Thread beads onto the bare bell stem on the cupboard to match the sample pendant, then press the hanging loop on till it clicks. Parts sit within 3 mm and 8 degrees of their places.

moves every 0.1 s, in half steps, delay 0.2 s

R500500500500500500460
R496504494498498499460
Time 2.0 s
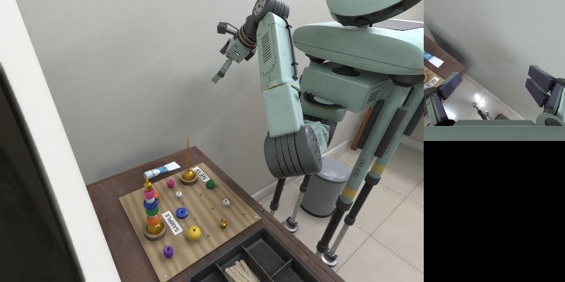C534 R511559445454572552530458586120e545570341

R490510484496496498460
R477522466495492497460
R464534446491486496460
R455544428487482494460e528524476
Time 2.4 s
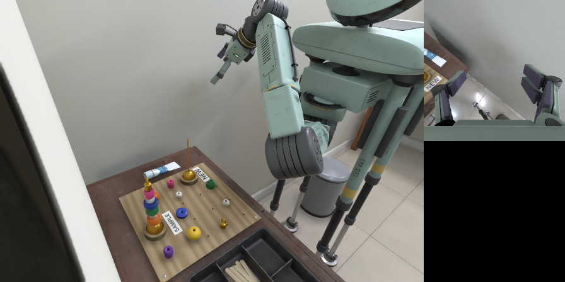C534 R508561441453574548527460587098e546571340

R450548421487480496460e533524474
R447550418485480495500e531520478
R447552418486480493500e528520480
R449552419486480493500e526516484
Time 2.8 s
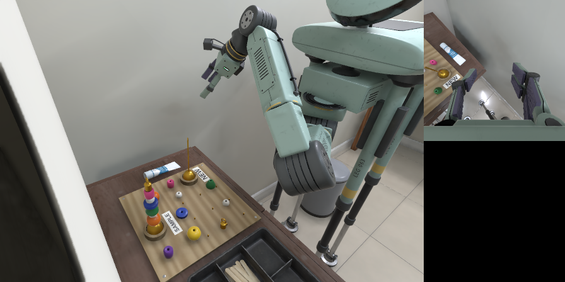C534 R498571424450580534513468594062e552576335

R449550419485480495500
R447550418485480495500
R447552418485478495500
R450554421485480495500e517504493
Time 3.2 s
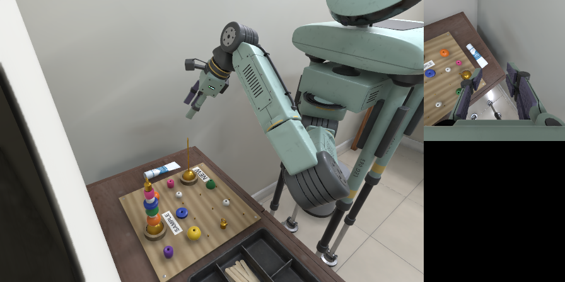C534 R486583407451585519497477597049e556581332

R450556421485480495500
R451562424485482495500
R453570428487482496500
R458576432488484496500
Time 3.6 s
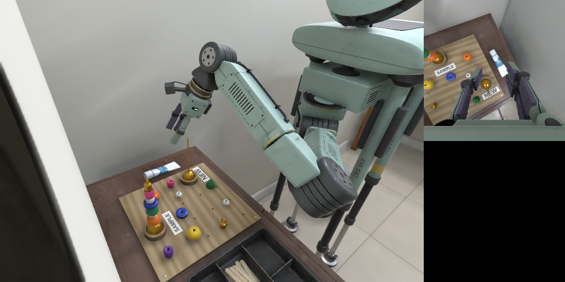C534 R475595390454589503483488598049e559584330

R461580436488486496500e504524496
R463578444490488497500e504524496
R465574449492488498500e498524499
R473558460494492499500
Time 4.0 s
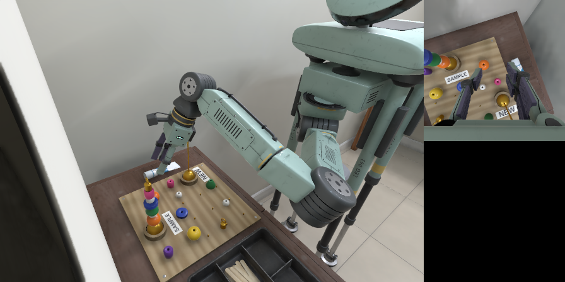C534 R467612376457590491472496596049e560589329

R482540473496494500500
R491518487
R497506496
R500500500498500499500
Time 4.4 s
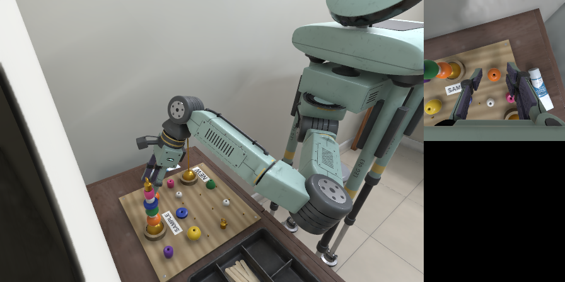C534 R463621369458590486468499595049e559593329

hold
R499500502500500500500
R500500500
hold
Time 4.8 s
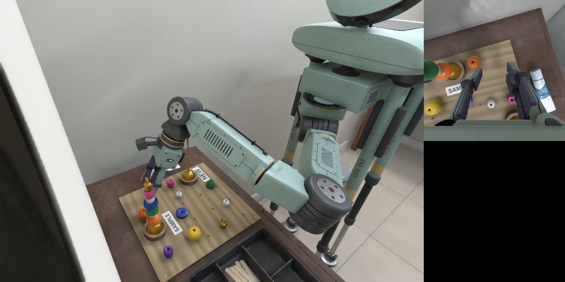C534 R463622369459590486468500595049e559593329

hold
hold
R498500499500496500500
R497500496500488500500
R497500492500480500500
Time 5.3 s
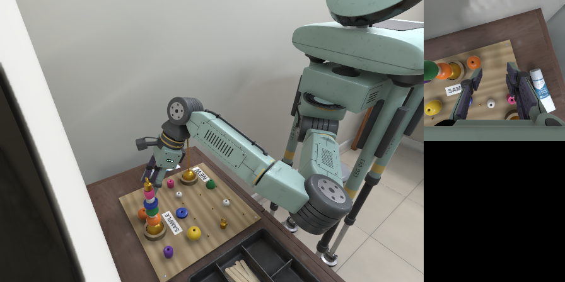C534 R462621369459590485466500594049e559593329

R499500488500472500500
R497500487500466500500
R497500487498462499500
R496500487497462501500
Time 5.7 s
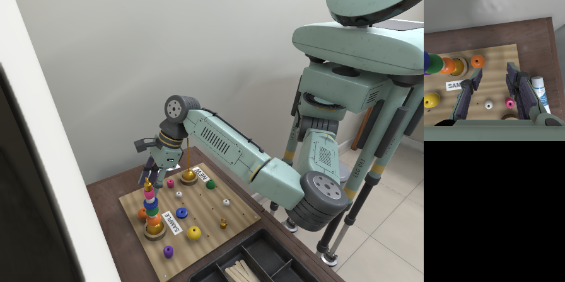C534 R462621367462590478449500586049e556591331

R496500487499462502500e478474513
R498500486500462500500e485456513
R498500486500462500500e483452516
R498500486500462500500e484446519
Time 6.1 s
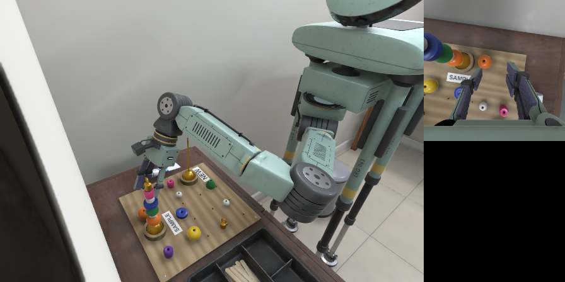C534 R461622365469590468429500570049e553588333

R497500487500462500500e481456520
R497498487499462502500e478476518
R497500487500462500500e479474519
R496500485498462499500e479464523
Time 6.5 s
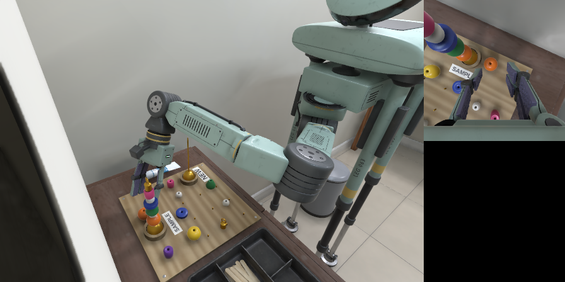C534 R461621361481590460410500544049e548577337

R497498487498462499500e478474522
R497500487500462500500e478492518
R497500487499464502500e477500515
R497500487499462502500e477502515
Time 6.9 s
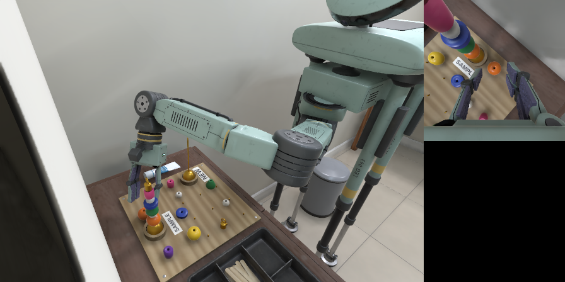C534 R460621358493589456401501516049e543572342

R497500487500462500500e479488521
R497502487500466500500e482476522
R498500490500470500500e484484519
R499498493500476500500
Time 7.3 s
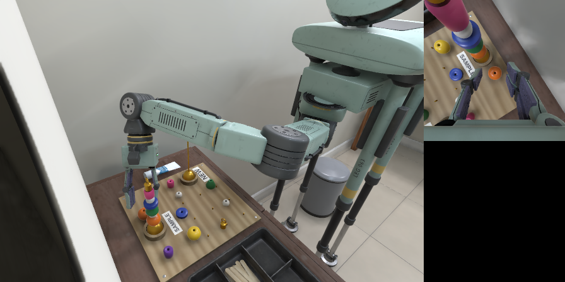C534 R459622355506589455401500488049e538570346

R500500496500486500500
R501500498500494500500
hold
hold
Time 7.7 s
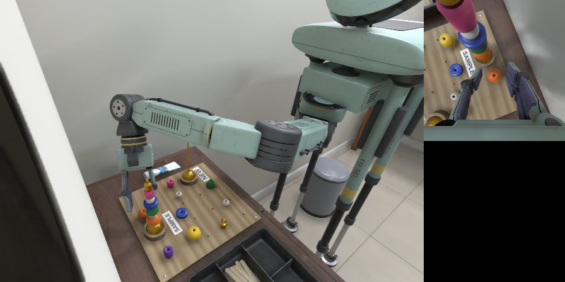C534 R459621354511589456403500475049e536569348

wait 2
R500510500
R500520500
R500530500
R499534502
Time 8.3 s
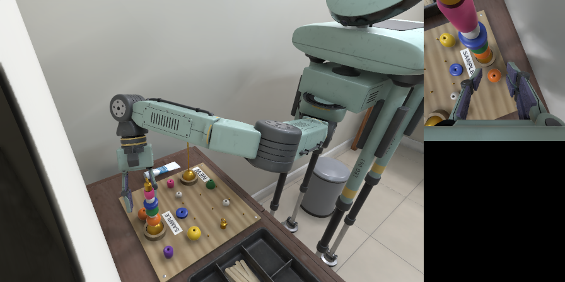C534 R459622354511589456403500476049e536570347

R499532502
R500526500
R500516500
R500510500
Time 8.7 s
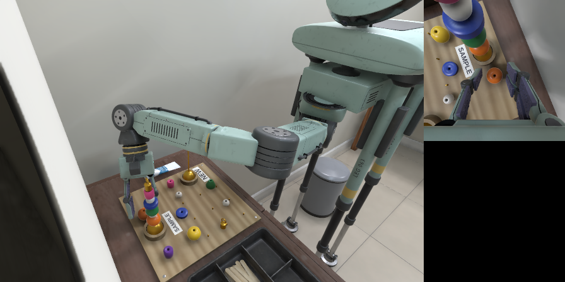C534 R459630355511589456403500475049e536574346

hold
hold
R500500500500500500482
hold
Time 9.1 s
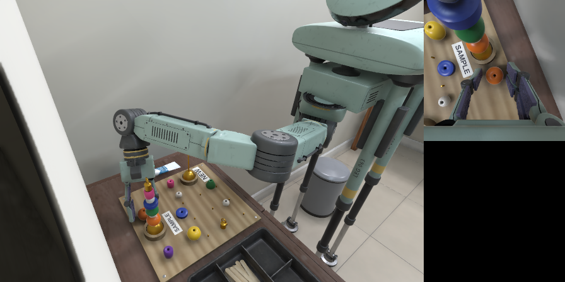C534 R459632355511589456403500476049e536575346

hold
hold
hold
hold
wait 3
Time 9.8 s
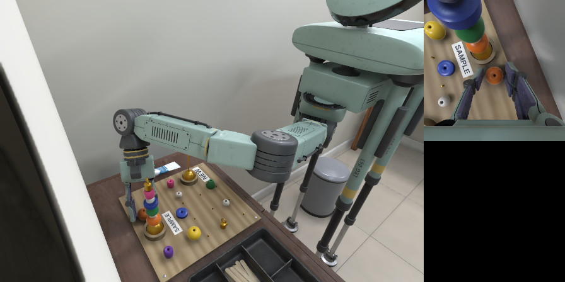C534 R459631355511589456403500476035e536575346

hold
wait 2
R500488500e503484504
R500472500e502478505
R503446504500504500500
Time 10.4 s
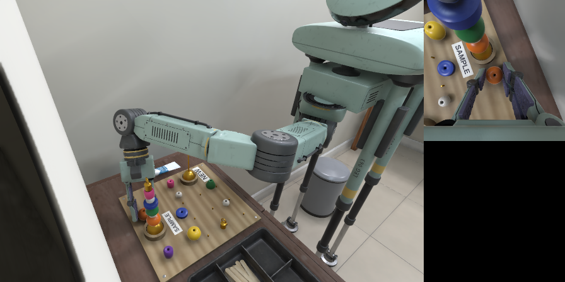C534 R459631355511589456403500476034e536574346

R505434507500510500500
R511440514498518499500
R515454519498528499500
R518466522500532500500e532474489
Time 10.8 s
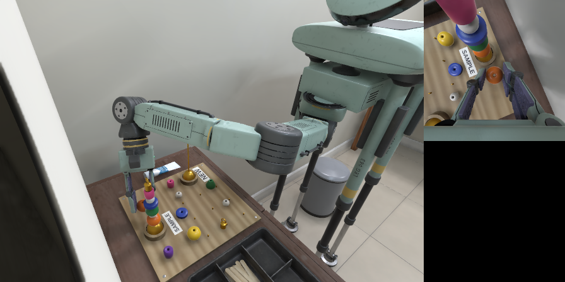C534 R460620356509589456402500481034e538568347

R519470525500534500500e533476487
R518470527500536500500e530480488
R520470528500538500500e531484487
R520472528501536498500e531488487
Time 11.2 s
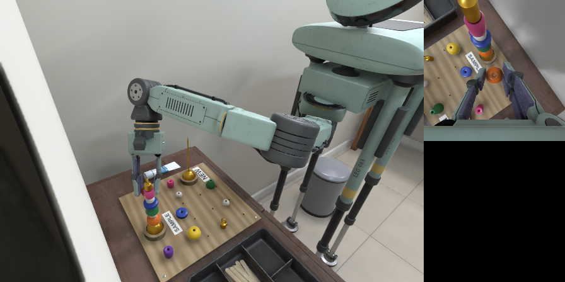C534 R464612361497589454400500506034e545562344

R520472528501536498500e531488487
R520472528501536498500e531490487
R520472528500536500500e531494487
R520474528500536500500e531496487
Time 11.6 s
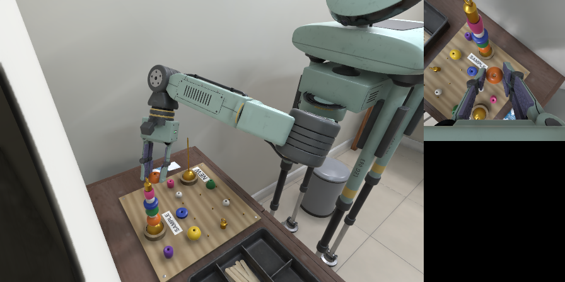C534 R468607366486589456405500530034e550560342

R520472528501538498500e529498487
R520470528501538498500e529500487
R520472528500536500500e526502488
R520474528500536500500e524504487
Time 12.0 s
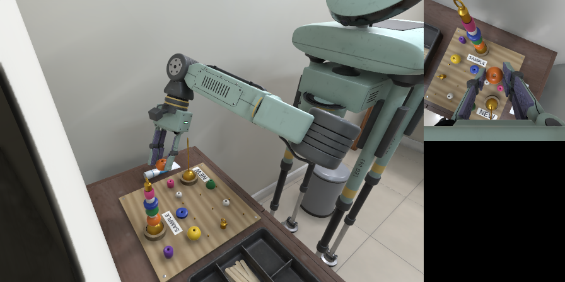C534 R473599373473589463419500559034e558559339

R520472528501536498500
R520472528501536498500
R521472529500536500500
R521472529500536500500
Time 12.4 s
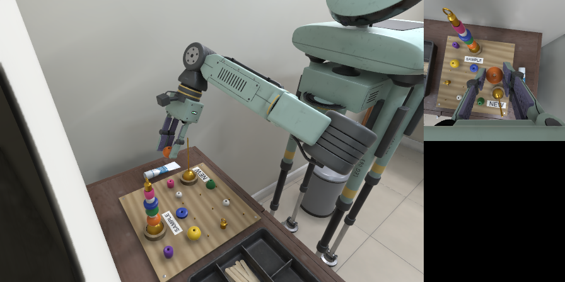C534 R477593379464589471438500578034e563560336

R520472528501536498500
R520472528501538498500e514512489
R520476528500536500500
R521488529500528500500
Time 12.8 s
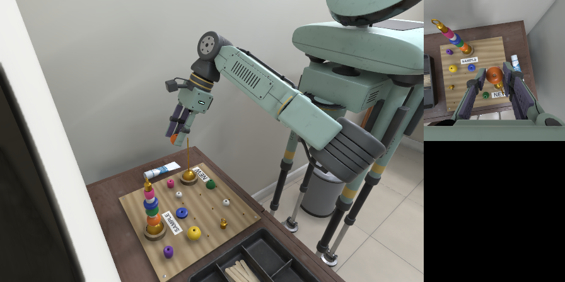C534 R481588385459589481459500591034e565563334

R520504528500522500500
R515516523
R512520517503504499500
R506514510
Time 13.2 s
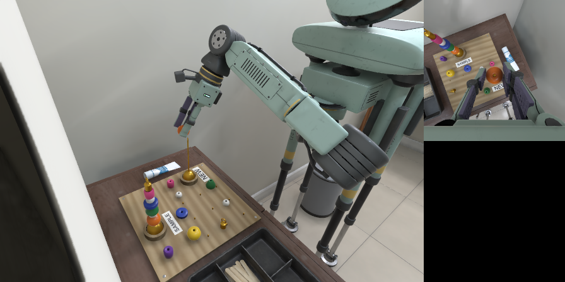C534 R486586391455589491481501598034e567566332

hold
hold
hold
R502502501
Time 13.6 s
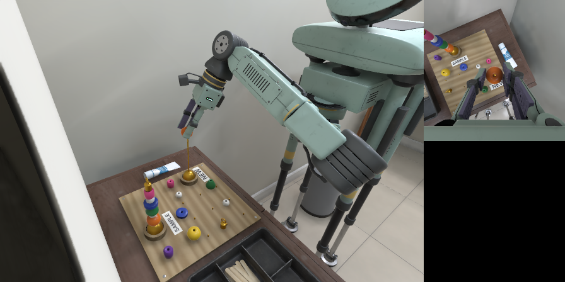C534 R487588393455589492482500598034e566567332

R503506499
R503510499
R500512500
R500512500
R500512500
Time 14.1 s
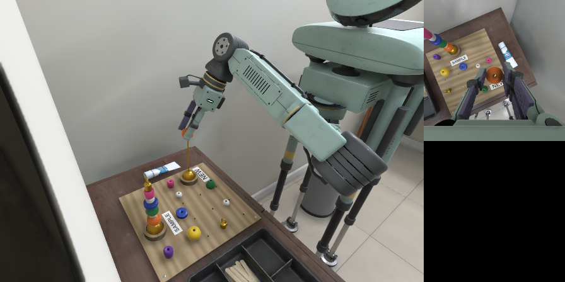C534 R488590393455589492482499598034e567568332

R500508500e505498498
R500504500
hold
hold
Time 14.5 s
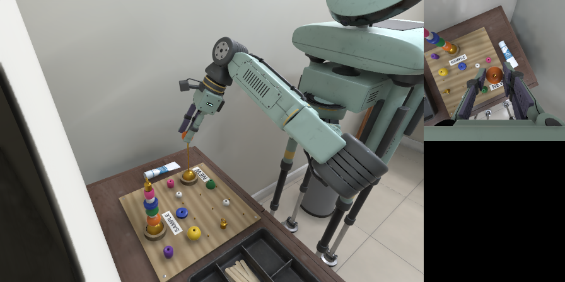C534 R488592393456589492482500598034e567568331

R500514500
R500530500
R500556500
R500576500e505534489
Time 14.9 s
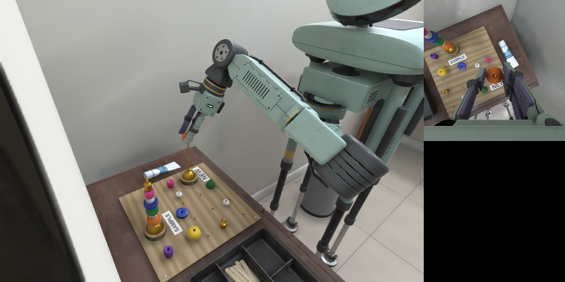C534 R488595393455589492482500598034e567570331

R500584500e508536488
R502584501
R502574501500502500500
R500556500
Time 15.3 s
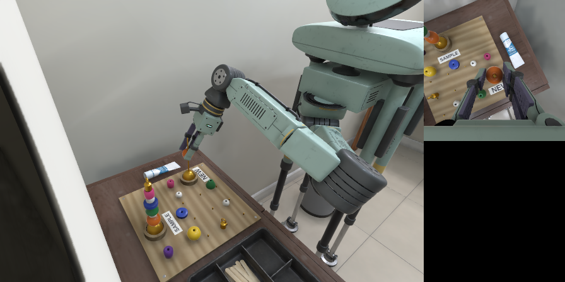C534 R488612393456589492482500598034e568579328

R500538500
R500524500500500500515
R500510500
hold
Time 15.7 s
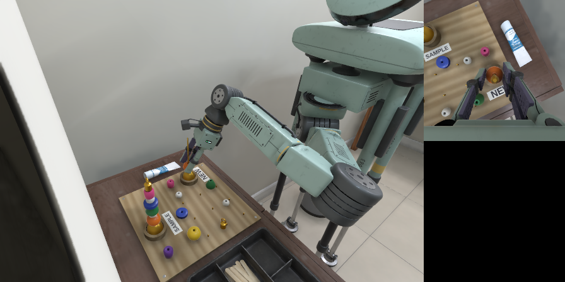C534 R488621393456589492482500598034e569583327

hold
hold
hold
hold
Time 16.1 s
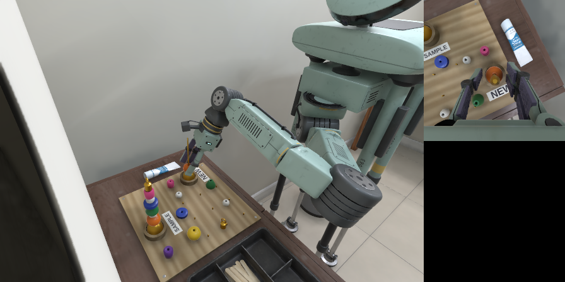C534 R488622393455589492482500598049e569584327

hold
R513494502
R528486503
R544474502
R555470494499500497485e541486494
R546482467500500491500e554494491
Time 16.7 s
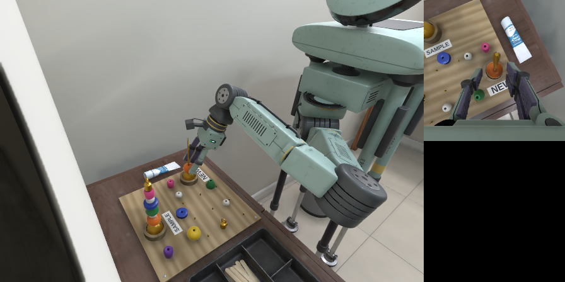C534 R493619394455589492482500598049e572583326

R523498440503500486500
R487512424504500482500
R453522423504500479500
R429524445503500481500
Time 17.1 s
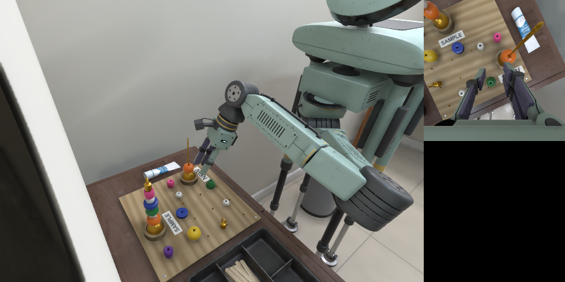C534 R498617382463593494483500598034e582585325

R421520465503500486500e438494512
R436514481500500491500
R457508492
R479502498
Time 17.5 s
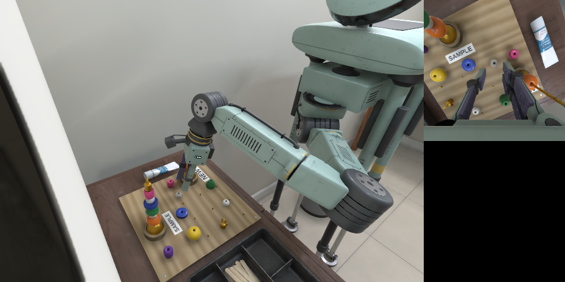C534 R483622374474597496483499599034e571585326

hold
R500500500500500500500
hold
hold
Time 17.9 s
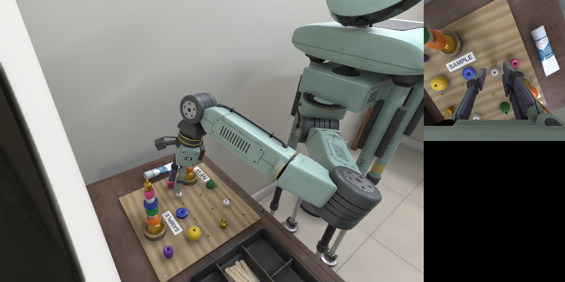C534 R481622373475597496483500599034e569585327

hold
R499508502
R499520502
R500530500
R501534498
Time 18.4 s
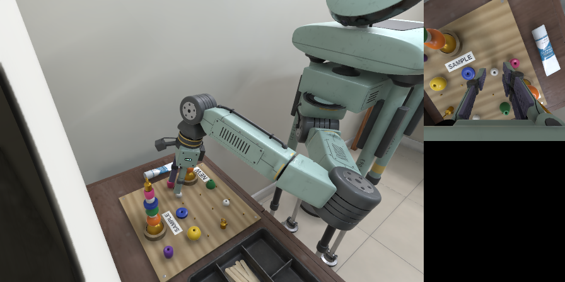C534 R480624374475597496483500599034e569586327

R500532500
R499526502
R500518500
R500510500
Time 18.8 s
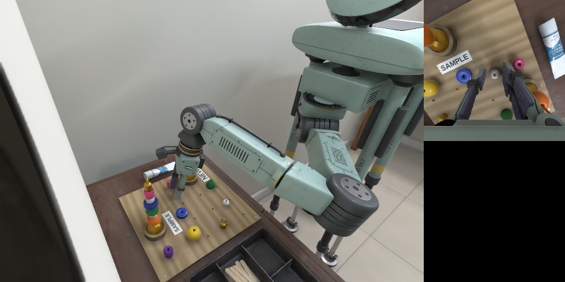C534 R480631374475597496483500599034e569590326

hold
hold
R500500500500500500483
hold
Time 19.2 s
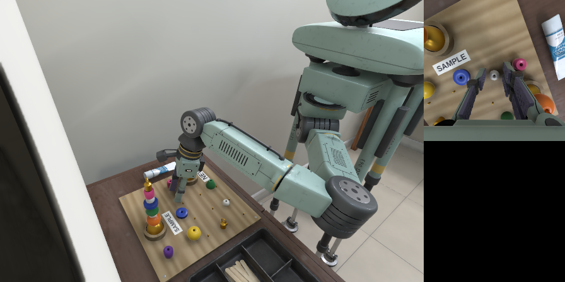C534 R480632374475597496483500599034e569591326

hold
hold
hold
hold
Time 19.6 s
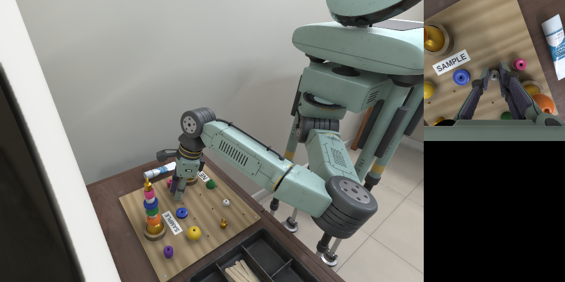C534 R480632374475597496483500599020e569591326

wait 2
R500488500
R500470500e499480502
R494446508e487462507
R488424519e476452513
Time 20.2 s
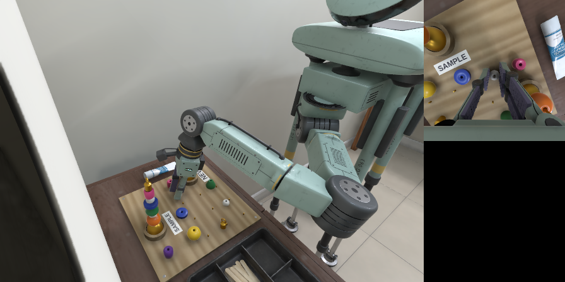C534 R480629373475597496483500599020e569589326

R483412530e463448520
R480408535e456446525
R487406540e462440528
R498404539500498500500
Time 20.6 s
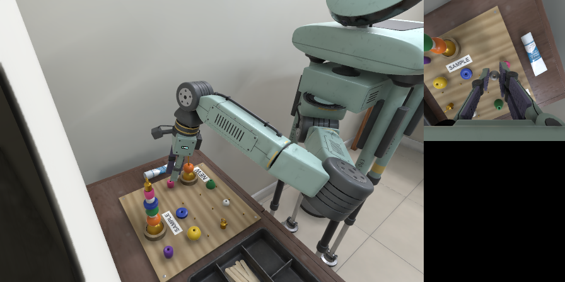C534 R477611379475597496483500599020e562578330

R518406536
R533416532
R541440529e511462510
R539468529e513474504
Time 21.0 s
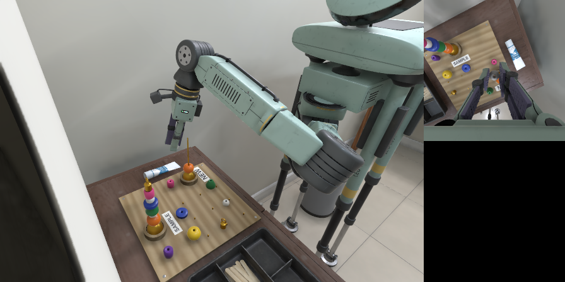C534 R479593386475597495482500598020e558569334

R528496525
R514514521
R505514512
hold
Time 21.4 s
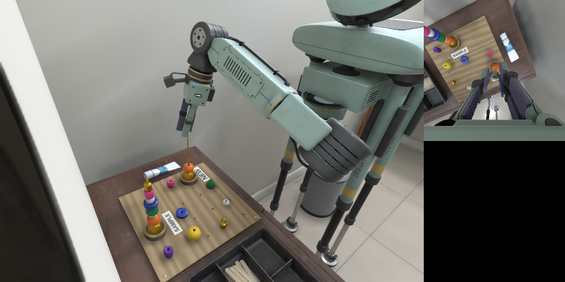C534 R486588393474597495482500598020e560564336

hold
hold
R500502500
R500508500
R500512500
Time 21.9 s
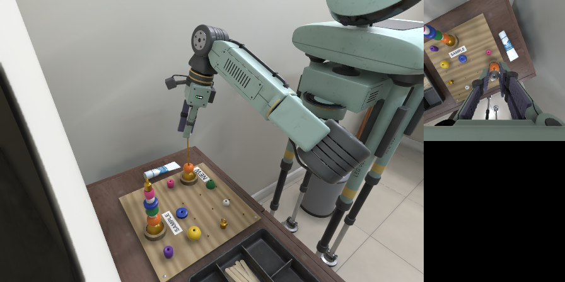C534 R487589393475597495482500598020e560564336

R500512500
R500512500
R500512500
R500508500
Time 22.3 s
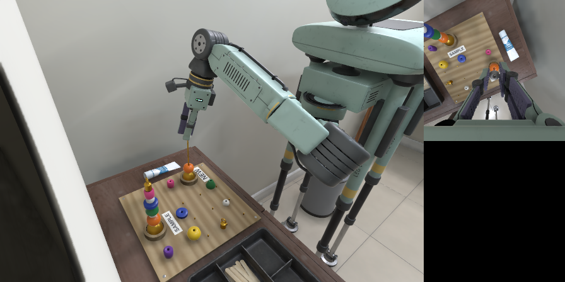C534 R487591393475597495482500598020e560566335

hold
hold
R500510500
R500524500
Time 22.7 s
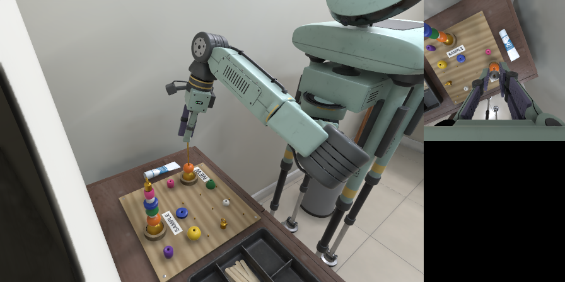C534 R487592393475597495482500598020e560566335

R500544500e506516492
R500560500e507524490
R500568500e506532487
R500568500e504534488
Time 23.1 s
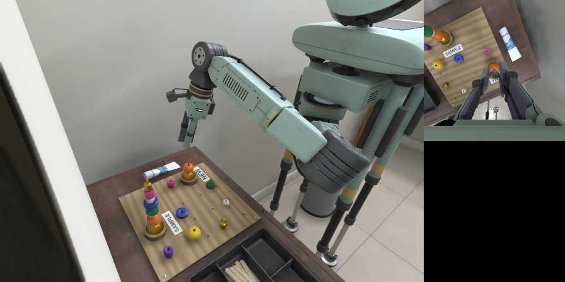C534 R487601393475597495482500598020e561570333

R500556500e503528490
R500544500e501522494
R500528500
R500518500500500500514
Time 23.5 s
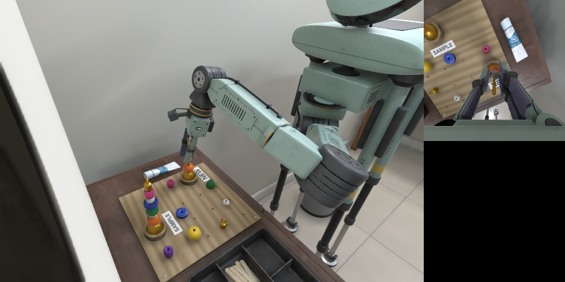C534 R487614393475597495482500598020e561576331

hold
hold
R500500500
hold
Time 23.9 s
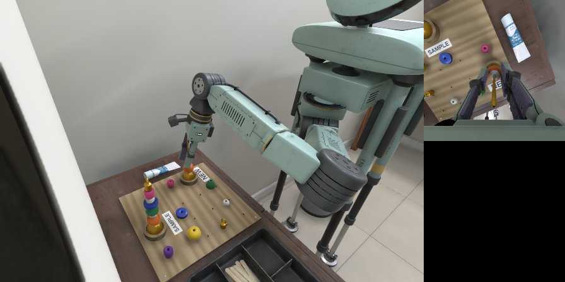C534 R487616393475597495482500598034e561577331

hold
R513498502500500500512
R528498503
R548502502
R563508494501502498500
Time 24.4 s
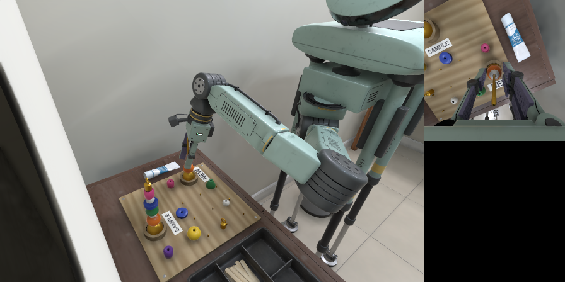C534 R488616393475597495482500598038e563578330

R563520476501504494500e559520480
R553530461502506492500e563526482
R533528465501504494500
R520520474500502496500
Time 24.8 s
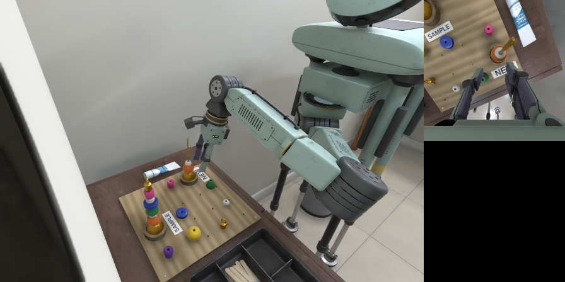C534 R500618391476597496484500599046e572580327

R509510487
hold
hold
hold
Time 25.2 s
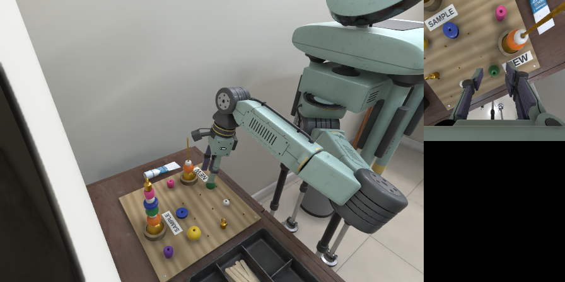C534 R505622386479598497486500599046e579585325

hold
R500508500
R500520500
R500530500
R500534500
R500530500
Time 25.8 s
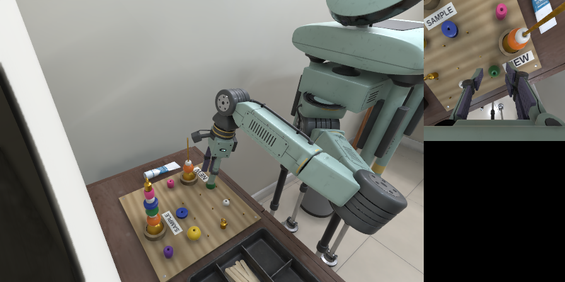C534 R505625386479598497486500599046e579587325

R500526500
R500516500
R500510500
hold
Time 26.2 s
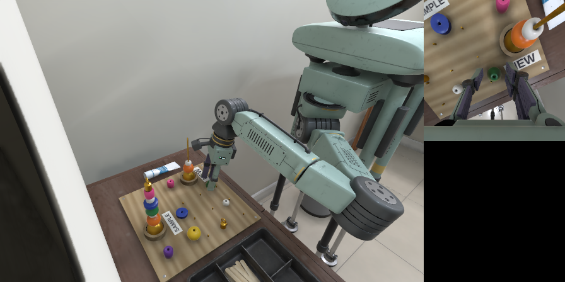C534 R505632386479598497486500599046e579590324

hold
R500500500500502500482
hold
hold
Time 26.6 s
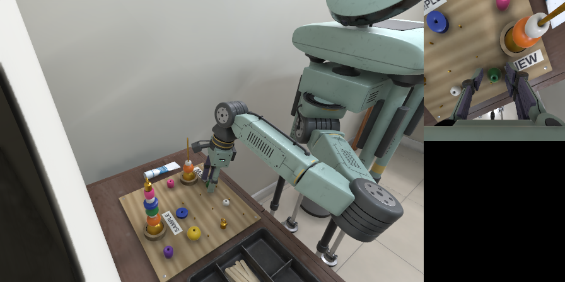C534 R505632386479598497486500599046e580591324

hold
hold
hold
hold
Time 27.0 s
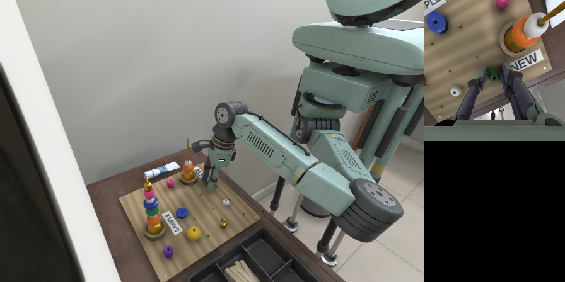C534 R505632386479598497486500599031e580591324

hold
R500488500e502486501
R500470500
R500442500
R500418500
R500404500e490446511
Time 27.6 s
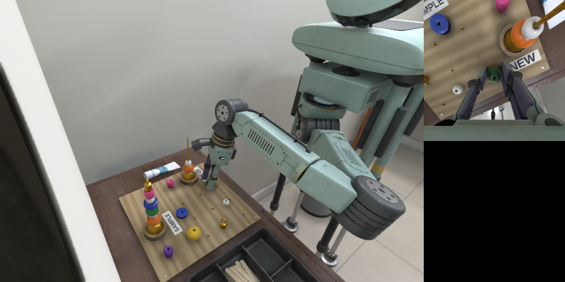C534 R505628386479598497486500599031e579587325

R500396500e503418517
R495394502e506406523
R487392504500498500500e491418527
R469406513501496498500e466436528
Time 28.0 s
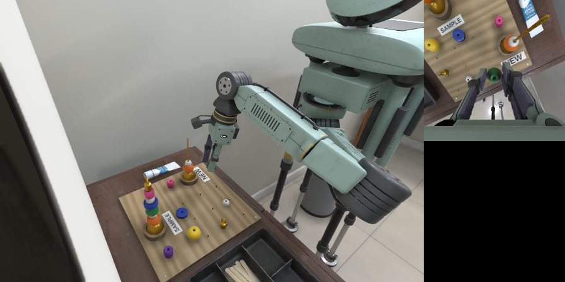C534 R505606386479598497486500599031e579571328

R449420522501496498500e444448532
R433452527500496500500e426470532
R430488528499496502500
R445510520
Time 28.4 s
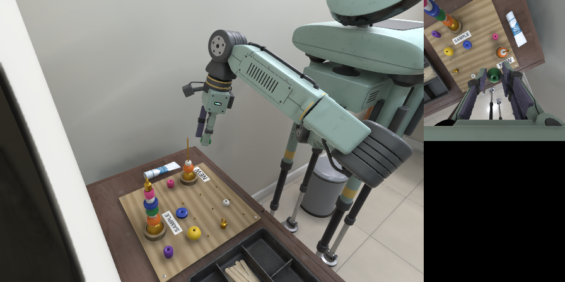C534 R497587389480598497484500599031e569560335

R470518512499498502500
R487514504
hold
hold
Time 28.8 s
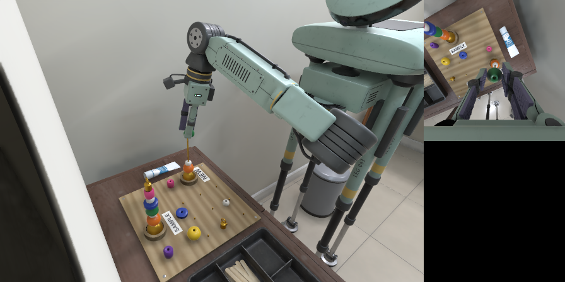C534 R487588393480598496482500598031e561559337

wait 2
R500504500
R500510500
R500512500
R500512500
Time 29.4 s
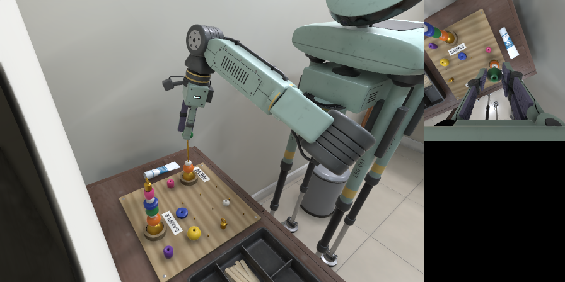C534 R487589393480598496482500598031e561560337

R500512500
R500510500
R500506500
hold
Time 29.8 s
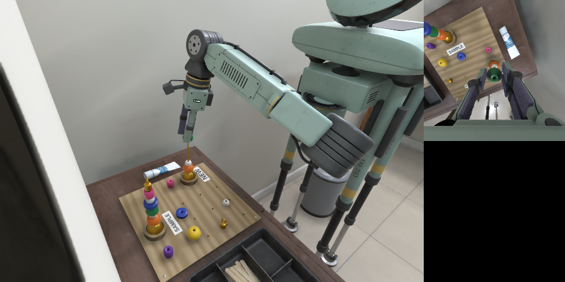C534 R487592393480598496482500598031e561561336

hold
hold
R500512500
R500530500e504510493
R500552500e505520489
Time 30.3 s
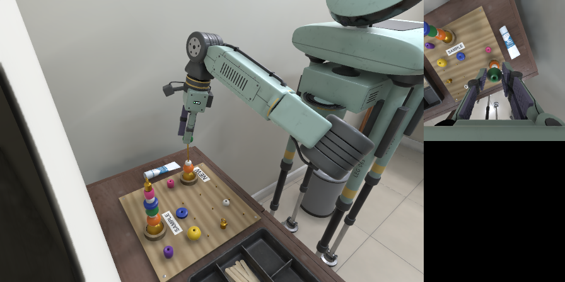C534 R487593393480598496482500598031e561562336

R500566500e504528487
R500566500e502530487
R502556501e504526488
R502536501
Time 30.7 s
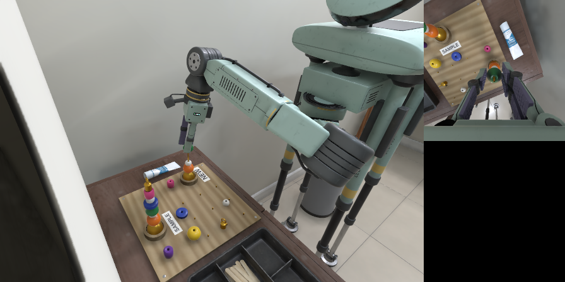C534 R487603393480598496482500598031e562566334

R500522500500500500514
R500510500
R500504500
hold
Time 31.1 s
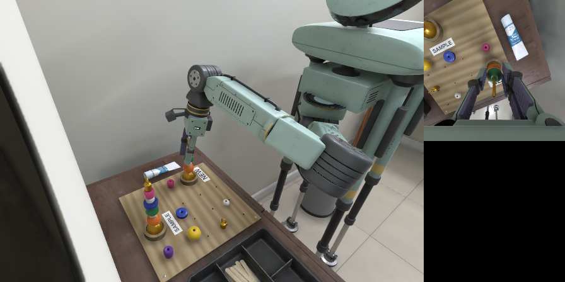C534 R487612393479598496482500598032e562570333

hold
hold
R489492499
R476482495
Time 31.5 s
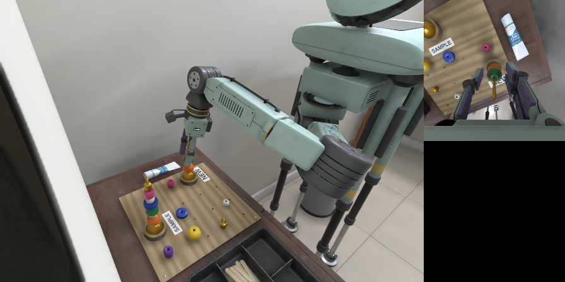C534 R487612393480598496482500598045e562570333

R460472487500498500503
R449468477500494500503e477484515
R462484463499486502500e495488506
R486506448498478504500e519496494
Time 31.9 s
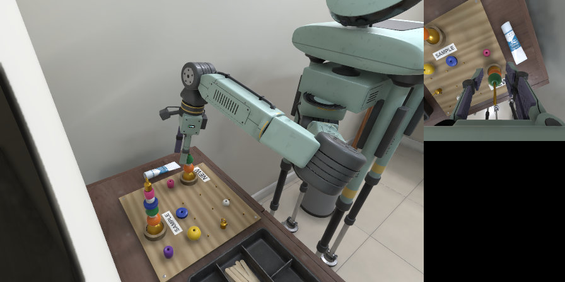C534 R480608391480598496481500598048e557568335

R507526432498470504500
R518536424498464504500
R523542422498462504500
R524544420498462504500e555512480
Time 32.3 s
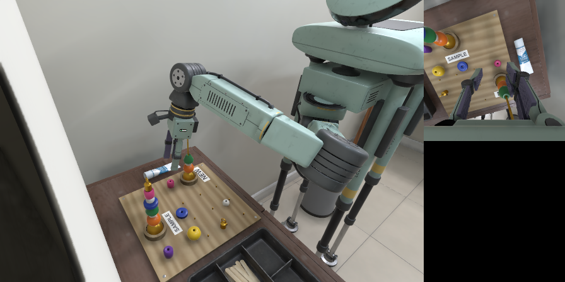C534 R478609381480598492466501594048e561569333

R521540426498464504500
R521534432498468504500
R515526452499476502500
R511516470499484502500
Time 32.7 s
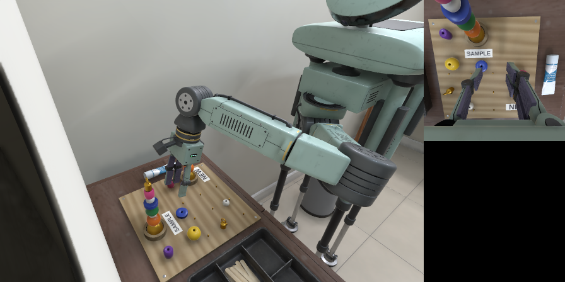C534 R483619362480597485439500579048e575573328

R504508487
R502502496498498499500
R500500500
hold
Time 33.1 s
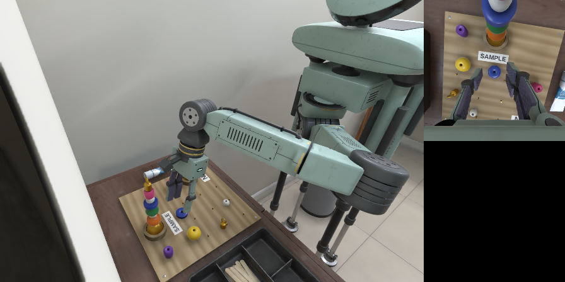C534 R485622356481597483432499573048e577575327

hold
R500508500
R499518502
R499530502e501506498
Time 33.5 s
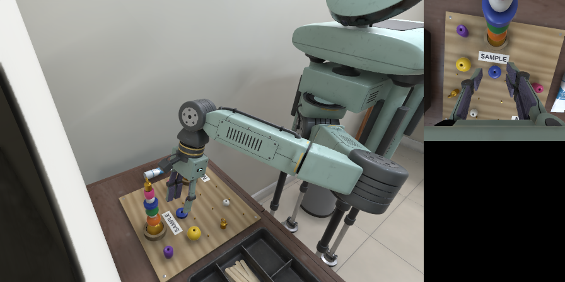C534 R485623356481597482432500573048e577575327

R500536500
R500532500
R502524501
R500516500
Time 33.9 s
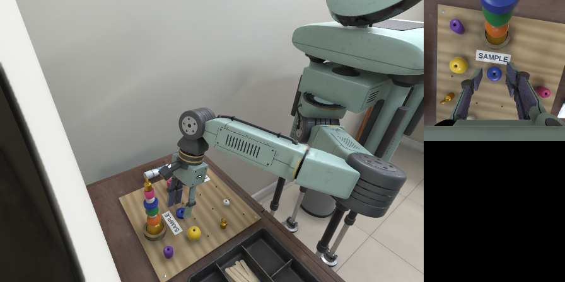C534 R485630357481597482432500573048e577577327

R500510500
hold
hold
R500500500500500500481
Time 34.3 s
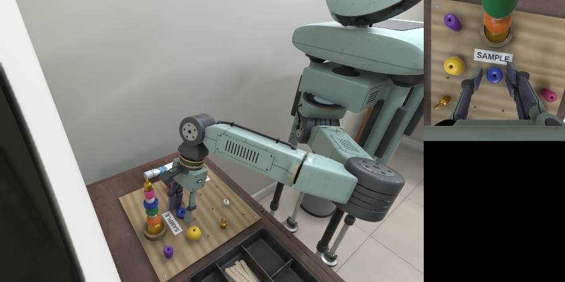C534 R485632357481597482432500573048e577578327

hold
hold
hold
hold
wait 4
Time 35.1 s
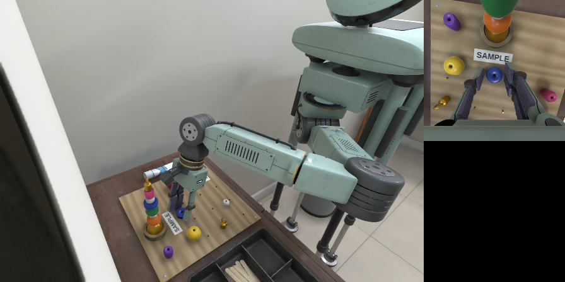C534 R485632357481597482432500573033e577578327

hold
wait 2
R500486500
R500468500
R500442500
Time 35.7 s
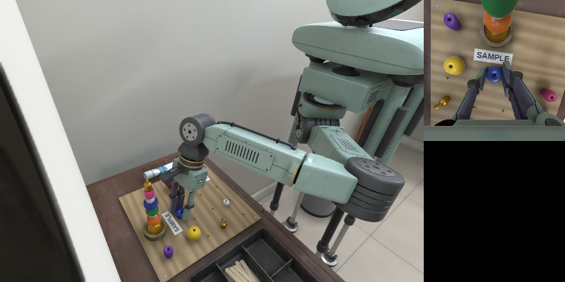C534 R485632357481597482432500573032e577578327

R499418502500502500500e499460511
R501402512500506500500e497450514
R501398525500512500500e494450517
R503404544500522500500
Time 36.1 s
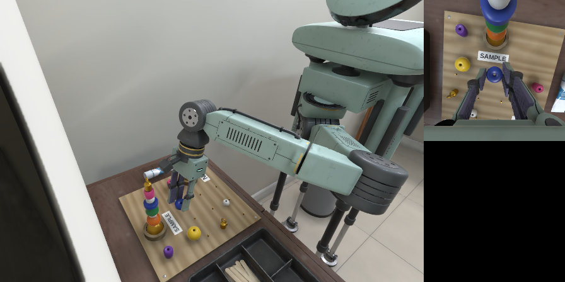C534 R485620357481597482432500573032e577573328

R504416560500530500500
R503434571500536500500
R503446575501538498500e472478515
R503450575501538498500e471478517
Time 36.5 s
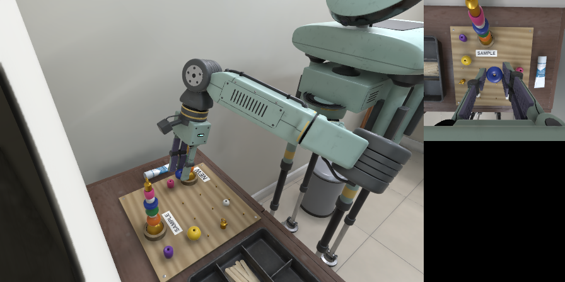C534 R485597368477596486447500585032e573563332

R505456572500536500500e470484516
R503470571500532500500e469490513
R504488564500526500500e471494513
R502506546500516500500e480498508
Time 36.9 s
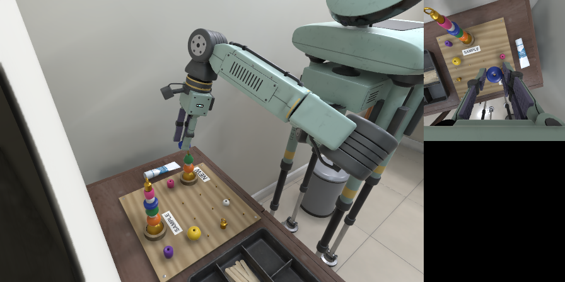C534 R486587384475596493473500596032e566559335

R501516530
R500512513
R500506504
hold
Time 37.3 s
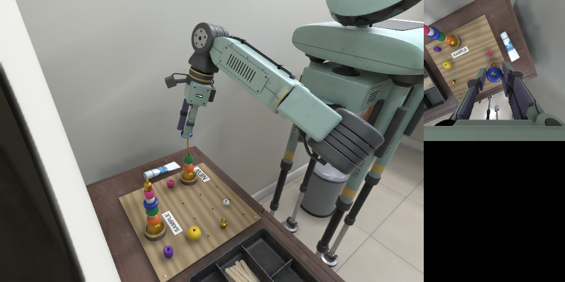C534 R487588393474597495482500598032e563559336

hold
hold
R503504499
R503510499
R502512501
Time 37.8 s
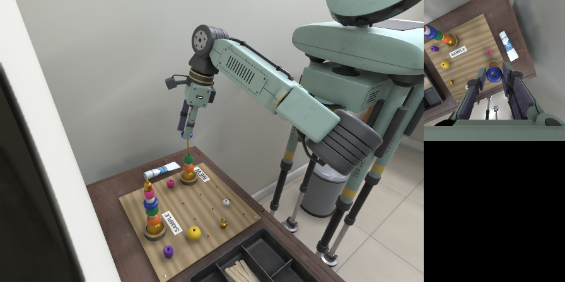C534 R487589393474597495482500598032e563559336

R500512500
R500510500
R500510500
R500508500
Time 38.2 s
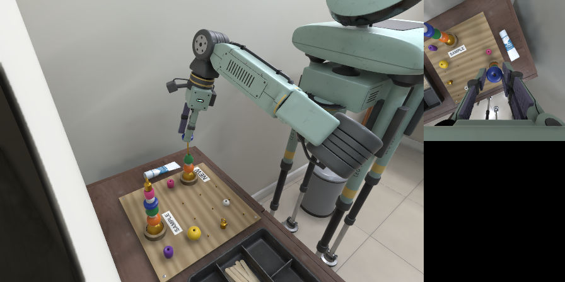C534 R487592393474597495482500598032e564561336

hold
hold
hold
R500508500
R500518500
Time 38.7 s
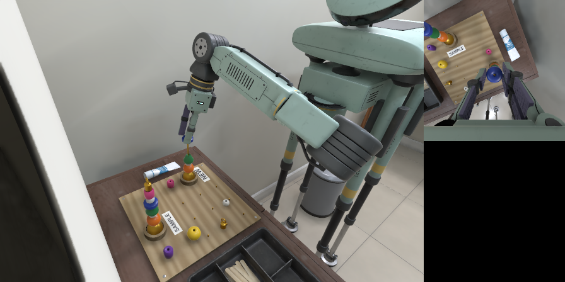C534 R487593393474597495482500598032e564561335

R500534500e504514493
R500546500e504518491
R500546500e503520490
R500538500e502518492
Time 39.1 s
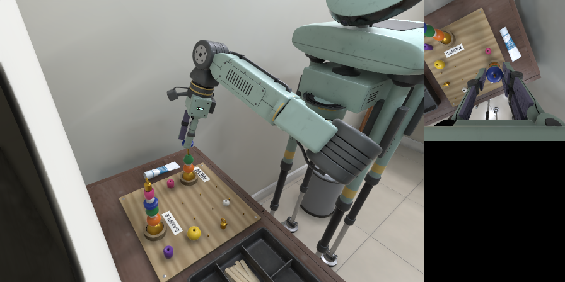C534 R487599393474597495482500598032e564564334

R500526500e504512493
R500516500500500500515
hold
hold
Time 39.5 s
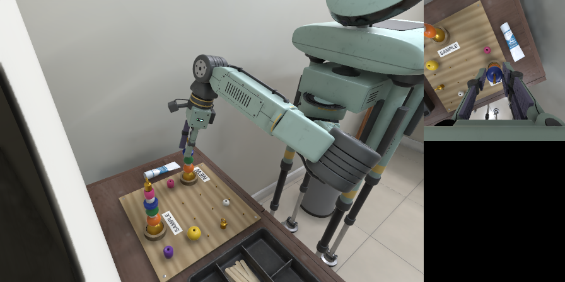C534 R487606393474596495482500598033e564567333

hold
hold
hold
hold
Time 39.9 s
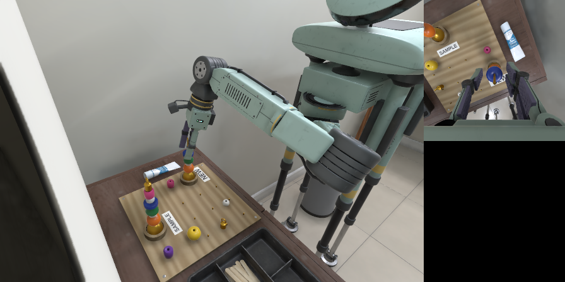C534 R487606393474597495482500598047e564567333

hold
R513500502
R531498504
R556498504
R573500496501494498487e557500484
R575514470501484498500e577506480
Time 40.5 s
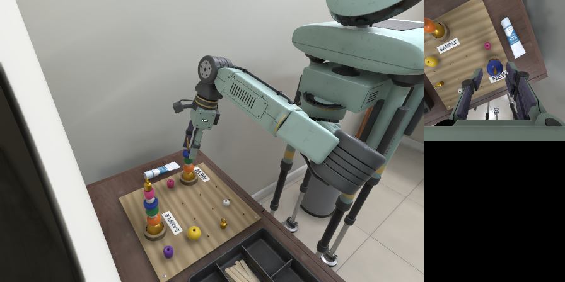C534 R492605394474596495482500598047e566567332

R566528444501474498500e588522477
R554540422501468498500e591534478
R547546414500466500500e593538484
R542550420500470500500e585538491
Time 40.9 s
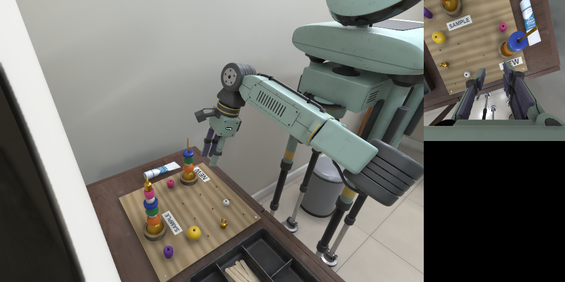C534 R508611383476597491465500594034e586572327

R537550431501476498500e573534496
R526540448499482497500e553526497
R514524471498490499500
R506512487
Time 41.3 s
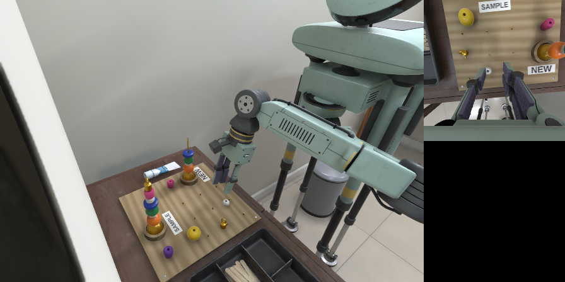C534 R516621368478597487448499586034e602579326

hold
hold
hold
hold
R500508500
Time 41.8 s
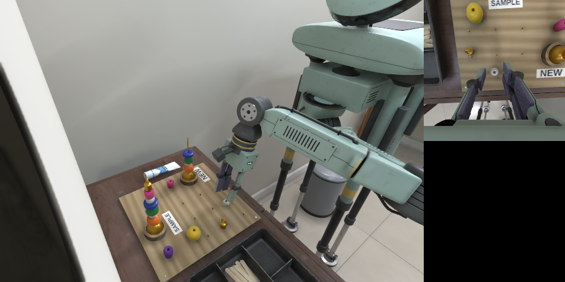C534 R517622366478597486447500585034e604581326

R500518500
R500530500
R500534500
R500532500
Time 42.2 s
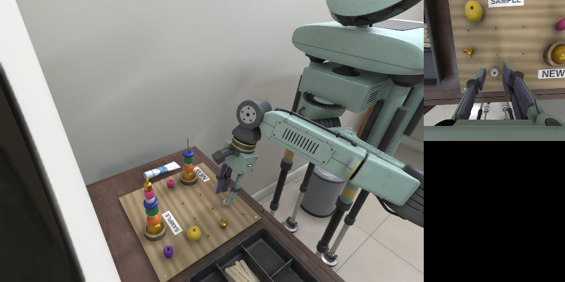C534 R517626366478597486447500585034e604582325

R500524500
R500516500
R500510500
hold
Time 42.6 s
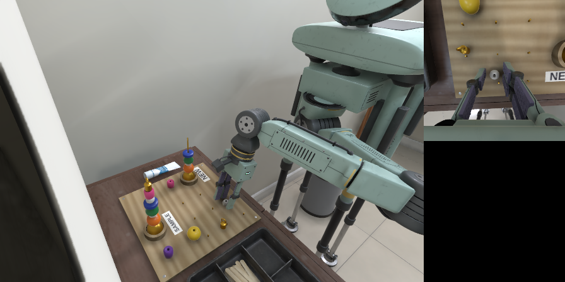C534 R516632366478597486447500585034e604586325

R500502500
R500500500500498500483
hold
R500500500500500500500
hold
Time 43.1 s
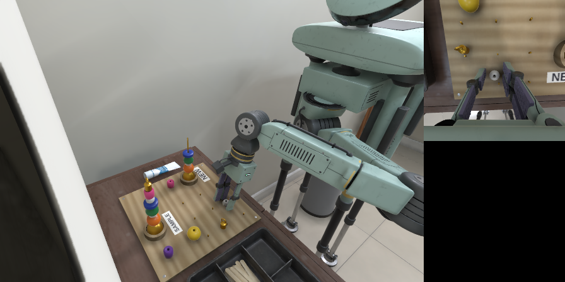C534 R516632366478597486446500584033e604586325

hold
hold
hold
hold
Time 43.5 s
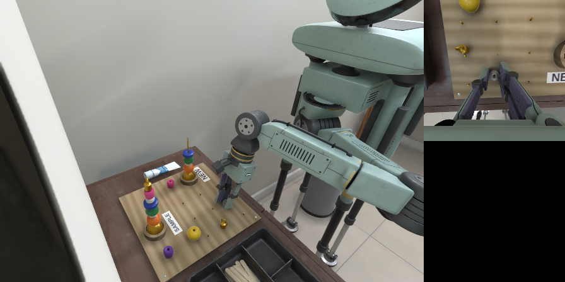C534 R516632366478597486446500584020e604586325

R500488500e502490501
R499472502e499480502
R493446505500502500500e489468504
R485424513500506500500e476460504
R471418526500512500500e454452506
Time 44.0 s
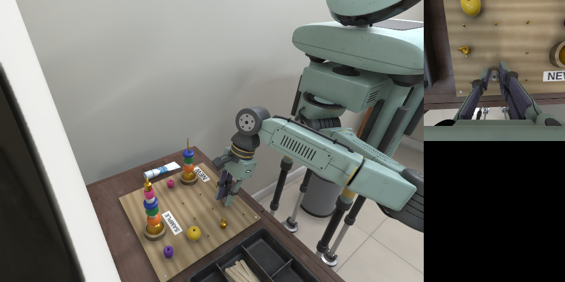C534 R516626367478597486447500585020e603582325

R455418540500516500500
R446424549500520500500
R444428550500520500500
R443430552500522500500e422452522
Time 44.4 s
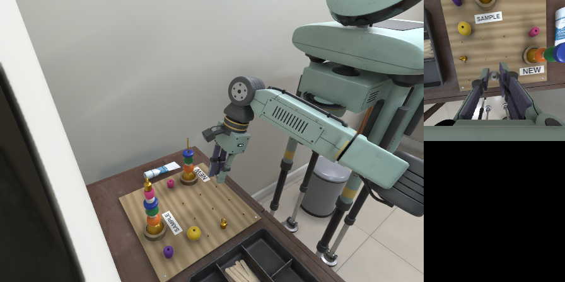C534 R507608375476597489457500590020e590572327

R440428553500522500500e424452527
R444430550500520500500e427458530
R447436547500520500500e433464531
R455456540500518500500e445476526
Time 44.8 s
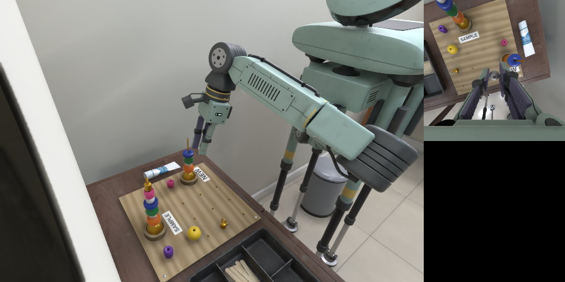C534 R495592386476597493472500596020e573562333

R464478531501514503500e460488518
R478502518
R491518509
R498516504500502500500
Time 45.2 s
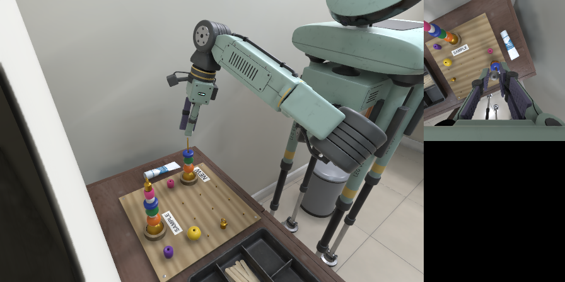C534 R487587393475597495481500598020e564558337

R500506500
hold
hold
R500502500
R500508500
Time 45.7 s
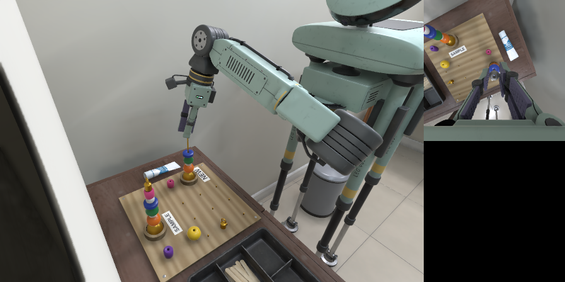C534 R487589393475597495482500598020e564559336

R500512500
R500512500
R500510500
R500510500
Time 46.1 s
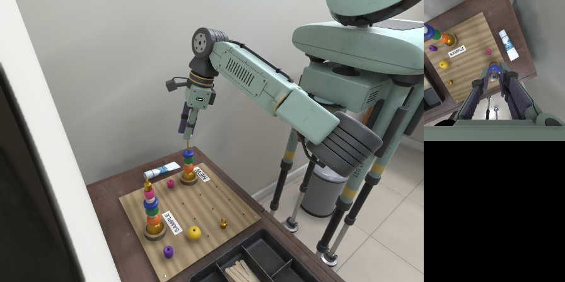C534 R487590393475597495482500598020e563560336

R500510500
hold
hold
hold
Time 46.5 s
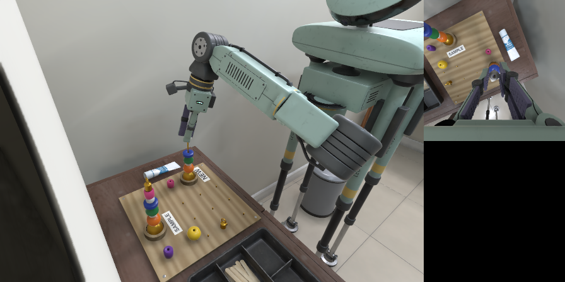C534 R487593393475597495482500598020e563561335

R500512500
R500526500e504508496
R500540500e505512494
R500544500
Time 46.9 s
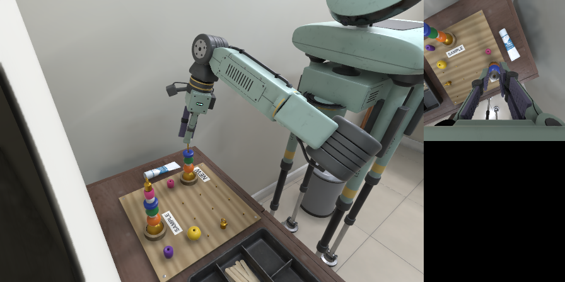C534 R487595393475597495482500598020e564562335

R500534500
R501522498500500500514
hold
hold
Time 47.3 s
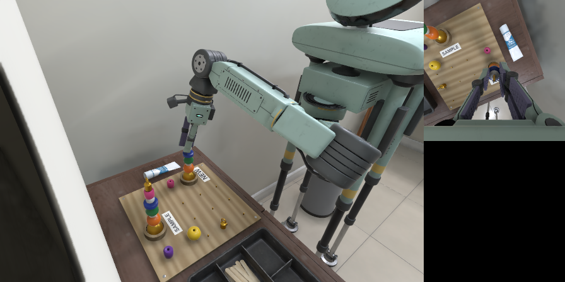C534 R487603393475597495482500598021e564566334

hold
R500500500
hold
hold
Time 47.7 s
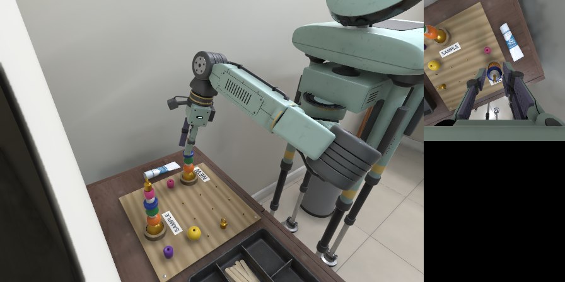C534 R487603393475597495482500598034e564566333

hold
R487492498
R475484496500500500503
R462484492501498498500
R452494485501494494500e467490517
R457528479503488486500e467502513
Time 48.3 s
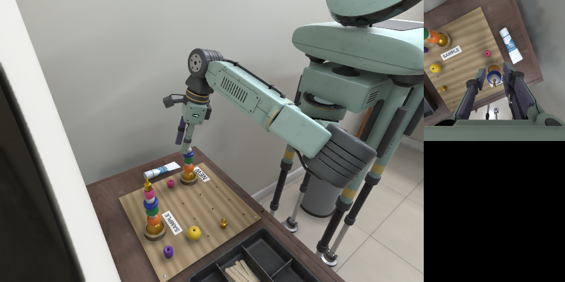C534 R482600392475597496482500598037e561565335

R468562475505484480500e468520506
R476582472506482479500e468534502
R479582474506482479500e470534503
R485562481505486485500
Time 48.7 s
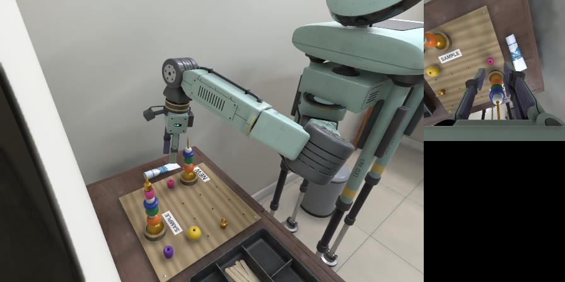C534 R475609388487599497473500596037e555566337

R490540488503490490500
R496516494
hold
R502502501500500500500
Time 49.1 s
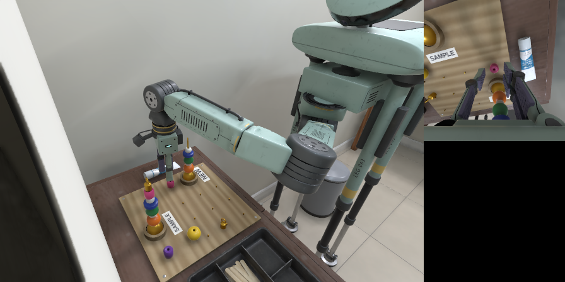C534 R472621384498600499464500593037e549573338

hold
R500500500
hold
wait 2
R500508500
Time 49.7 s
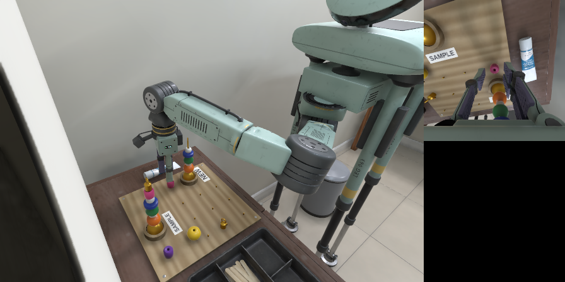C534 R472621384498600499463500593037e549573337

R500520500
R500530500
R500534500
R500532500
R500526500e501506498
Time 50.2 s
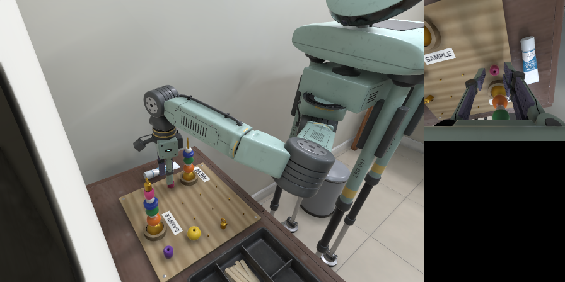C534 R472625384499600499464500593037e549575337

R500516500
R500508500
R500504500
hold
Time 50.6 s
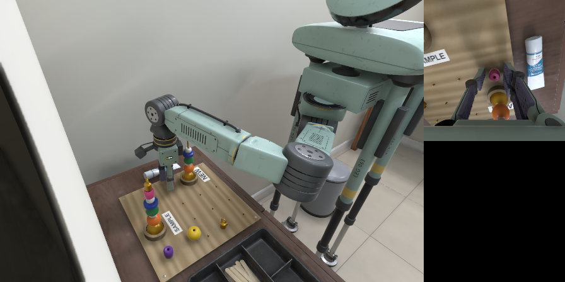C534 R472631384498600499464500593037e549577336

R500500500500500500482
hold
hold
hold
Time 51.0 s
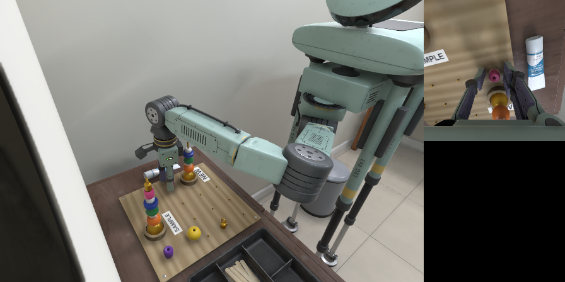C534 R472631384498600499464500593037e549578336

hold
hold
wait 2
R500488500
R500472500
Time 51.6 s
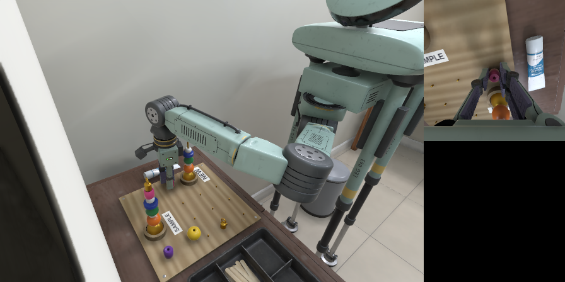C534 R472631384498600499464500593022e549578336

R500448500
R500426500e502462510
R502408501e502452514
R503400504e500452518
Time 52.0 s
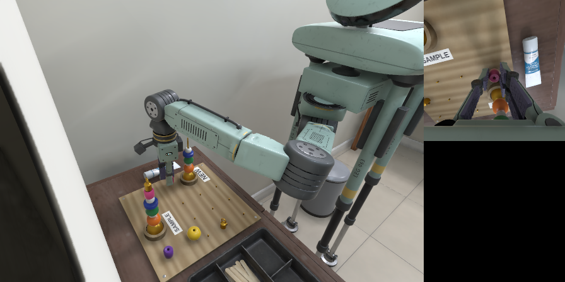C534 R472623384498600500463500593022e549573338

R508396506500504500500e499452520
R517400511500510500500e502454519
R529406519500516500500e508458515
R538416526500520500500e512462513
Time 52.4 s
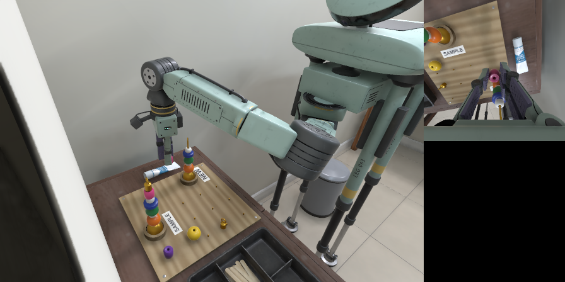C534 R473601385498600500465500594022e550563341

R546444529498520499500e515474505
R546472529499516497500e514488498
R534500521501510498500e512500495
R522514513
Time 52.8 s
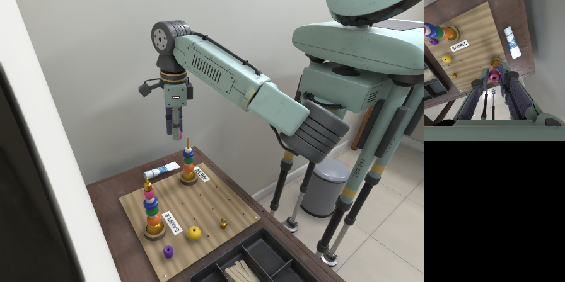C534 R482586390498600499479500598022e553557342

R511512505
hold
hold
R500504500
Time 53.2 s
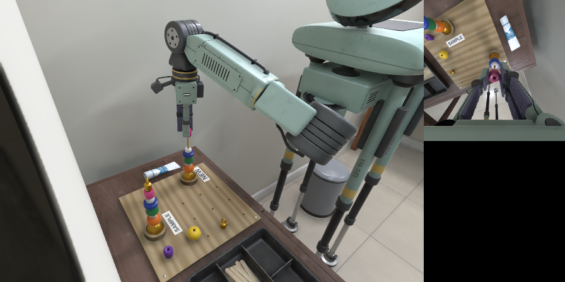C534 R486588393498600500482500598022e554558341

R499508502
R499510502
R500512500
R500512500
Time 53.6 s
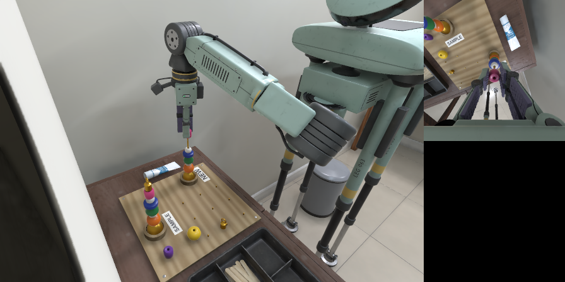C534 R486589393498600500482500598022e554558341

R500512500
R500508500
hold
hold
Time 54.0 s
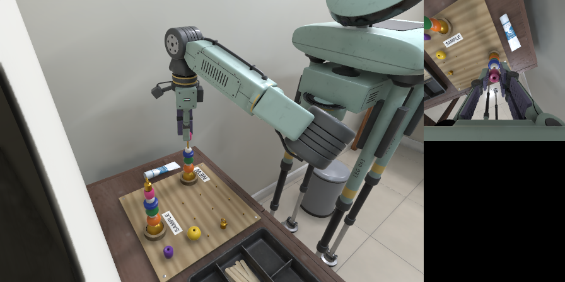C534 R486591393498600500482500598022e554560340

R500508500
R500518500
R500526500
R500528500e503508495
R500522500
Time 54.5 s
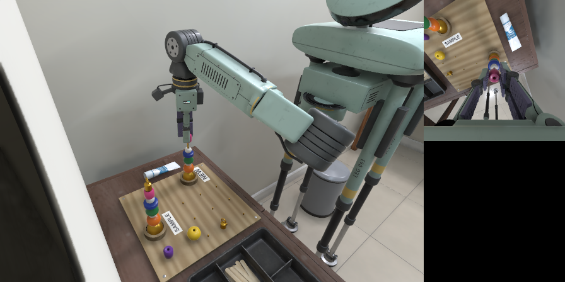C534 R486594393498600500482500598022e554562339

R500512500500500500514
R501506498
hold
R500500500
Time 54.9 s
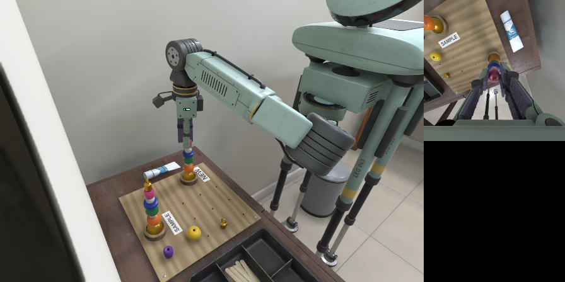C534 R486598393498600500482500598022e554562339

hold
hold
hold
hold
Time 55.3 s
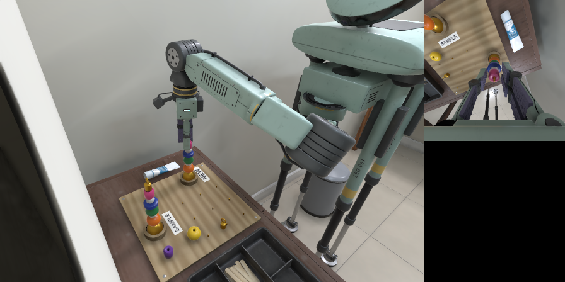C534 R486598393498600500482500598036e554563339

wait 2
R513498502
R530498506
R558496509e537496485
R578494510499500502493e553496479
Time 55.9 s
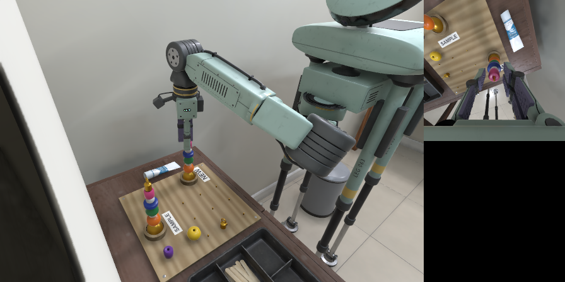C534 R488598393498600500482500598036e556563338

R580504493499500506500e567508473
R567518469497498510500e580524466
R546532436496496516500e594544460
R528542413496496522500e602562461
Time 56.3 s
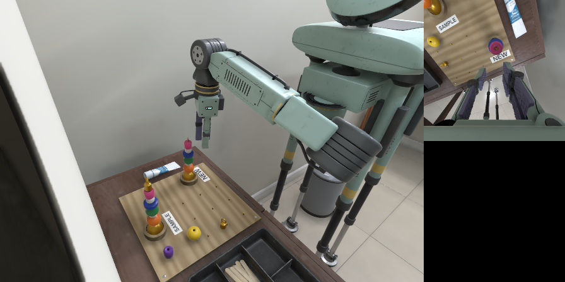C534 R503598393494600499482500598029e571565332

R520548405495496524500e606574468
R519548404494494526500e607582478
R518550402493494528500e613586489
R517548403493494528500e614588501
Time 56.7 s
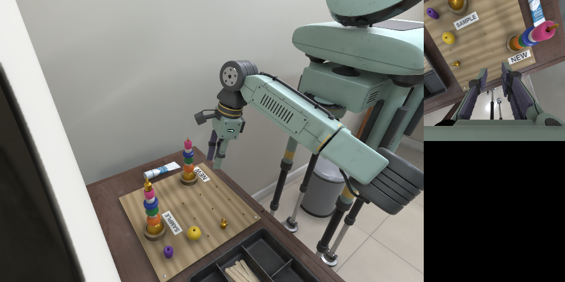C534 R509606377480598495479500598029e588575326

R516544410494496526500
R514542418494496521500
R510530440495496515500
R507518463497498510500
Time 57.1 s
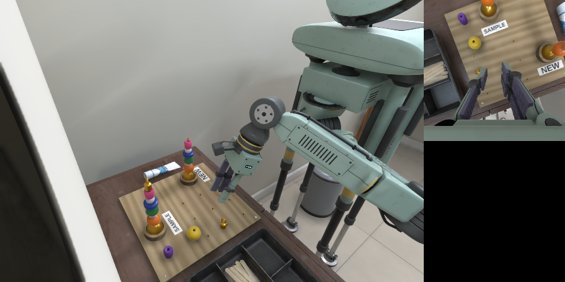C534 R513618354459590490475500597029e616600327

R504508484497498505500
hold
hold
hold
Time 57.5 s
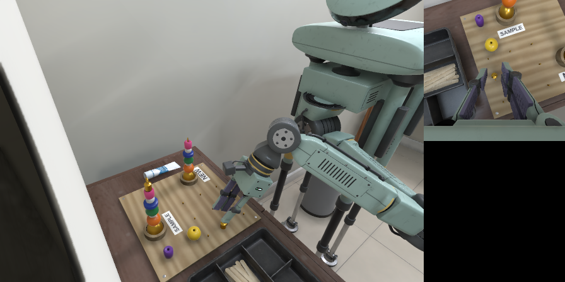C534 R514621347453587487473500596029e621605329

hold
Re508480502
Re522456504
R501500498
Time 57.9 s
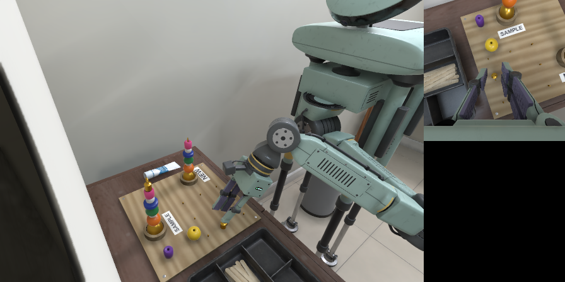C534 R514621347453587487473500596029e621604329

Re528434512
Re536410518
Re525428517
hold
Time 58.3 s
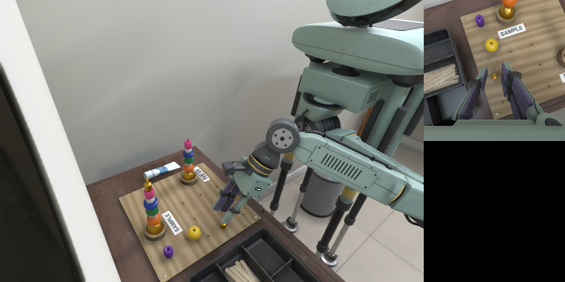C534 R514621347454587486473500596029e627589331

hold
hold
R500500500
R500510500
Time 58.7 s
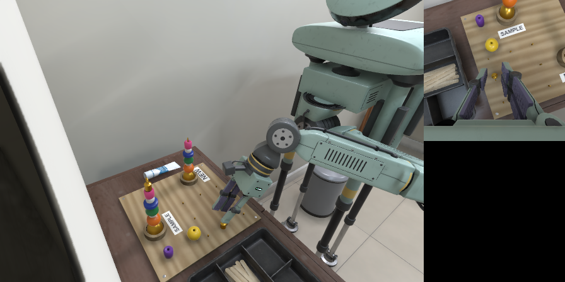C534 R514621347453587487473500596029e628586332

R499520502
R499528502
R499532502
R500532500
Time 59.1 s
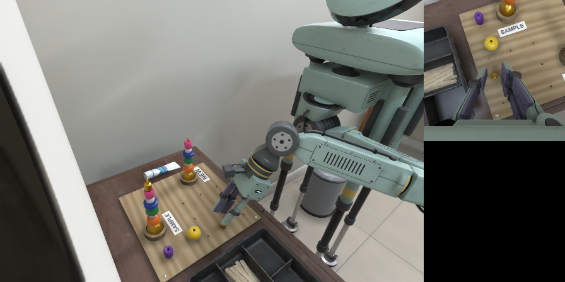C534 R514625347453587487473500596029e628588332

R500526500
R500516500
R500510500
hold
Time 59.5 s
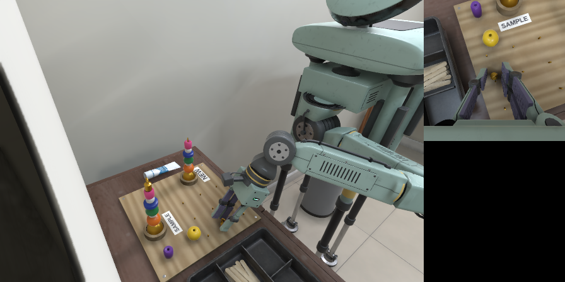C534 R514631347453587487473500596029e629591331

hold
R500500500500500500478
hold
hold
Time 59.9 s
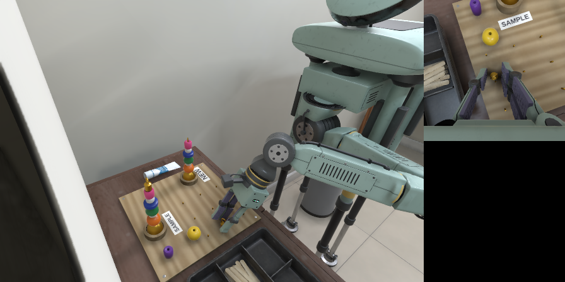C534 R514631347453587487473500596029e629592331

hold
hold
hold
hold
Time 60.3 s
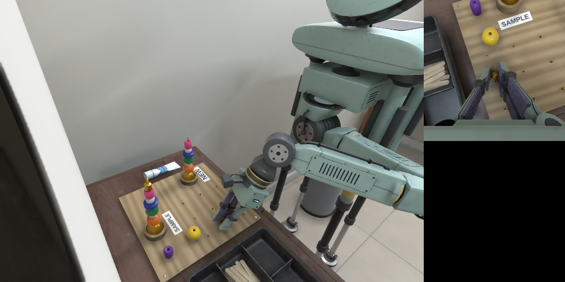C534 R514631347453587487473500596015e629592331

hold
hold
hold
R500486500e502488501
R499470502e497478501
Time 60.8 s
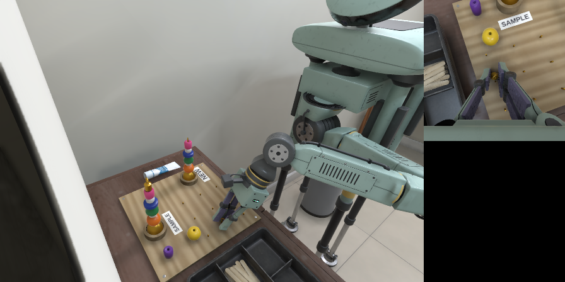C534 R514631347453587487473500596015e629592331

R492450516500504500500e484468496
R481438533500508500500e466460492
R469432554500510500500e445448488
R459432569500512500500e431448486
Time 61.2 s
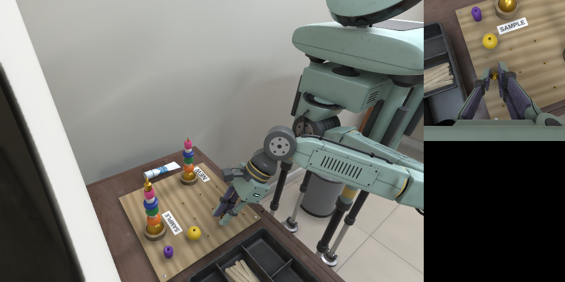C534 R513623350453587487474500597015e625585331

R457432572500514500500e426450488
R456434574502514501500e425448494
R455432576502514501500e422446499
R456434574500514500500e422448504
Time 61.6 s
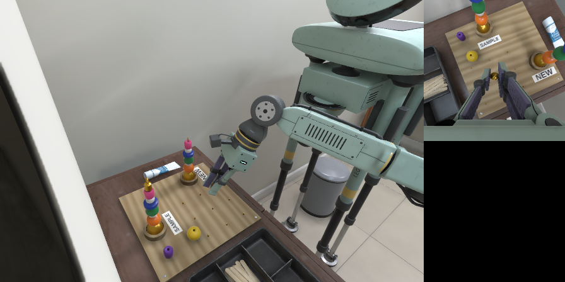C534 R504608364452587492483500599015e610573328

R455432576500516500500
R456434574502514501500e406478505
R461442570502514501500e410488506
R465460561500512500500e420492509
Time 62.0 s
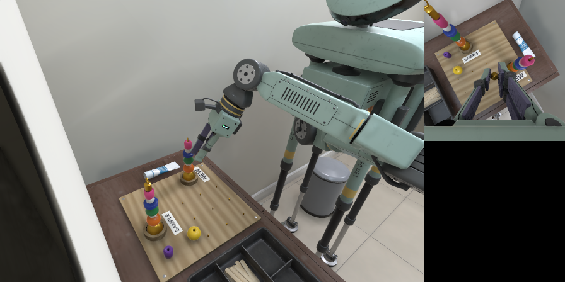C534 R496596379452588496493501600015e596564330

R473484545e434508503
R482506527499502502500e458516499
R493510510e486510497
Re498502499
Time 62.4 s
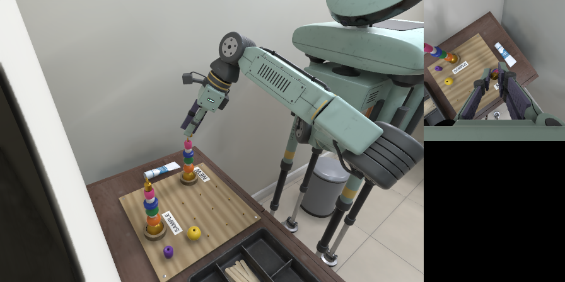C534 R488587392452588500501500600015e576564331

hold
hold
hold
R499504502
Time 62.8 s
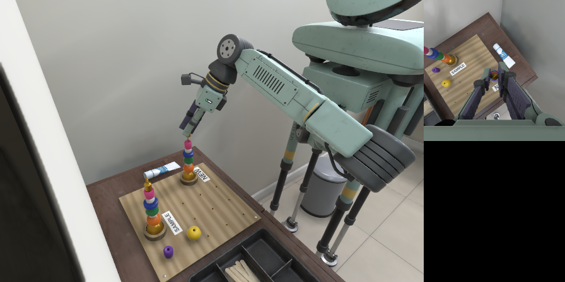C534 R488588393451587500501500600015e576564331

R499510502
R500512500
R500510500
R500506500
hold
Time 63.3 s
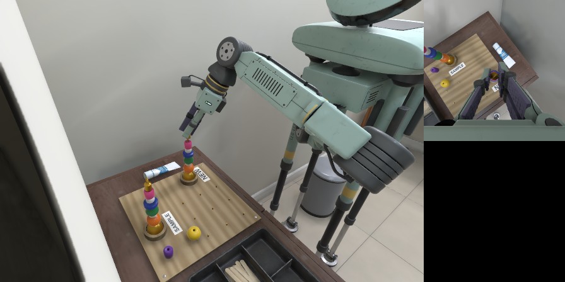C534 R488590393451587500501500600015e576565331

hold
R500500500
hold
R500504500
R500510500
R500514500
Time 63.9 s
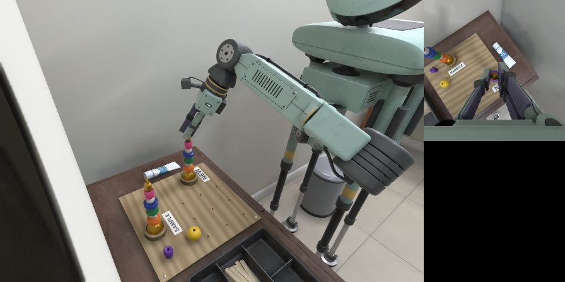C534 R487591393451587500501500600015e576565330

R500512500
R500514500
R500516500
R501518498
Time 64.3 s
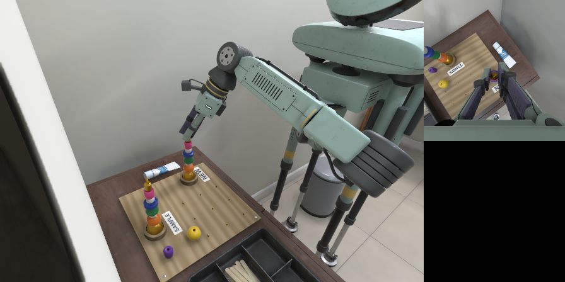C534 R487592393451587500501500600015e576566330

R501518498
R500518500
hold
hold
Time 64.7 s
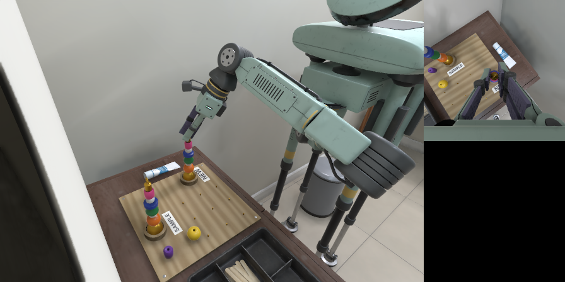C534 R488592393450587500501500600015e576567330

R500510500
R500502500e501492503
R498496499
R500494500
R500492500
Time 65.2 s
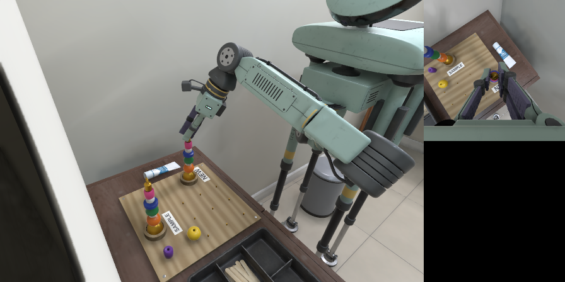C534 R487592393451587500501500600015e576566330

hold
hold
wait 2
R500502500
R500506500500500500521
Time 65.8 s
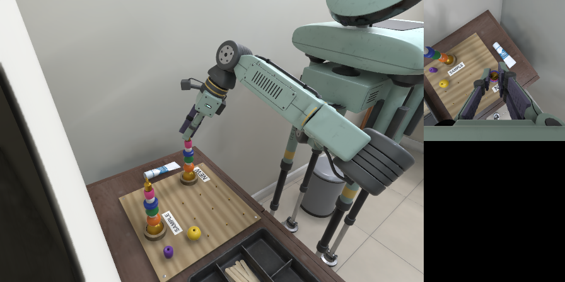C534 R487591393451587500501500600015e576565330

hold
hold
hold
hold
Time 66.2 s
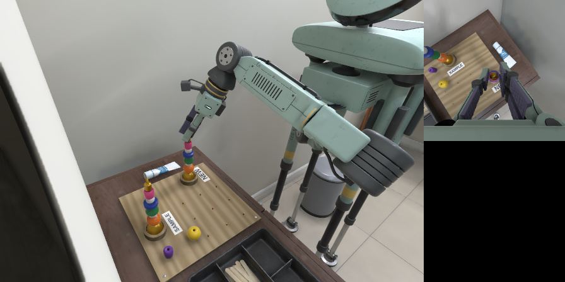C534 R487592393451587500501500600029e576566330

hold
R500498500
R500488500
R503474499
R516456499
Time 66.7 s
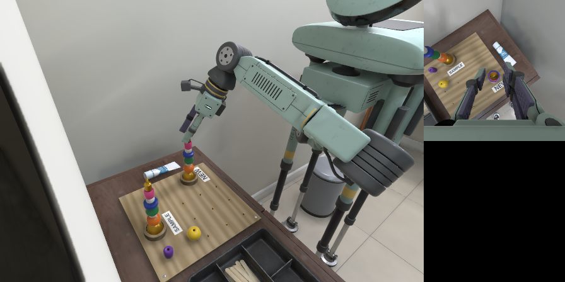C534 R487591393451587500501500600036e576565330

R533442501e522478504
R554440500e538480501
R564450498e540488500
R552466499e533496496
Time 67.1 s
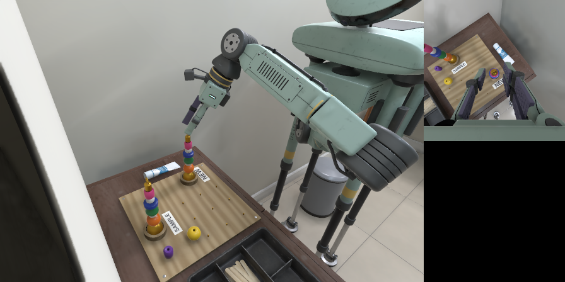C534 R491583393451587500501500600036e578563331

R534482499e521498499
R516492499501500498500e509498500
R504498500
hold
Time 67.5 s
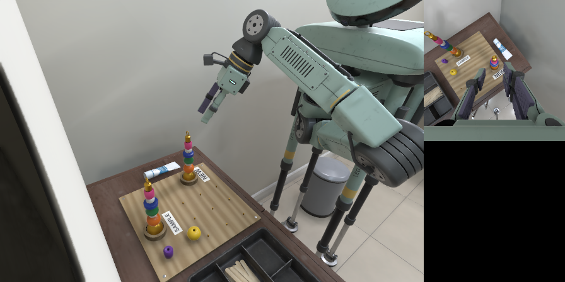C534 R502575393451587500501500600036e585561331

hold
hold
hold
hold
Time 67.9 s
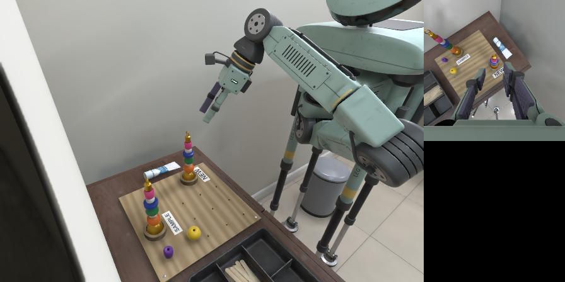C534 R502575393451587501501500600036e585561331

hold
hold
hold
hold
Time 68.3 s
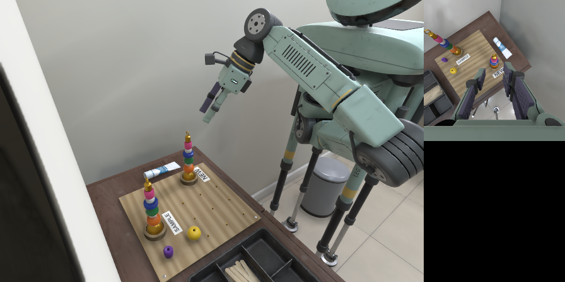C534 R502575393452587501501500600036e585561331

hold
hold
hold
hold
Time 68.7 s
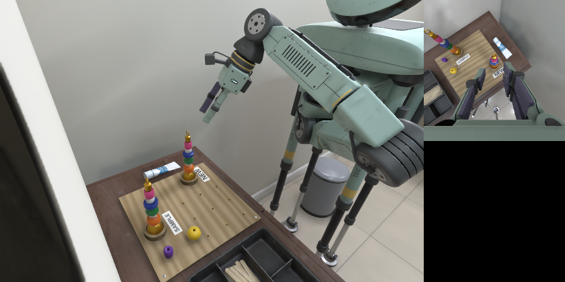C534 R502575393452587501501500600036e585561331

done
